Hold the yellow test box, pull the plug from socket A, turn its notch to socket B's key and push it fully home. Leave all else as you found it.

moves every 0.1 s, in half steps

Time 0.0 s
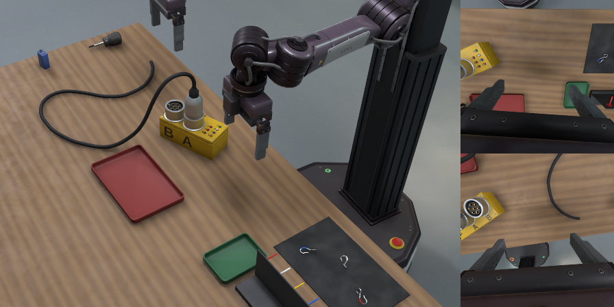C543 R468725590500600500449500586110e540686637 L514727504500600500551500414110e585684551

R502498501500500500460 L502498501500500500484
R506498499499500502460 L495500497497510505500
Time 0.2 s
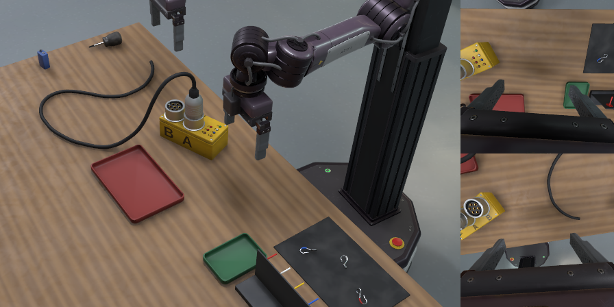C543 R468725590500600500449500586110e540686636 L514728503500600500550500413110e585684551

R508498495495498504460 L485504486491528511500
R513498491490496508500 L475506477485546516500
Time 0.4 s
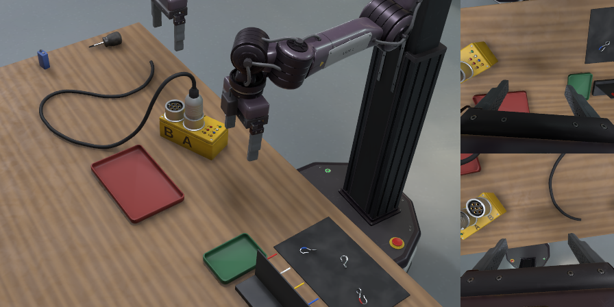C543 R469725589498600498448501585096e541686637 L511728501495600496538498408094e586684549

R518498488489496510461 L465506473480562520500
R520498484489496510500 L463508476475568520500
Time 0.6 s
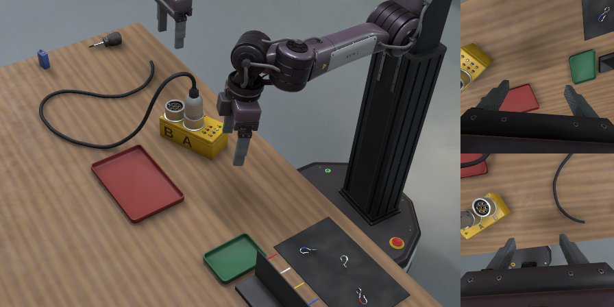C543 R471725587494600493447502585069e544688638 L507729498485598490514492401094e589684544

R518498483488494511500 L464508482474570519500
R517498485488494511500 L465508487475570517500
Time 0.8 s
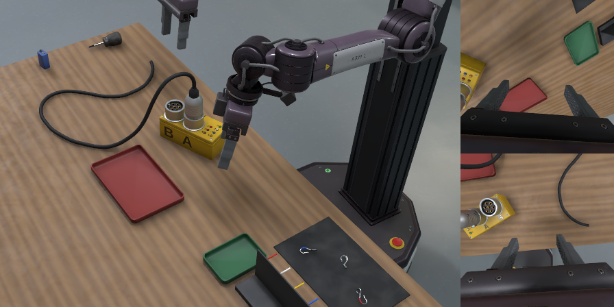C543 R473724585490599489445504583064e547689640 L503731496476596485489482402094e593683536

R517498485488496511500 L467506493473570516500
R516498486488496511500 L469506499470570517500
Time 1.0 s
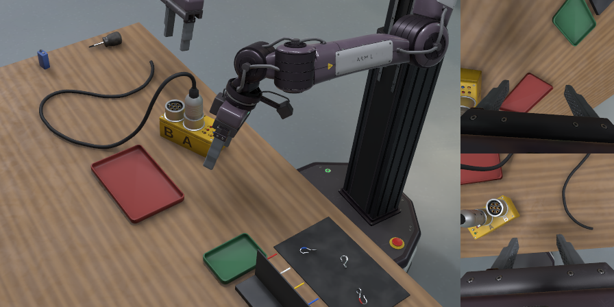C543 R474724584487598485444505583064e549690643 L500731495469594484471474408094e598681529

R518498488488496511500 L471506505469570515500
R519496486488496511500 L475508510468570513500
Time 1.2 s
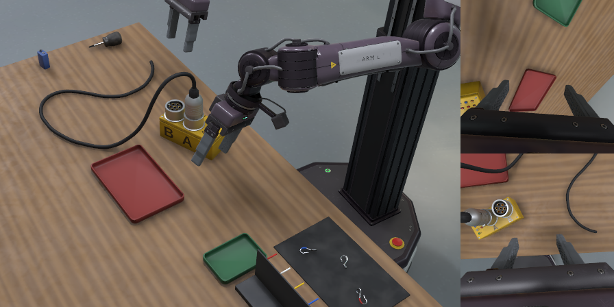C543 R476724582483597481442506581064e551691646 L497733496459590483450462423094e603679524

R517496485488494511500 L475506513465570513500
R516498486488494511500 L478506516465570513500
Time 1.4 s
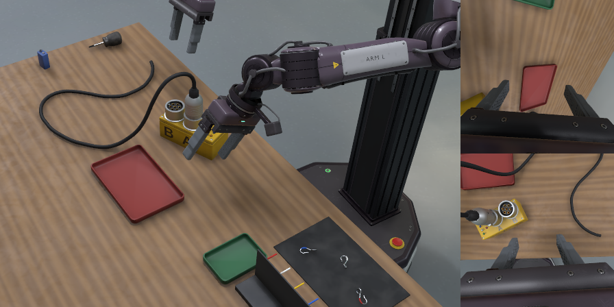C543 R478724579478594475440507579064e552692650 L493734497449584484430448450094e606676519

R516498486488496511500 L481504521465568513500
R516496486488496511500 L485504526464566515500
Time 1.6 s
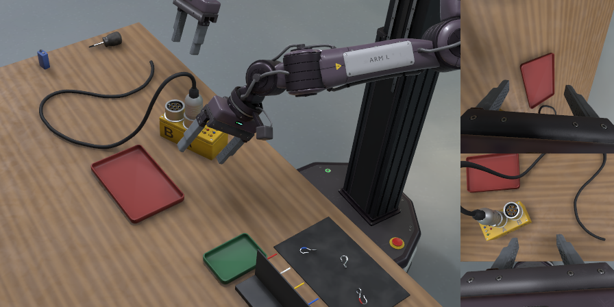C543 R480724577474592471438507578064e551693655 L491735499441580487424440477094e609674516

R518496488490496512500e493502548 L490506530461566516500
R517496485490496512500e486500551 L496506533461566516500
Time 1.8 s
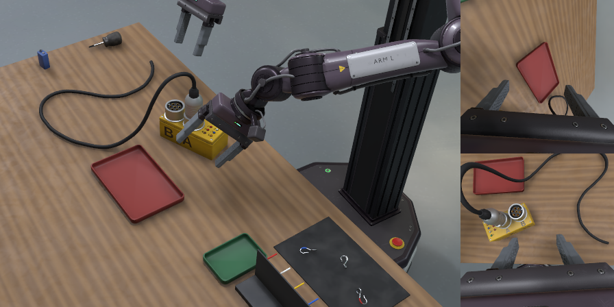C543 R482723576470590467437507577064e551693660 L490736503434575492425434505094e612672513

R519498486488494511500e476496551 L501506536461564516500
R517496485487494513500e471492553 L505506537460564517500
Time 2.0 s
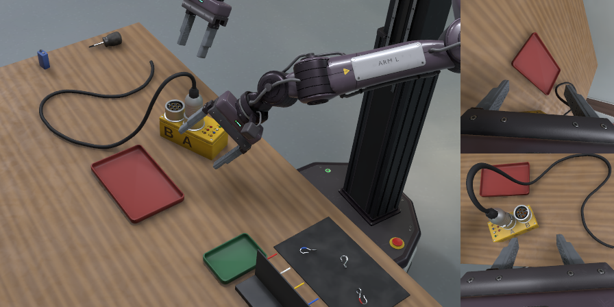C543 R484723574467587463435508575064e549693666 L491737506428570498434433533094e614670511

R517496485489496514500 L508506539461564520500
R519496486490496512500 L514504540460562522500
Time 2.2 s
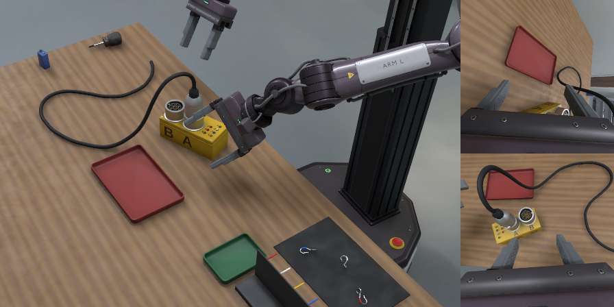C543 R485723572463583459433507574064e545692673 L492737510424564506450435557094e616669510

R518494488490496512500 L521504542459560523500
R519494486490496512500 L525502542459560526500
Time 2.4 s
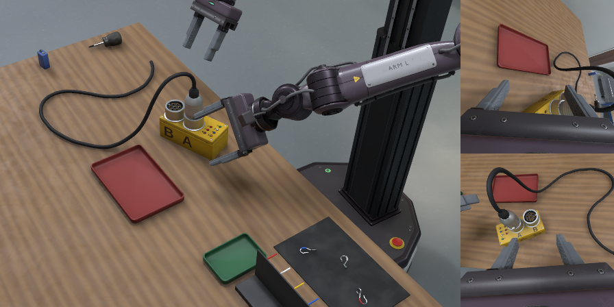C543 R487722570460580455432507573064e542690678 L494738515420559515472442576094e619667508

R519496486490496512500 L530500543460558529500
R519498486490496512500 L535496542459556531500
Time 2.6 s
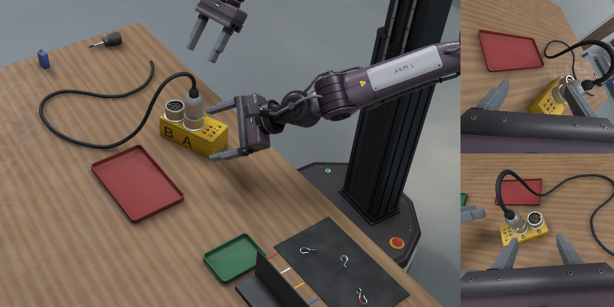C543 R489722569458577453431506572064e538688681 L496738518419554522490450586094e621666507

R517496485489496514500 L541494543459556533500
R519496486489496514500 L547492542459554538500
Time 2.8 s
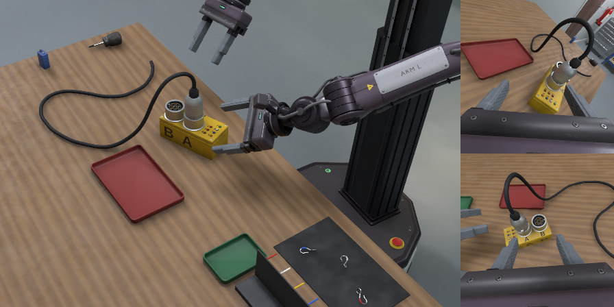C543 R491722566454572448429505570064e534685684 L502737524418546534521468593094e623664506

R518496488490496512500 L551490542460552541500
R516496489491496511500 L548490536467544536500
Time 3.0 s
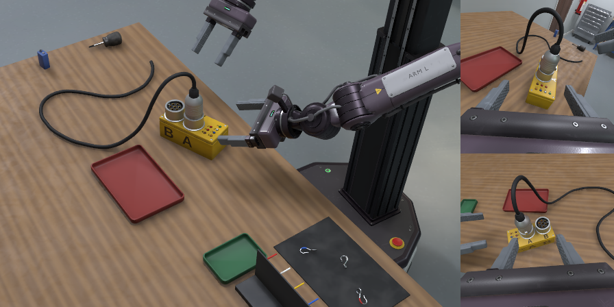C543 R493722565451568445428505569064e531684685 L508736528419539543542487590094e626662505

R514496493492498509500 L538490527476534530500
R507496497e487494499 L524494518485520519500
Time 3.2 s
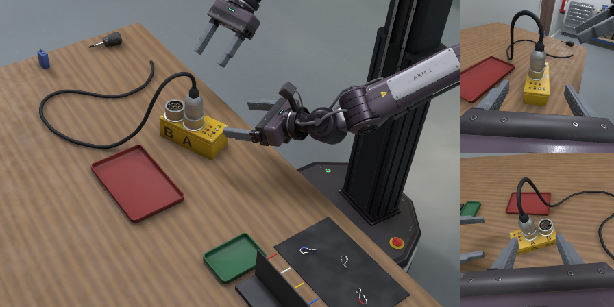C543 R494721564450565443427504569064e530683685 L511736530420535548550496586094e627661504

R502498501499500502500e491496496 L509496508
R501500503
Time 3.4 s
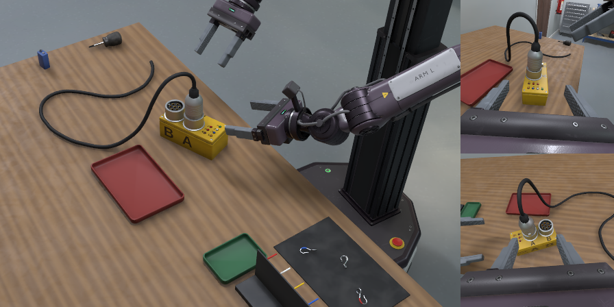C543 R494721564449565443427504569064e529682685 L512735531420534550553500585094e627660504

hold
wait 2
L502498504
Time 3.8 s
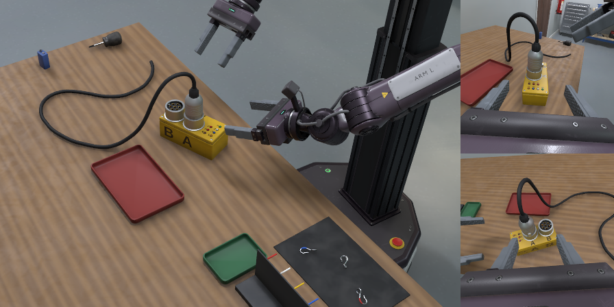C543 R494721564449565443427504569064e529682685 L512735531420534550553500585094e627660504

R502496504
L502498504
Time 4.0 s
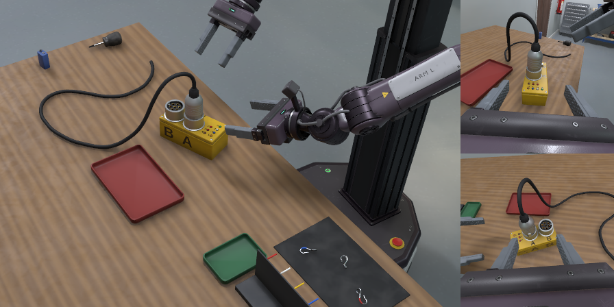C543 R494721564450565443427504569064e529682685 L512735531420534550553500585094e627660504

R502498504
hold
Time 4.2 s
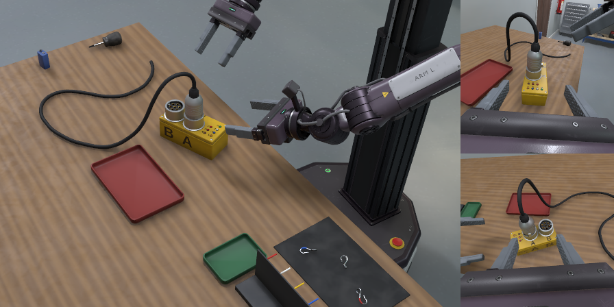C543 R494721564450565443427504569064e529682686 L512735531420534550553500585094e627660504

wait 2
L501496503
Re498508499 Le500506500
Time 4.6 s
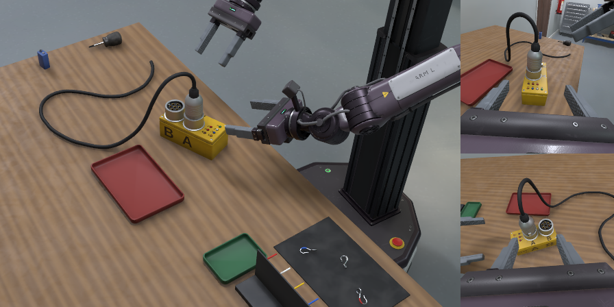C543 R494721564450565443427504569064e529682686 L512735531420534550553500585094e627660504

R501498503e498514499 Le504510498
Re498518499 Le505512496
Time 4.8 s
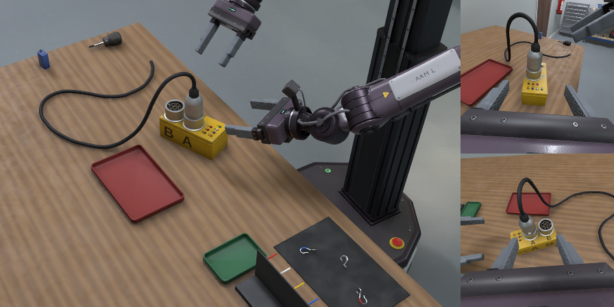C543 R494721564449565443427504569064e528684686 L512735531420534550553500585094e628661503

Re498522499 Le503512495
Re499526497 Le504514493
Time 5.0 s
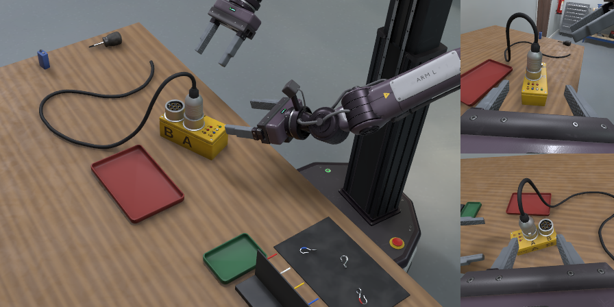C543 R494721564450565443427504569064e528686686 L512735531420534550553500585094e629662503

Re499530497 Le507516493
Re499534497 Le507518493
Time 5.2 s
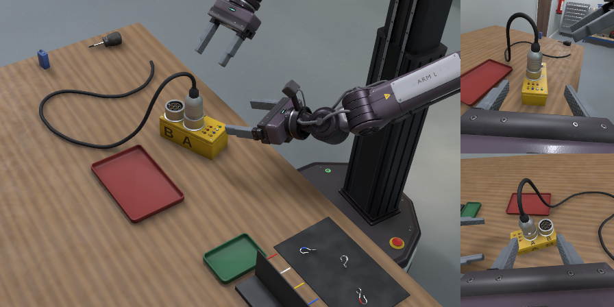C543 R494721564450565443427504569064e528689686 L512735531420534550553500585094e630664502

Re502540497 Le510520492
R501496503e503544495 L501496503e510522492
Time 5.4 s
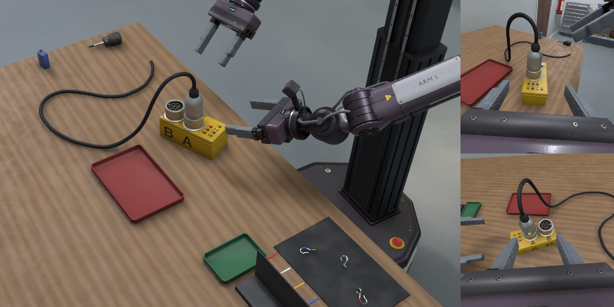C543 R494721564450565443427504569064e528693686 L512735531420534550553500585094e631666501

Re505546492 Le510522492
Re506548490 Le509522494
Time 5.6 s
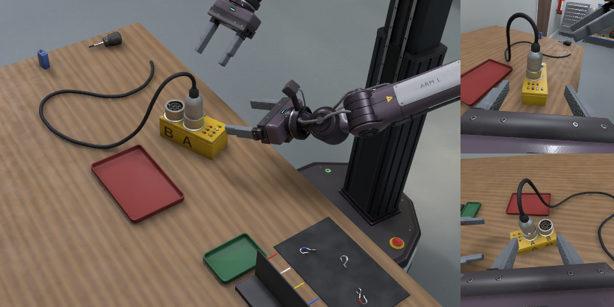C543 R494721564449565443427504569064e528698685 L512735531420534550553500585094e633668500

Re510550488 Le509522494
Re513552487 Le507522493
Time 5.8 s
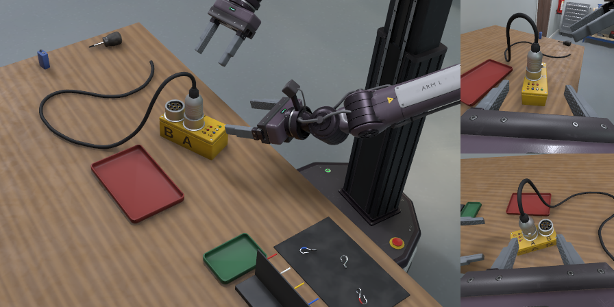C543 R494721564450565443427504569064e529703684 L512735531420534550553500585094e634671499

Re515554484 Le507522493
Re517556480 Le508524495
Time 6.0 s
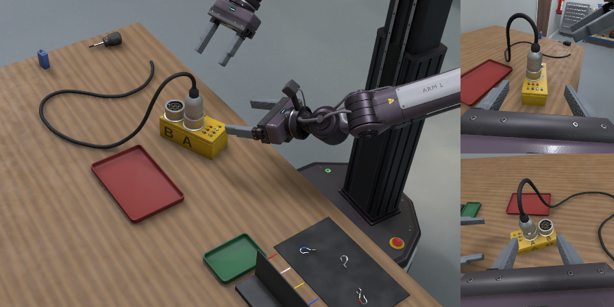C543 R494721564450564443427504569064e531709683 L512735531420534550553500585094e635673498

Re520556477 Le508524495
Re522556474 Le508524495
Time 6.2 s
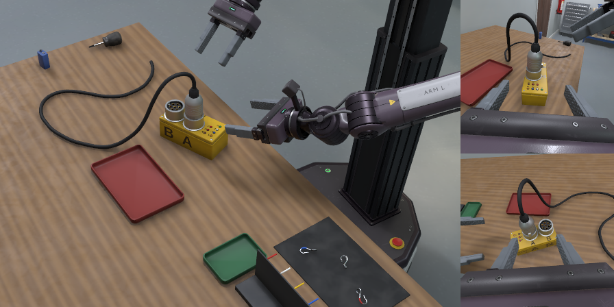C543 R494721564450565443427504569064e533715681 L512735531420534550553500585094e637675498

Re523556472 Le505524496
Re524556470 Le505524496
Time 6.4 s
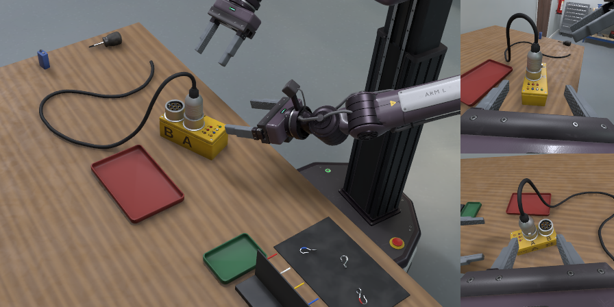C543 R494721564450565443427504569064e535721678 L512735531420534550553500585094e638678497

R502500501e522552469 Le505524496
Re517542473 L501500503e504520498
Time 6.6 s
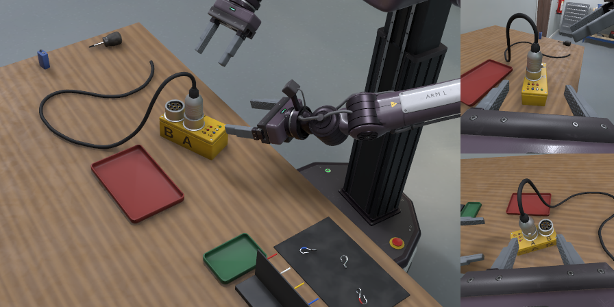C543 R494721564450564443427504569064e538727675 L512735531420534550553500585094e639680497

Re511532479 Le501516498
Re508524484 Le501514498
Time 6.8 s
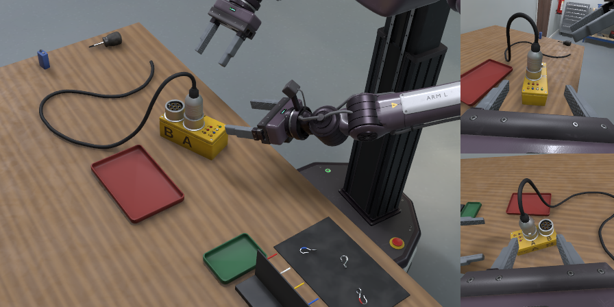C543 R494721564449565443427504569064e539730672 L512735531420534550553500585094e639682497

Re506518487
hold
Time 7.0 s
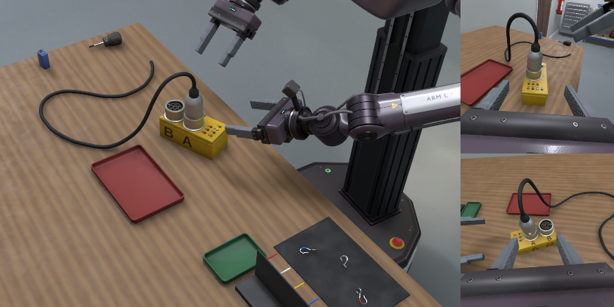C543 R494721564449565443427504569064e540732671 L512735531420534550553500585094e639683497

hold
R501500503
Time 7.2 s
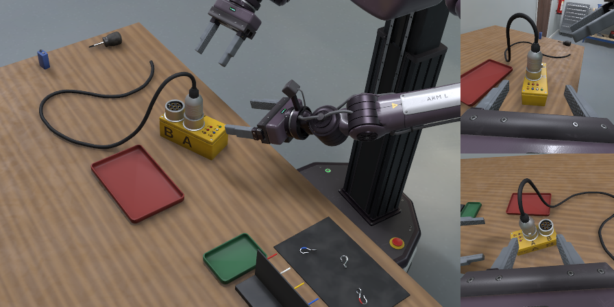C543 R494721564449565443427504569064e540732671 L512735531420534550553500585094e639683497

hold
hold
R504516486496498507500 L493524507
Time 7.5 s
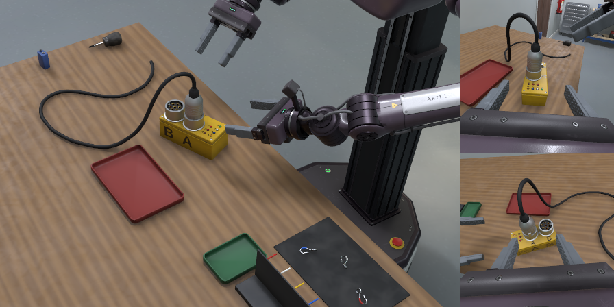C543 R494721564449565443427504569064e540732671 L512735531420534550553500585094e639683497

R504534467492496512500e400456540 L482550512498502499500
R492546457490496512500e382436528 L467562522
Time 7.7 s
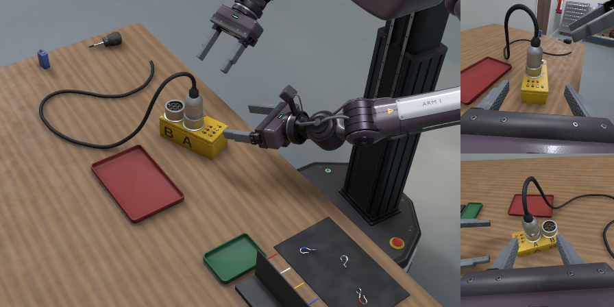C543 R495725560447561440426502568064e529727676 L510740532421534550553500584094e637686497

R482552450489498514500e401436503 L456564528
R473548449489498514500e435454482 L449558534
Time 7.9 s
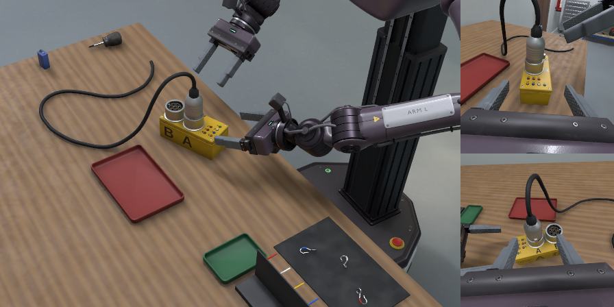C543 R493730554445556438426501567064e517720676 L505748535421535551554500584094e631692498

R472542451492496512500e466478471 L447548537
R473534457496498507500 L448536536499500502500
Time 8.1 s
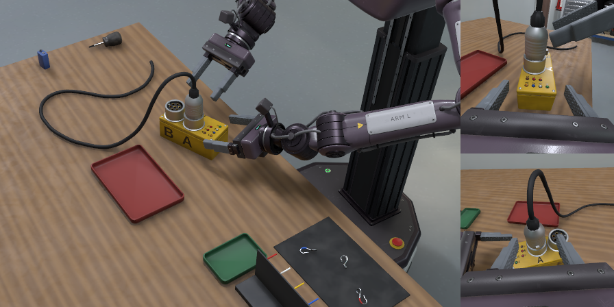C543 R489735549443551436425500566064e513717673 L499754539421534551554500584094e625698500

R475528465 L453528532
R478524471 L461522527
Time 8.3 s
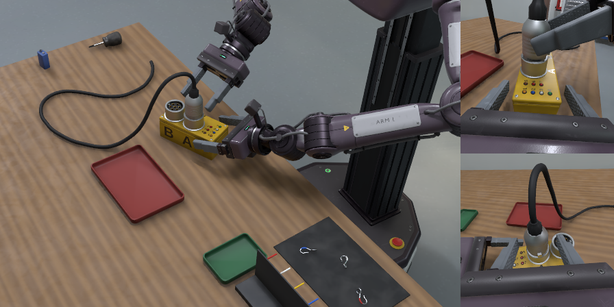C543 R487738545443550435425500566064e513717670 L495756541421534551554500584094e619702502

R480518475 L468516524
R485514483 L475510520
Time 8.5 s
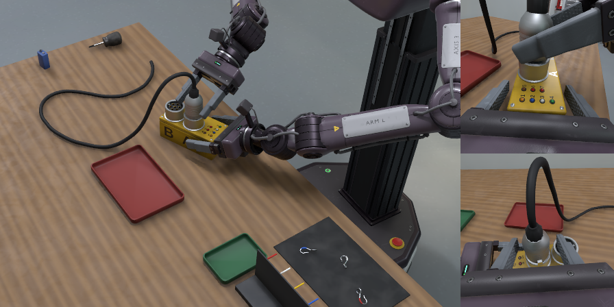C543 R484741542443550435425500566064e513718667 L491759544421534551554500584094e615704504

R489510488 L481506514
R494504494 L490502508
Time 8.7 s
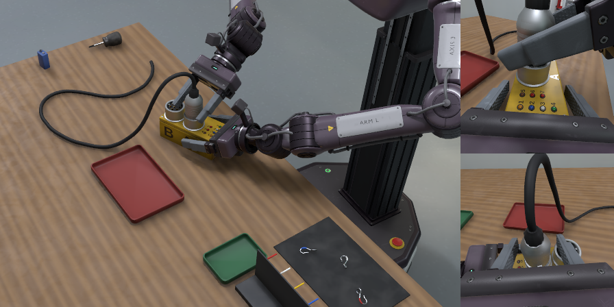C543 R482742540443550435425500566064e514718666 L488760546421534551554500584094e613705505

hold
hold
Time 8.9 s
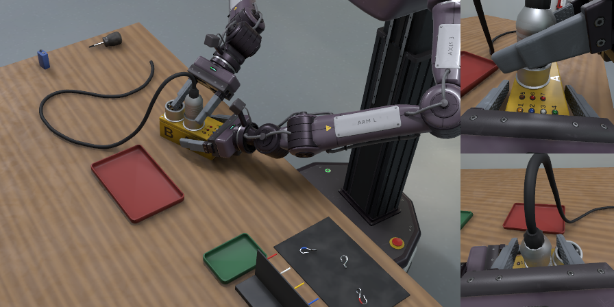C543 R482743539443550435425500566064e514719665 L487760546421534551554500584094e612705505

R502498504500498500460 L503498502500500500460
R502500504500498500460 L503500502500500500460
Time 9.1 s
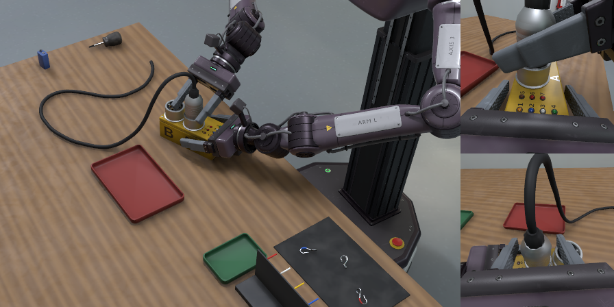C543 R482742539443550435425500566064e514719666 L487760546421534551554500584094e613705505

R502500504499500502460 L502500501500500500460
hold
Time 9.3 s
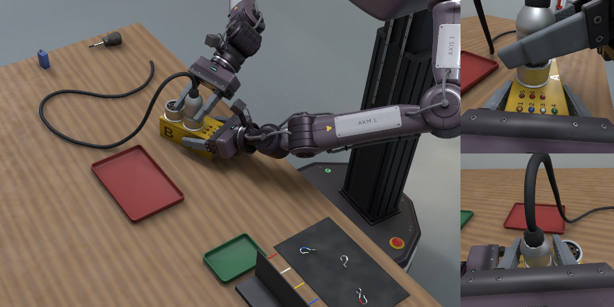C543 R482743540443550435425500566044e514719666 L487760546421534551554500584074e613705505

R502498501500500500460 L501498503500500500460
R501498503500500500460 L501498503498500499460
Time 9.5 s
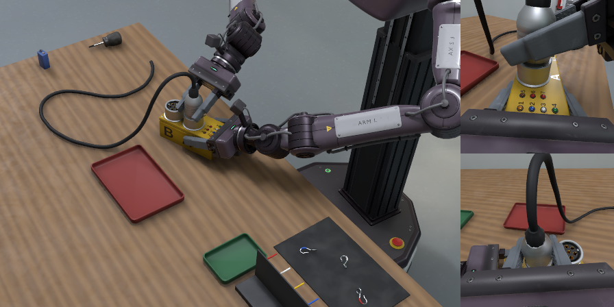C543 R482743539443550435424499566040e514718666 L487760546421534551554500584070e613705505

L503504502498500496490
L503512502496500495490
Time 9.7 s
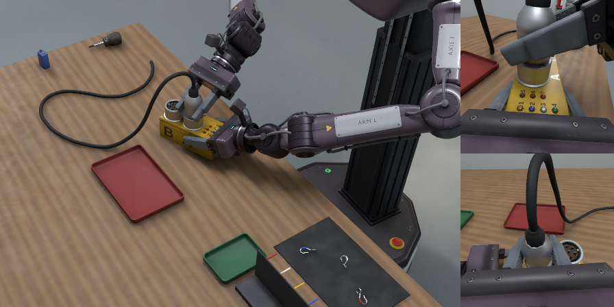C543 R482743540443550434424500566040e514718666 L487760546421534551554500584070e612705505

R502492501 L504518500495500492490
R502488501 L504522500494500491500
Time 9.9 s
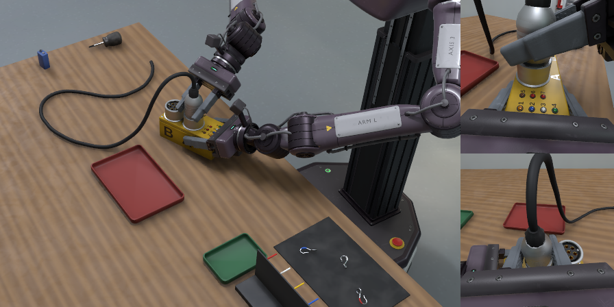C543 R482743539443550435425499566040e513718666 L487760546421534551554500584070e612705505

R501486503 L504524500
hold
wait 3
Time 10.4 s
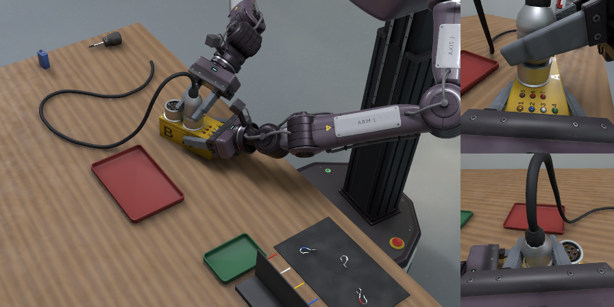C543 R482743540443550435425499566040e513718666 L487760546421535551554500584070e612705505

R501484503493500493500 L506530502495500490500
R501482503489500491500 L507536500493500488500
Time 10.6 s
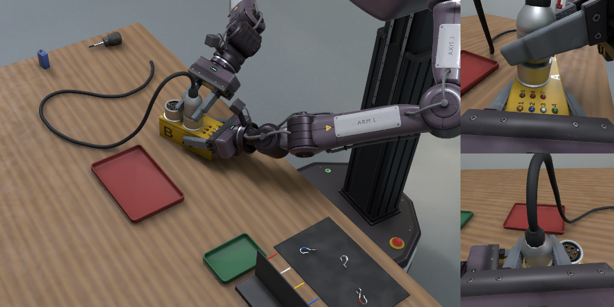C543 R482743540443550434425501566040e514719666 L487760546421535551554500584070e612705505

R503480502500498504500 L507540500
R506478499509498515500 L507540500493498488500
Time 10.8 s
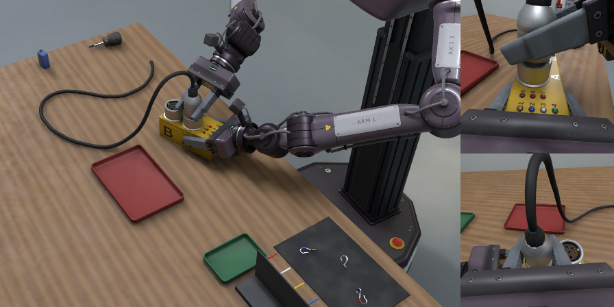C543 R482743540443549434425502566040e514719666 L487760546421535551554501584070e612705505

R502478501501500503500 L507542500
R501478503487498487500
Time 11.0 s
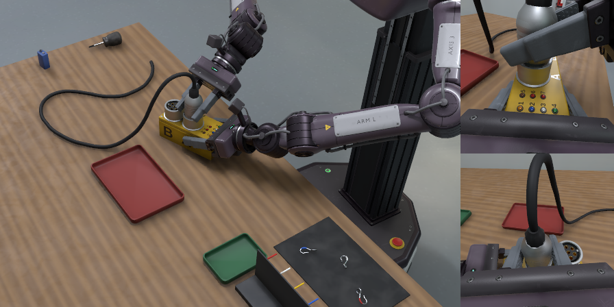C543 R482742540442549435425498566040e514718665 L487761546422536551554500584070e611705505

R502478501496498500500
R506478499509500513500
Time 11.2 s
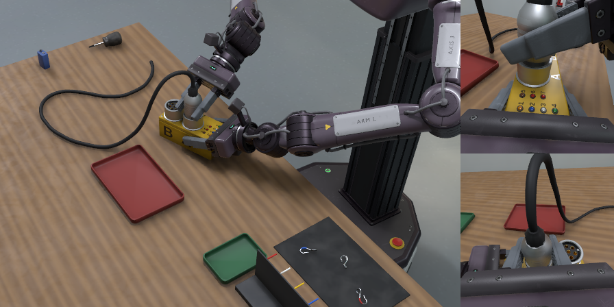C543 R482742540443549434425500566040e514719666 L487761546422536550554500584070e611705505

R502478501499500502500
R501478503487498487500
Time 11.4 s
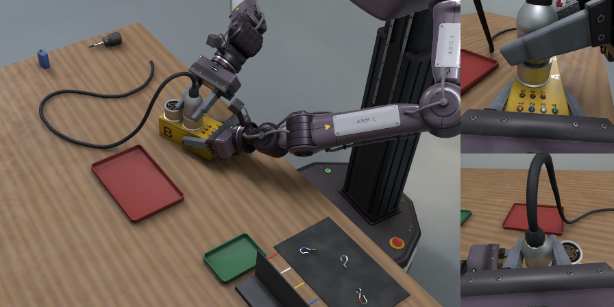C543 R482742540442549435425498566040e514719666 L487761546422536550554500584070e611705505

R502476501496500500500e497496501
R506476499509500513500e479482484
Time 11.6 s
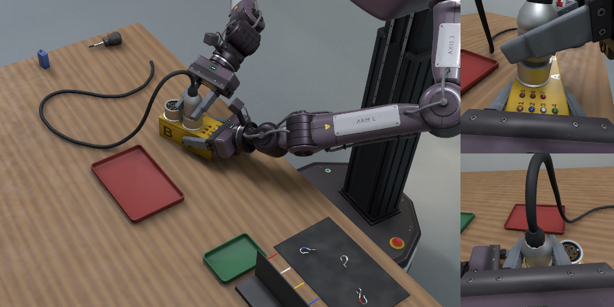C543 R482742540443549434425500566040e514719666 L487761546422536550554500584070e611705505

R503476499499500502500
R501476503486498489500
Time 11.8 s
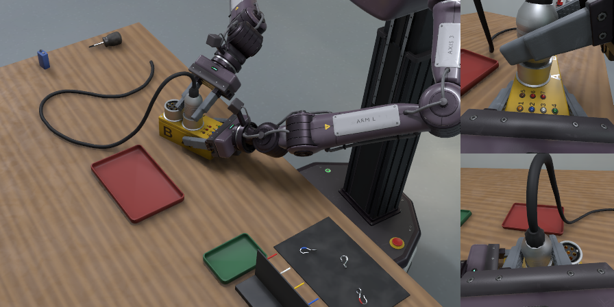C543 R482742540441550436425497566040e514718665 L487761546422537550554500584070e611705505

R502476501496498500500
R506476499509500513500
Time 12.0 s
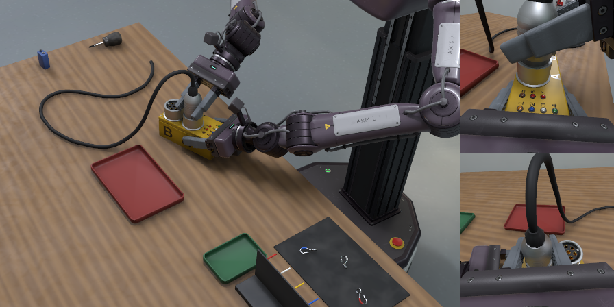C543 R482742540443549434425500566040e514719666 L487761546422537550554501584070e611705505

R503476499499500502500
R501476503486500489500
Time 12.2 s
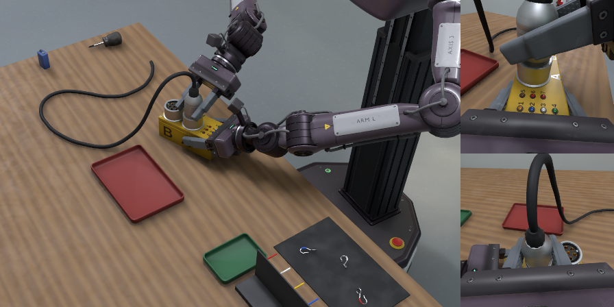C543 R482742540442550435425498566040e514719666 L487761546422537550554500584070e611704505

R502476501496500500500
R506476499509500513500
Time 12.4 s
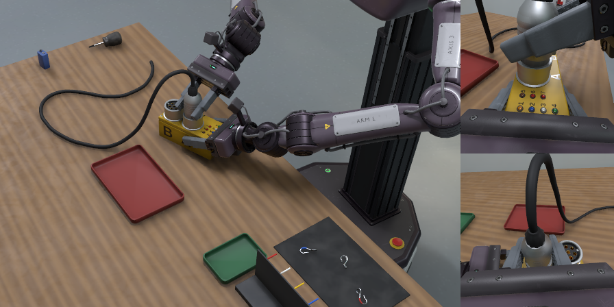C543 R482742540443549434425500566040e515719666 L487761546422537550554501584070e611704505

R503476499499500502500
R501476503486498489500
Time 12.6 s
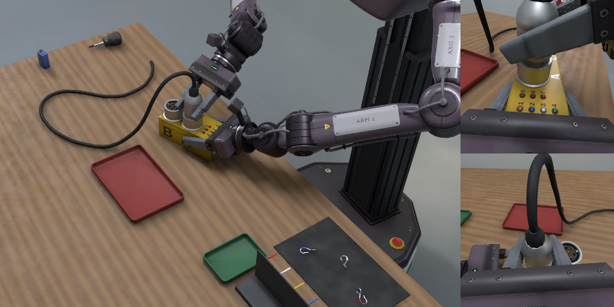C543 R482742540442550435425498566040e514719665 L487761546422537550554500584070e611704505

R503476502496500500500
R506476499509500513500
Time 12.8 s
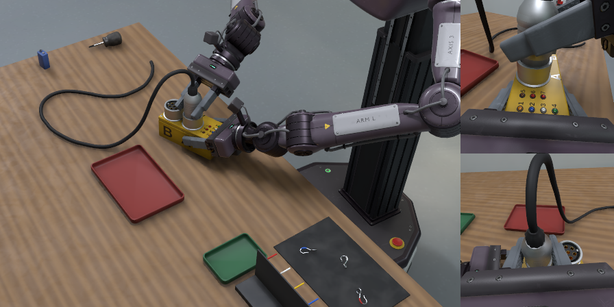C543 R482741540443549435425500566040e515720666 L487761546422537550554501584070e611704505

R503478499499500502500
R502476501486500489500
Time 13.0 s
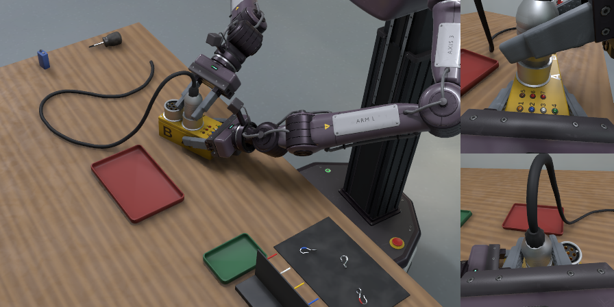C543 R482741540442550435425499566040e515719665 L487761546422537550554500584070e611704505

R504476500496500500500
R507476497509500513500
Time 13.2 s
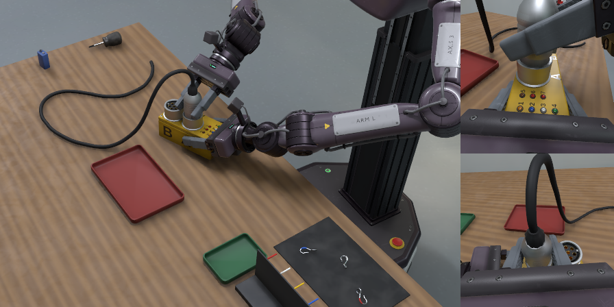C543 R482741540443549434425502566040e515720666 L487761546422537550554501584070e611704505

R503478499499500502500
R501478503486498489500
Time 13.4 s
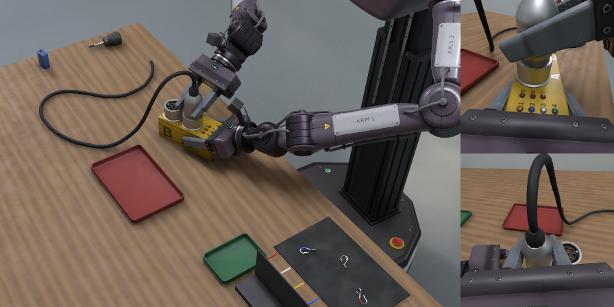C543 R482741540442550435425498566040e515720665 L487761546422537550554500584070e611704505

R504476500496500500500
R507478497509500515500
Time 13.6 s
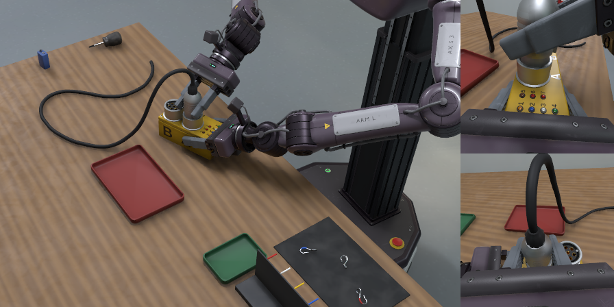C543 R482741540443549434425502566040e516720666 L487761546422537550554501584070e611704505

R504478498505500508500
R502484501494500494500
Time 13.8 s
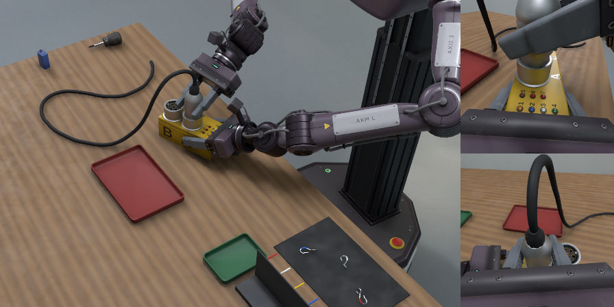C543 R482740540441549436425496566040e514719665 L487761546422537550554500584070e611704505

hold
R502494501497500498500
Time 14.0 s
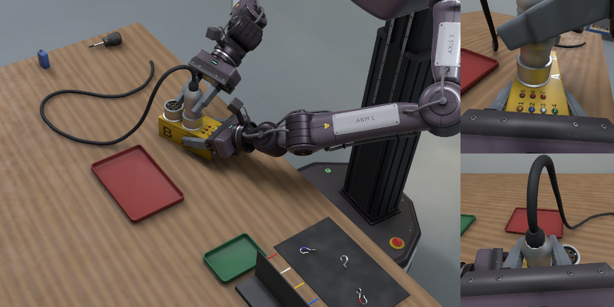C543 R482738540442548434425499566040e515720665 L487761546422537550554500584070e611704505

L509538501
hold
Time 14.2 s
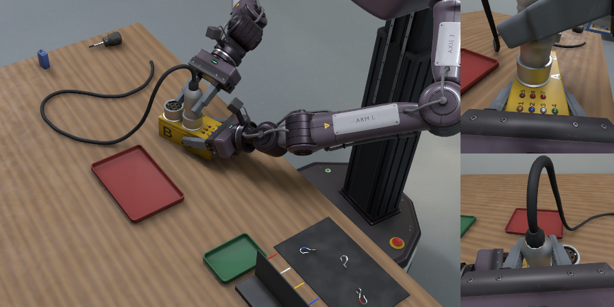C543 R482738540442548434425500566040e515720665 L487761546422537550554500584070e611704505

R503502499
R503498499
R503492499e496496500
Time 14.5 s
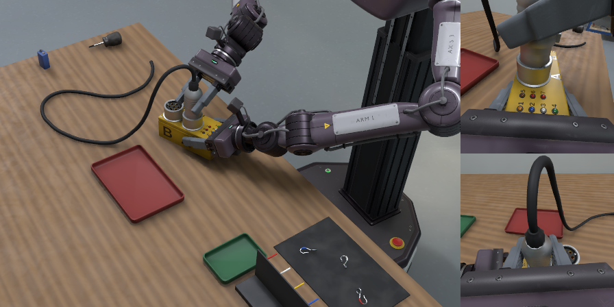C543 R482738540442548435425499566040e515720665 L487761546422538550554500584070e611704505

R503486499
R503484499500496500500
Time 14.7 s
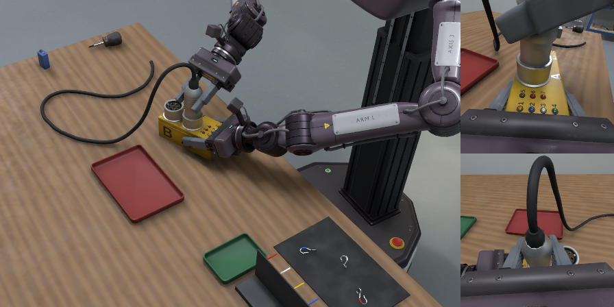C543 R482736540442548434425500566040e514719665 L487761546422538550554500584070e611704505

R503490499500488500500 L508528503496500495500
R498496499500480500500 L506518502497500498500
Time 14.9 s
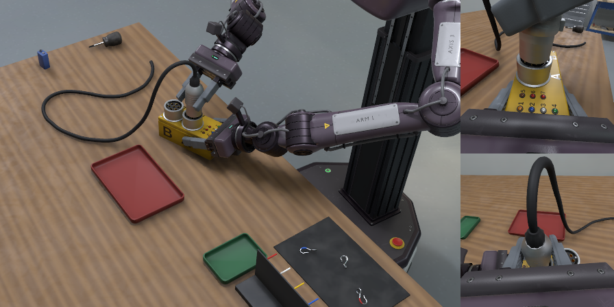C543 R483735539445548432422500563040e515720666 L487761546422538550554500584070e611704505

R500494500500470500500 L505510503498500499500
R503490502500464500500 L503504502500502500500
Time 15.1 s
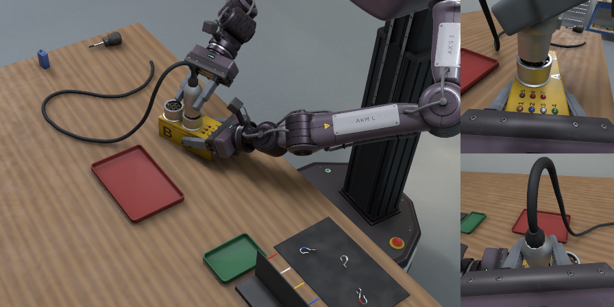C543 R482734539452548426416500554040e516720669 L487761546422538550554500584070e611704505

R504494505501464498500
R500494504502464501500
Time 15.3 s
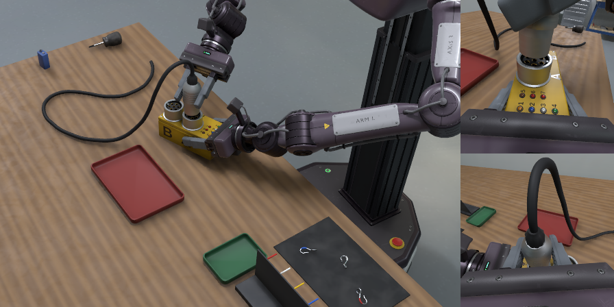C543 R483734539463549421409500542040e516720671 L487761546422538550554500584070e611704505

R498494506502464501500
R497496508500464500500
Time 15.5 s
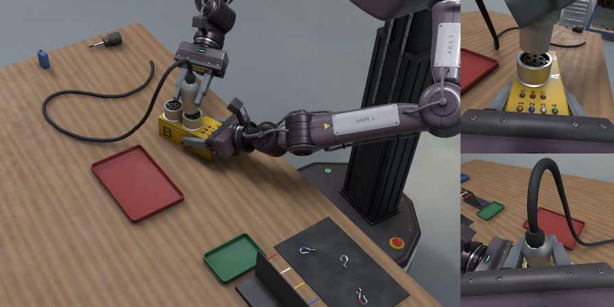C543 R482733539471549418405499532040e513718672 L487761546422538550554500584070e611704505

R497496508500462500500
R495496508500462500500
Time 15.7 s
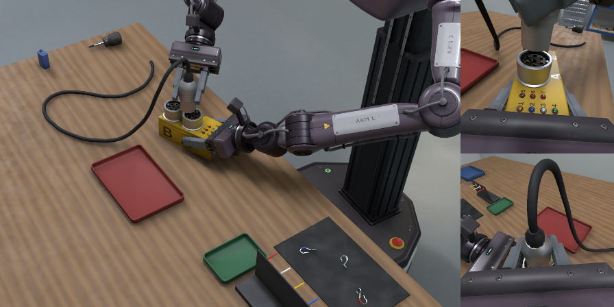C543 R482733540483549414402499519040e511715672 L487761546422538550554500584070e611704505

R494496510500464500500
R495498511500464500500
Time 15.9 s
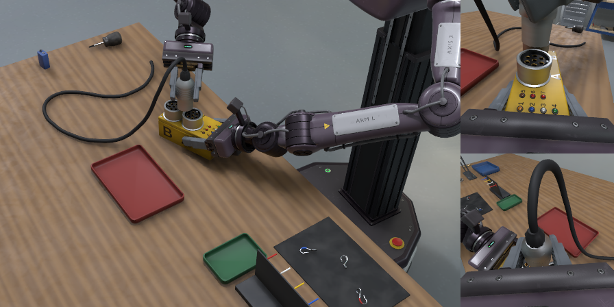C543 R481733541496549413400499505040e508712671 L487761546422538550554500584070e611704505

R496498509502464501500
R496500509502464501500
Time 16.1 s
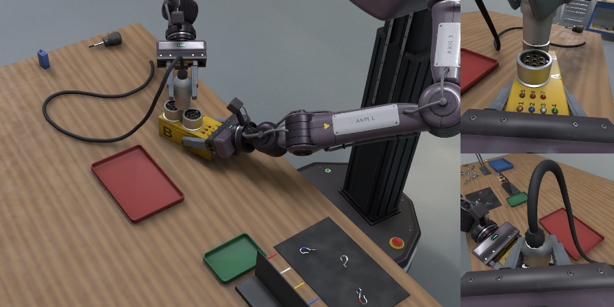C543 R480733542507549413400499491040e505709669 L487761546422538550554500584070e611704505

R498500511500464500500
R497500512500464500500
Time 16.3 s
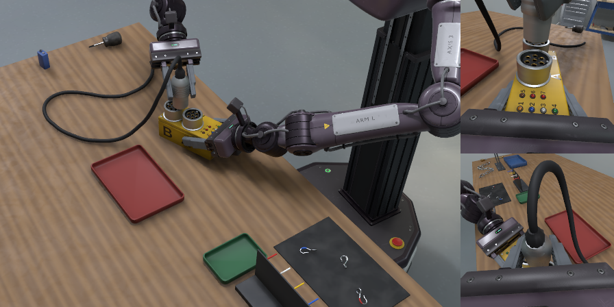C543 R480733543522549416403499474040e502705666 L487761546422538550554500584070e611704505

R497500512502464501500
R498500511502464501500
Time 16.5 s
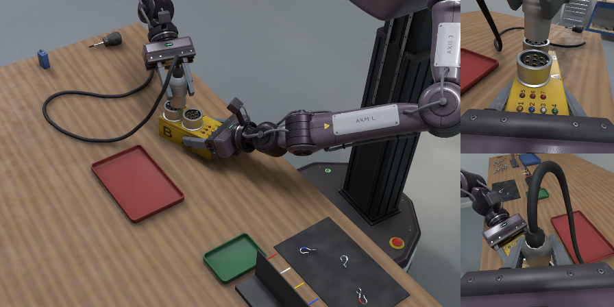C543 R479733544534550420408499461040e499701661 L487761546422538550554500584070e611704505

R500502512500462500500
R502502511500464500500e474426422
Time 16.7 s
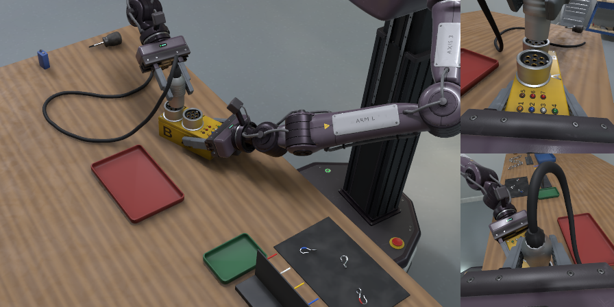C543 R479734545545550426415499448040e496694654 L487761546422538550554500584070e611704505

R503500509500470500500e484424421
R507504507501472498500e500422407
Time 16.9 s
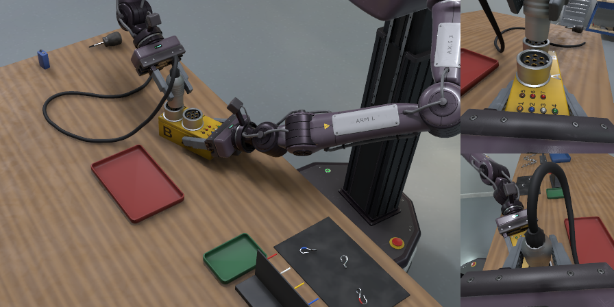C543 R479734546552550430420499440040e494686647 L487761546422538550554500584070e611704505

R505502508502476501500e514426393
R498496506501482503500e522440407
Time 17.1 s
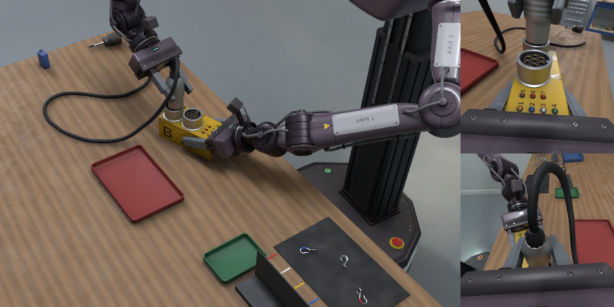C543 R479735547560550438428500431040e495679636 L487761546422538550554500584070e612704505

R501494506499484502500
R505496508499488502500
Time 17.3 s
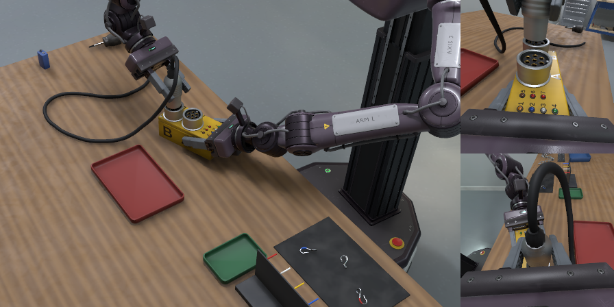C543 R479734547563550441432499426040e497674629 L487761546422538550554500584070e611704505

R506498509500494500500
L502502504
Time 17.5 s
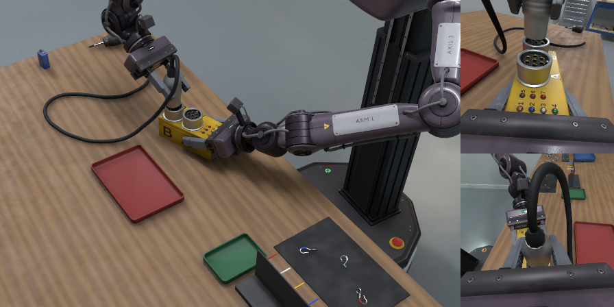C543 R479734547565550443434499425040e497673629 L487761546422538550554500584070e611704505

hold
hold
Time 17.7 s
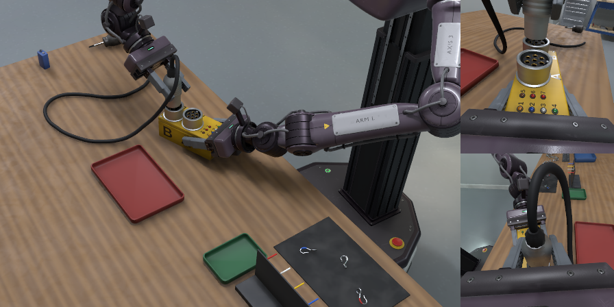C543 R479734547565550443434499425040e497673629 L487761546422538550554500584070e611704505

hold
hold
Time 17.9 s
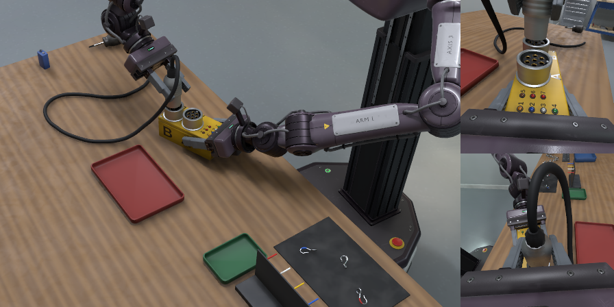C543 R479734547565550443434499425040e497673629 L487761546422538550554500584070e611704505

R508498505
hold
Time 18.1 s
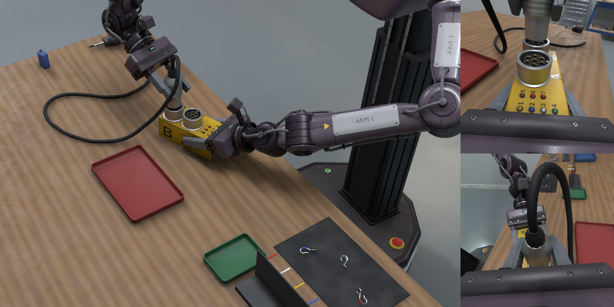C543 R479735547565550443434500425040e497673629 L487761546422538550554500584070e611704505

hold
R506498506
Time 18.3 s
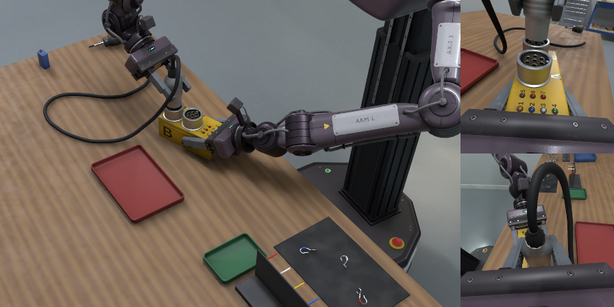C543 R479735547565550443434500425040e497673629 L487761546422538550554500584070e611704505

R506500506
R507502504499502497500
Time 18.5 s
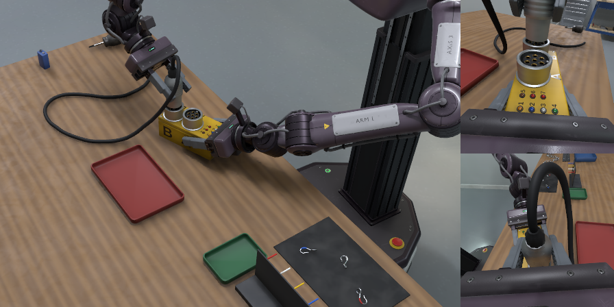C543 R479735547565550443434500425040e497673629 L487761546422538550554500584070e611704505

R507504504e500508504
R505506503e497506508
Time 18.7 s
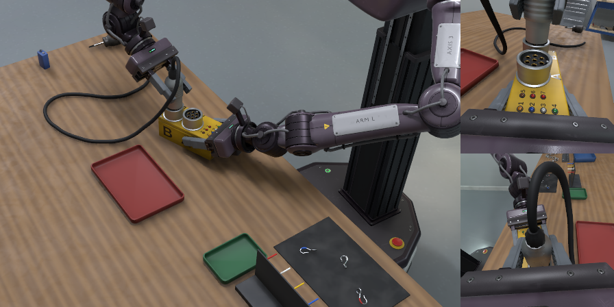C543 R479736547565549442434500425040e497674630 L487761546422538550554500584070e611704505

R504506505e499504502
R504506505
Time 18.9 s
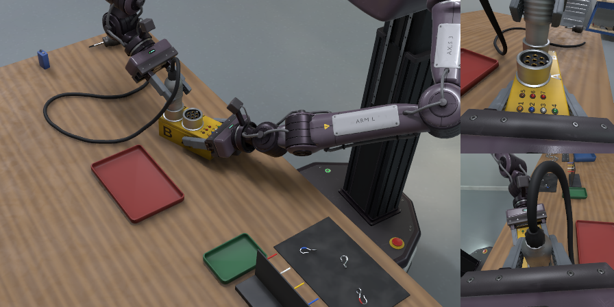C543 R479736547565549442434500425040e496674631 L487761546422538550554500584070e612704505

R507510504
R507512504
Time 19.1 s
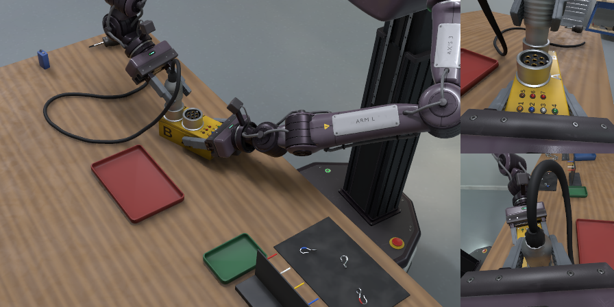C543 R479738548565549442434500425040e496675631 L487761546422538551555500584070e612704505

R507510504
R507508504
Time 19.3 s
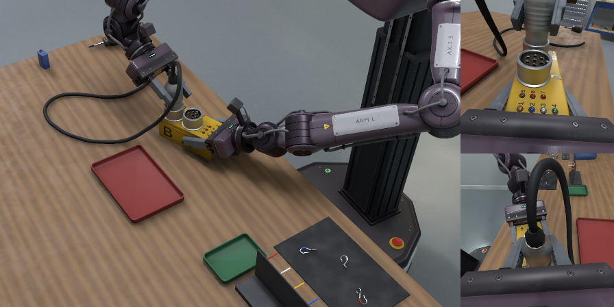C543 R479739548565549442433500425040e497675630 L487761546422538551555500584070e612704505

R505508503
R505512503
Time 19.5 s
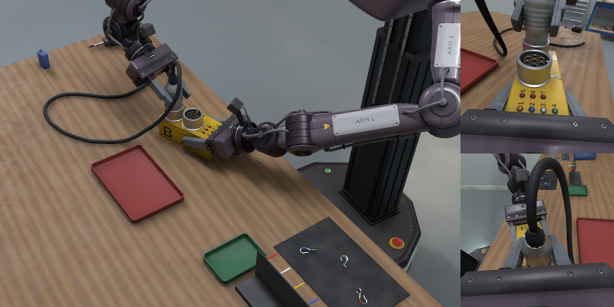C543 R479740548565549442434500425040e497676630 L487761546422537551555500584070e611704505

R505496503 L502498501
hold
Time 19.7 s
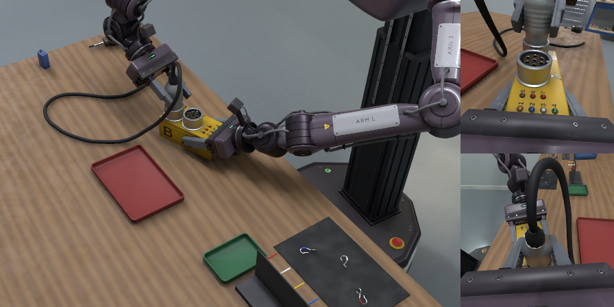C543 R479740548565549442433500425040e497676630 L487761546422537551555500584070e611704505

hold
hold
hold
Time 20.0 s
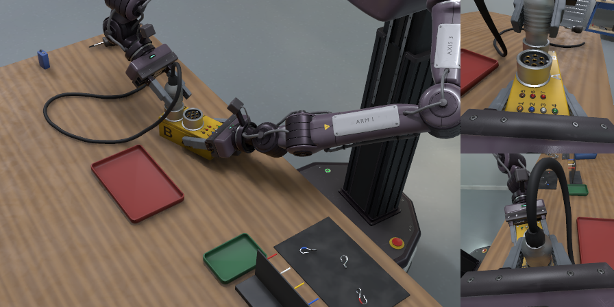C543 R479740547565549442434500425040e497676630 L487761546422537551555500584070e612704505

hold
R507496504500500500510
R507494504500500500507
hold
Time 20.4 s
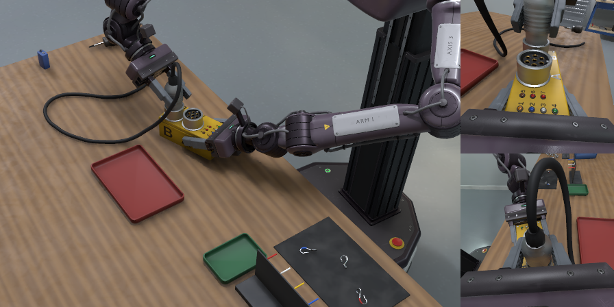C543 R479740547565550442433501425041e497676630 L487761546422537551555500584070e612704505

hold
hold
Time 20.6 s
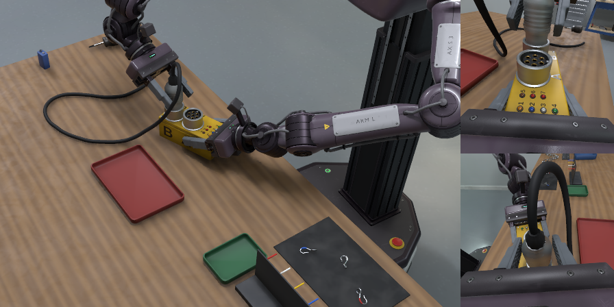C543 R479739547565549442434500425050e497675630 L487761546422537551555500584070e612704505

hold
R505492503
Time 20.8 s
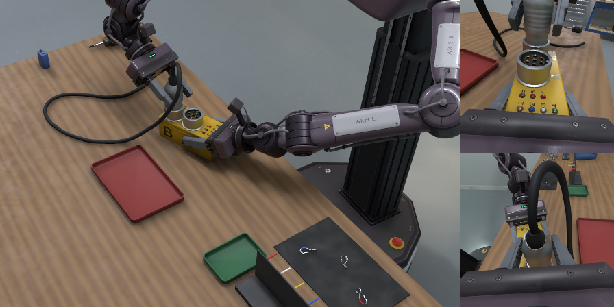C543 R479739547565549442434500425047e497675630 L487761546422537551555500584070e612704505

R505470503
R505450503499502502500e484480528
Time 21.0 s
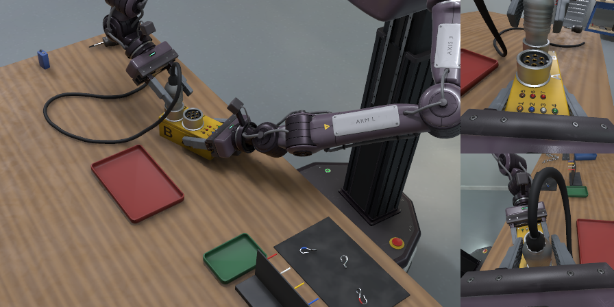C543 R479736547565549442434501425047e496674631 L487761546422537551555500584070e612704505

R507448504e480480539
R507454504500502500500e486482529
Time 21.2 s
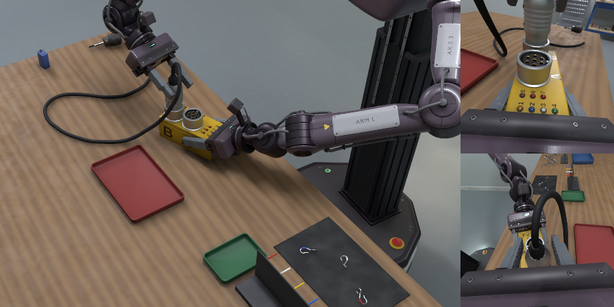C543 R480731547564550442433500426047e493672636 L487761546422537551555500584070e612704505

R507472504e493490507
Re499496497
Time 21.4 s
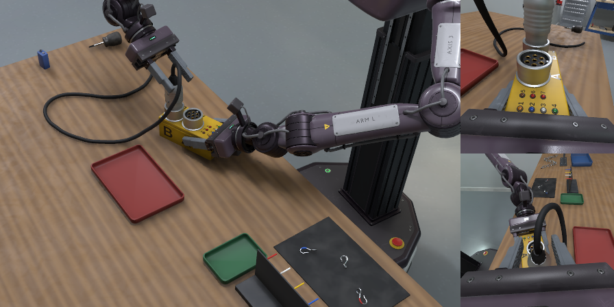C543 R480727547564550441433500426047e492671639 L487761546422537551555500584070e612704505

hold
hold
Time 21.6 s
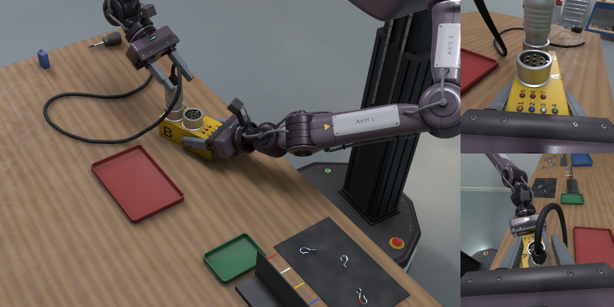C543 R480727547564550441433500426047e492671639 L487761546422537551555500584070e612704505

hold
R505498503
R503498502
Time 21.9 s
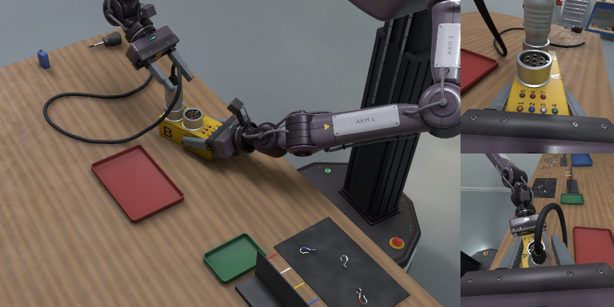C543 R480727547564550441433500426047e492671639 L487761546422537551555500584070e612704505

hold
hold
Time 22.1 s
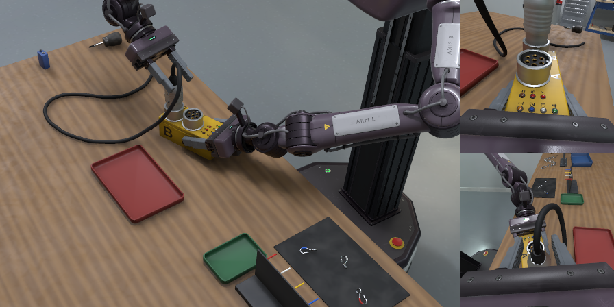C543 R480727547564550441433500426047e492671639 L487761546422537551555500584070e612704505

R505498503
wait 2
R505500503500500500460
R504500505500500500460
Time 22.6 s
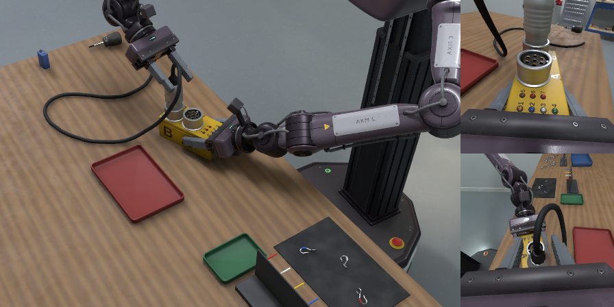C543 R480727547564550442433500426047e492671638 L487761546422537551555500584070e612704505

R504500505500500500460
hold
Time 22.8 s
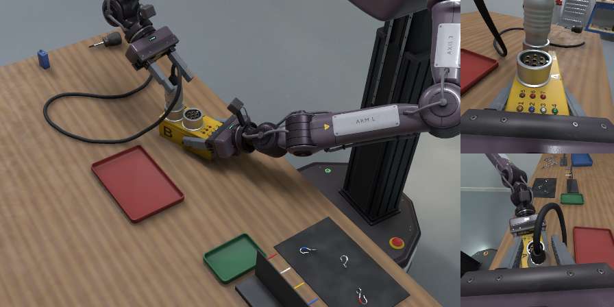C543 R480728547564550442433500426047e492671638 L487761546422537551555500584070e612704505

R505500503
R505500503500500500461
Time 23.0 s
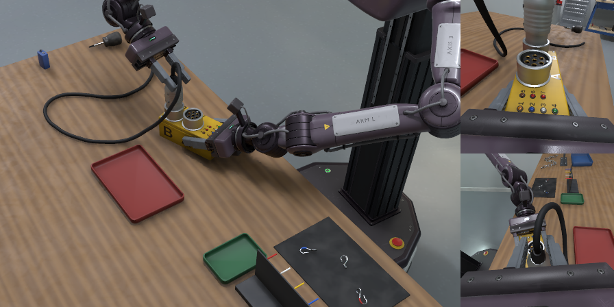C543 R480728547564550442433500426024e492671638 L487761546422537551555500584070e612704505

R506500506
R506502506
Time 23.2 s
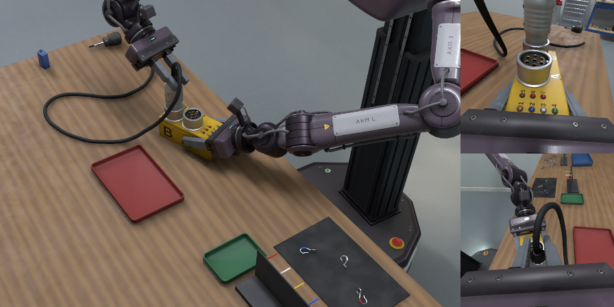C543 R480728547564550442433500426021e492671638 L487761546422537551555500584070e612704505

R504508505502500501500
R504518505
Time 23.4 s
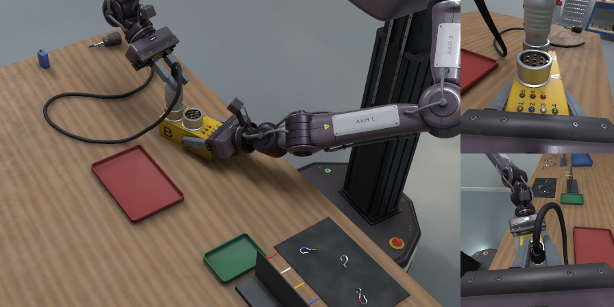C543 R480728547564550442433500426021e492671638 L487761546422537551555500584070e612704505

R504524505503500502500
R504528505
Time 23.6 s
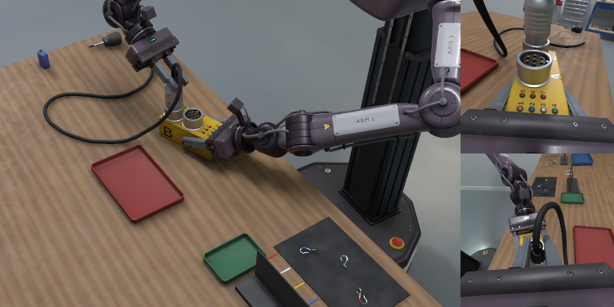C543 R480729547564550442433500426021e493671637 L487761546422537551555500584070e611704505

R504530505503500502500
R504536505
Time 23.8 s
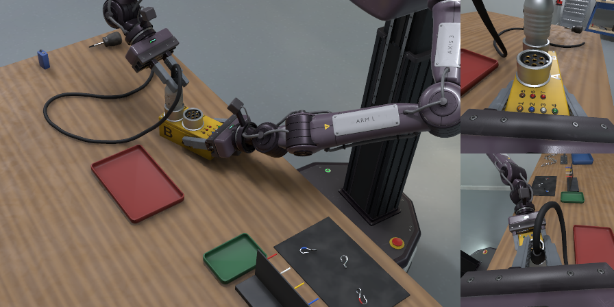C543 R480729547564551442433499426021e493671637 L487761546422537551555500584070e611704505

R506538506
R506536506506500502500
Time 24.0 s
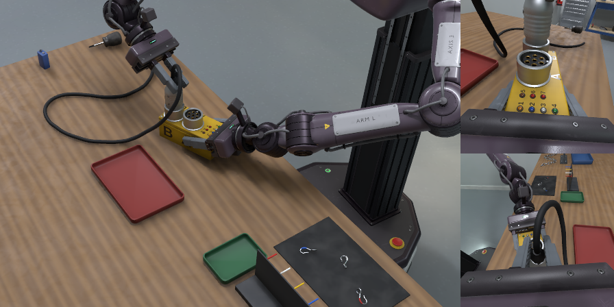C543 R480730547563551442433499426021e493671637 L487761546422537551555500584070e611704505

R505538508
R505536508
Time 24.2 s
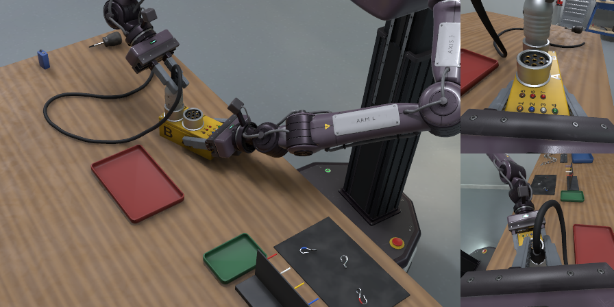C543 R480730547563551442433499426021e493671636 L487761546422537551554500584070e611704505

hold
hold
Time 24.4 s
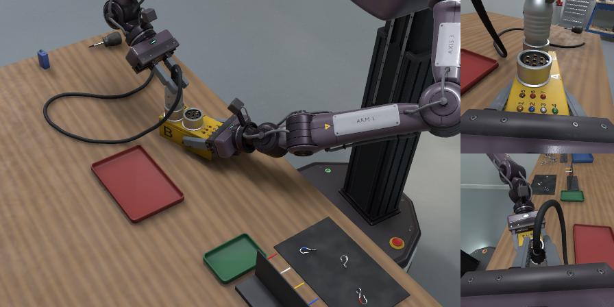C543 R480730547563551442433499426021e493671636 L487761546422537551554500584070e611705505

R506540506
R506544506
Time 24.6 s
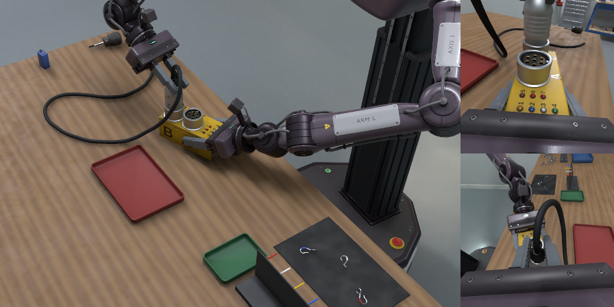C543 R480730547563551442433499426022e493671636 L487761546422537551554500584070e611705505

R505544508
R505542508502500501500
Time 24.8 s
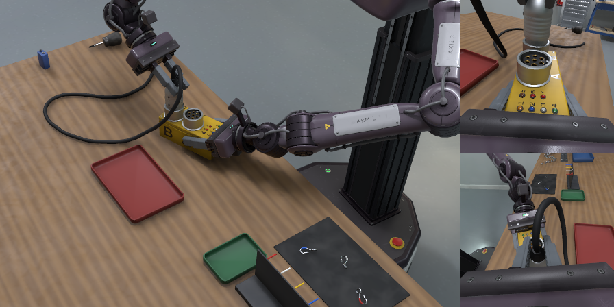C543 R480731547564551442433500426021e494671635 L487761546422537551554500584070e611705505

R505542508
R503542507
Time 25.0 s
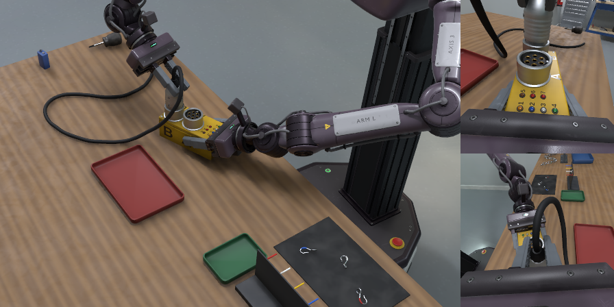C543 R480732547564550441433499426021e494672636 L487761546422537551554500584070e611705505

R503540507
R503540507
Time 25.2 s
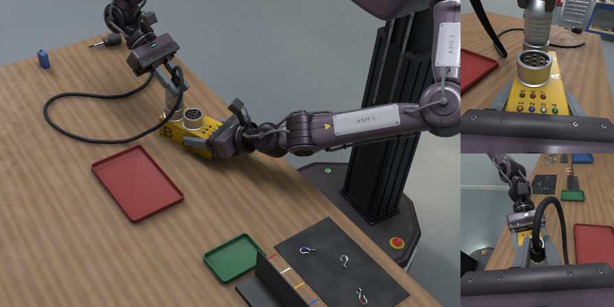C543 R480732547564550442433499426021e494672636 L487761546422537551554500584070e611705505

R503540507504500500500
hold
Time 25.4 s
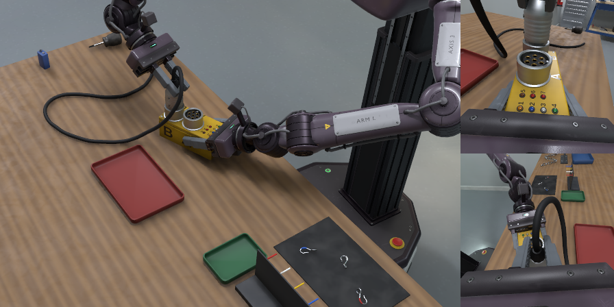C543 R480732547564550441433499426021e494672635 L487761546422537551554500584070e611705505

hold
R503528507 L502508501496502495500
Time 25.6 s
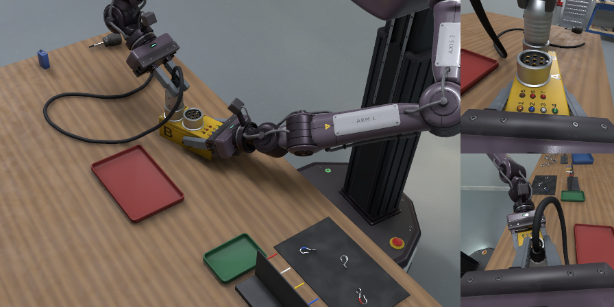C543 R480732547564550441433499426021e494672635 L487761546422537551554500584070e611705505

R503516507503500502500 L503514499494502491500
R504506505502500501500 L503520499491500487500
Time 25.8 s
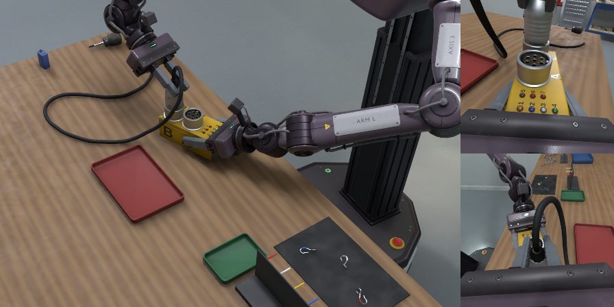C543 R480732547564550441433499426021e494672636 L487761546422537551554500584070e611705505

R506496506500498500500 L504526498491500485500
R507490504
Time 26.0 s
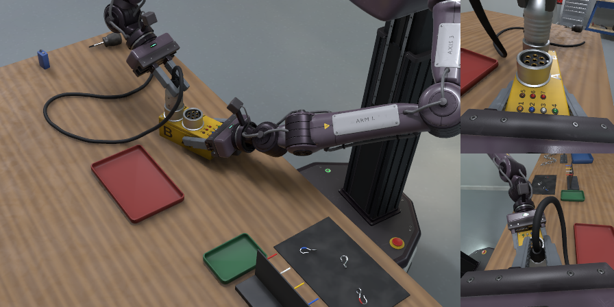C543 R480732547564550441432499426021e493673637 L487761546423538551555500584069e611704505

R507488504 L506526499491500487500
R507486504498498499500
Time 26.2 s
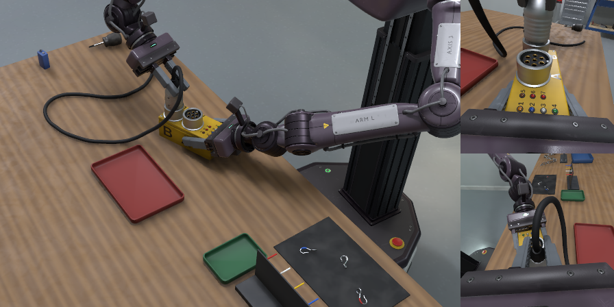C543 R480732547564550441432500426021e493673638 L487761546423539551555500583070e611704505

hold
hold
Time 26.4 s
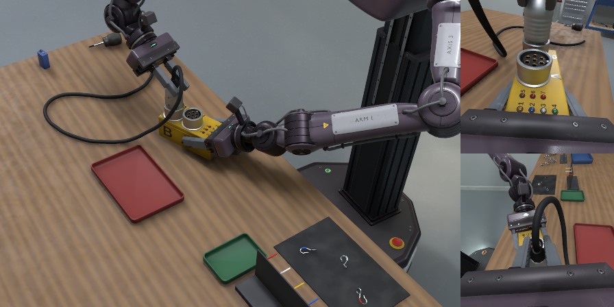C543 R480732547564550441432499426021e493673638 L487761546423539551555500583070e611704505

R505492503500498500540 L503512499498498496524
R505496503500498500540 L502500501502498501500
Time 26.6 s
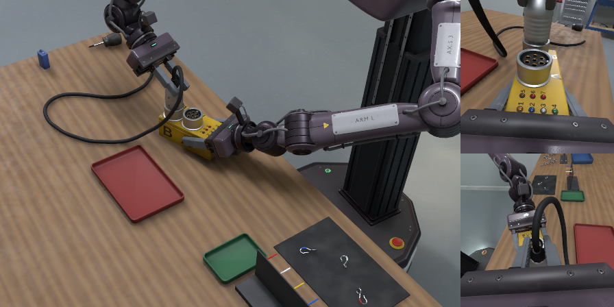C543 R480732547564550441433499426021e493673638 L487761546423539550555500584070e611704505

R504498505500498500540 L502496501502500501500
R502496508500498500540 L504494500
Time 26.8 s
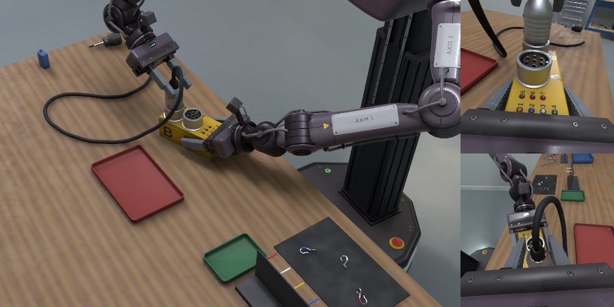C543 R480732547564550442433500426045e493672638 L487761546423538551555500583089e611704505

R492484516 L522486488
R479472529 L544476476
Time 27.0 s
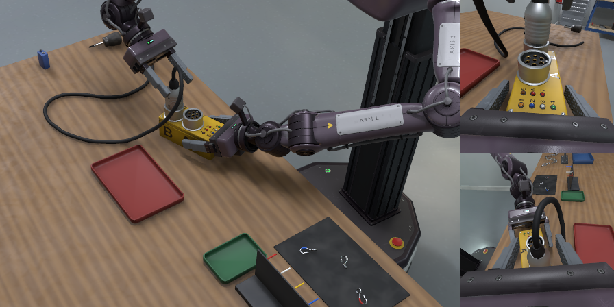C543 R477730549564550442433500426061e493671638 L490759544423538551555500584094e613703504

R467460540 L562460464
R458450547 L570448457
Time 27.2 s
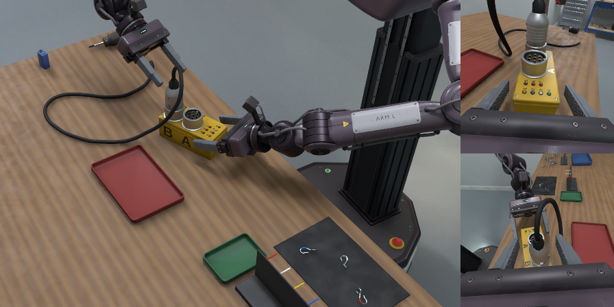C543 R473725553564550442433500425061e492668639 L497754539423538551555500584094e620699501

R454444549 L570436457
R458442547 L563430465
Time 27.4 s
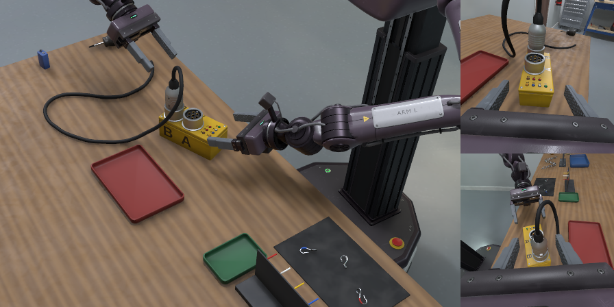C543 R469720557564550442433499426061e491663640 L503749536423538550555500584094e628693498

R466448538 L546434473
R474460529 L530446483
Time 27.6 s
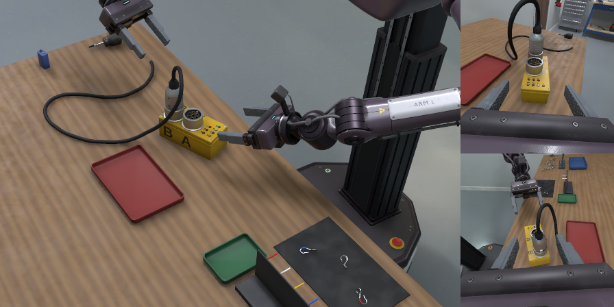C543 R464713562564550442433500426063e491658641 L509740532423538550555500584094e635687497

R486480517 L514468493
hold
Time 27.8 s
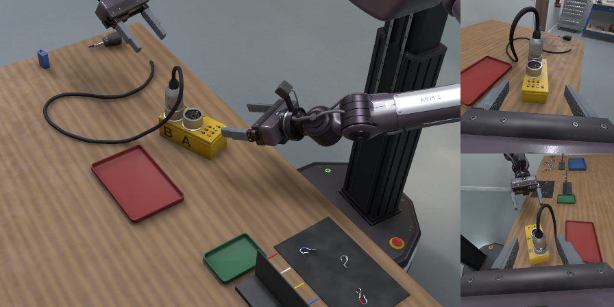C543 R462712563564550442433500426063e491657641 L510737531423538551555500584094e637684496

L499498502
hold
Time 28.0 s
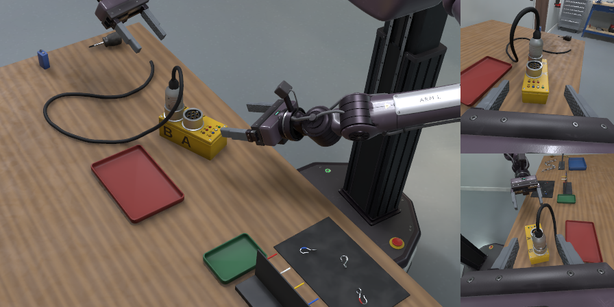C543 R462712563564550442433500426063e491657641 L510737531423538551555500584094e637684496

R505498503
hold
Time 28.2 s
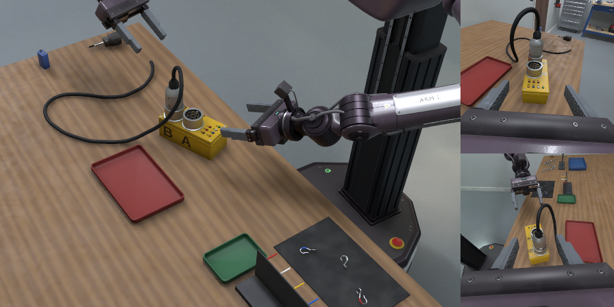C543 R462712563564550442433500425063e491657641 L510737531423538551555500584094e637684496

hold
hold
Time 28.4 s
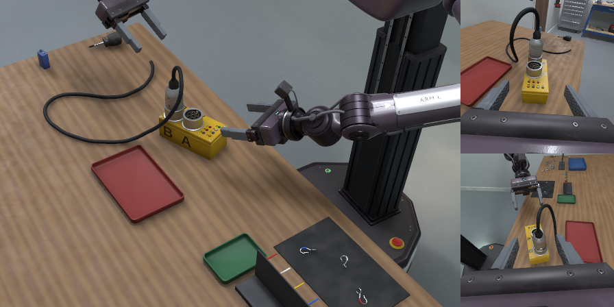C543 R462712563564550442433500425063e491657641 L510737531423538551555500584094e637684496

hold
hold
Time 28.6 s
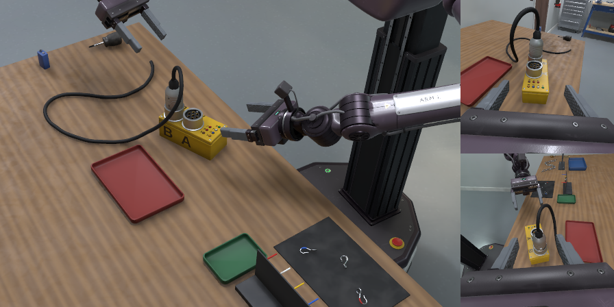C543 R462712563564550442433500425063e491657641 L510737531423538551555500584094e637684496

hold
hold
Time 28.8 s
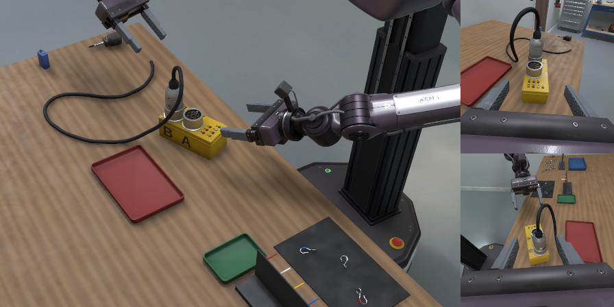C543 R462712563564550442433500425063e491657641 L510737531423538551555500584094e637684496

hold
hold
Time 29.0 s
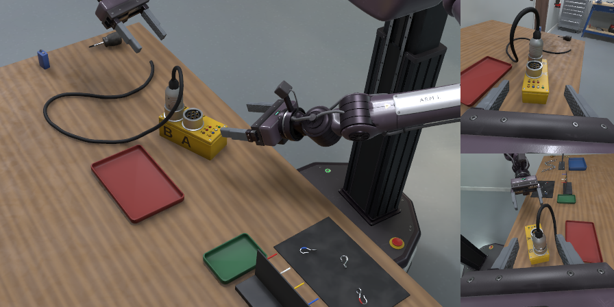C543 R462712563564550442433500425063e491657641 L510737531423538551555500584094e637684496

done
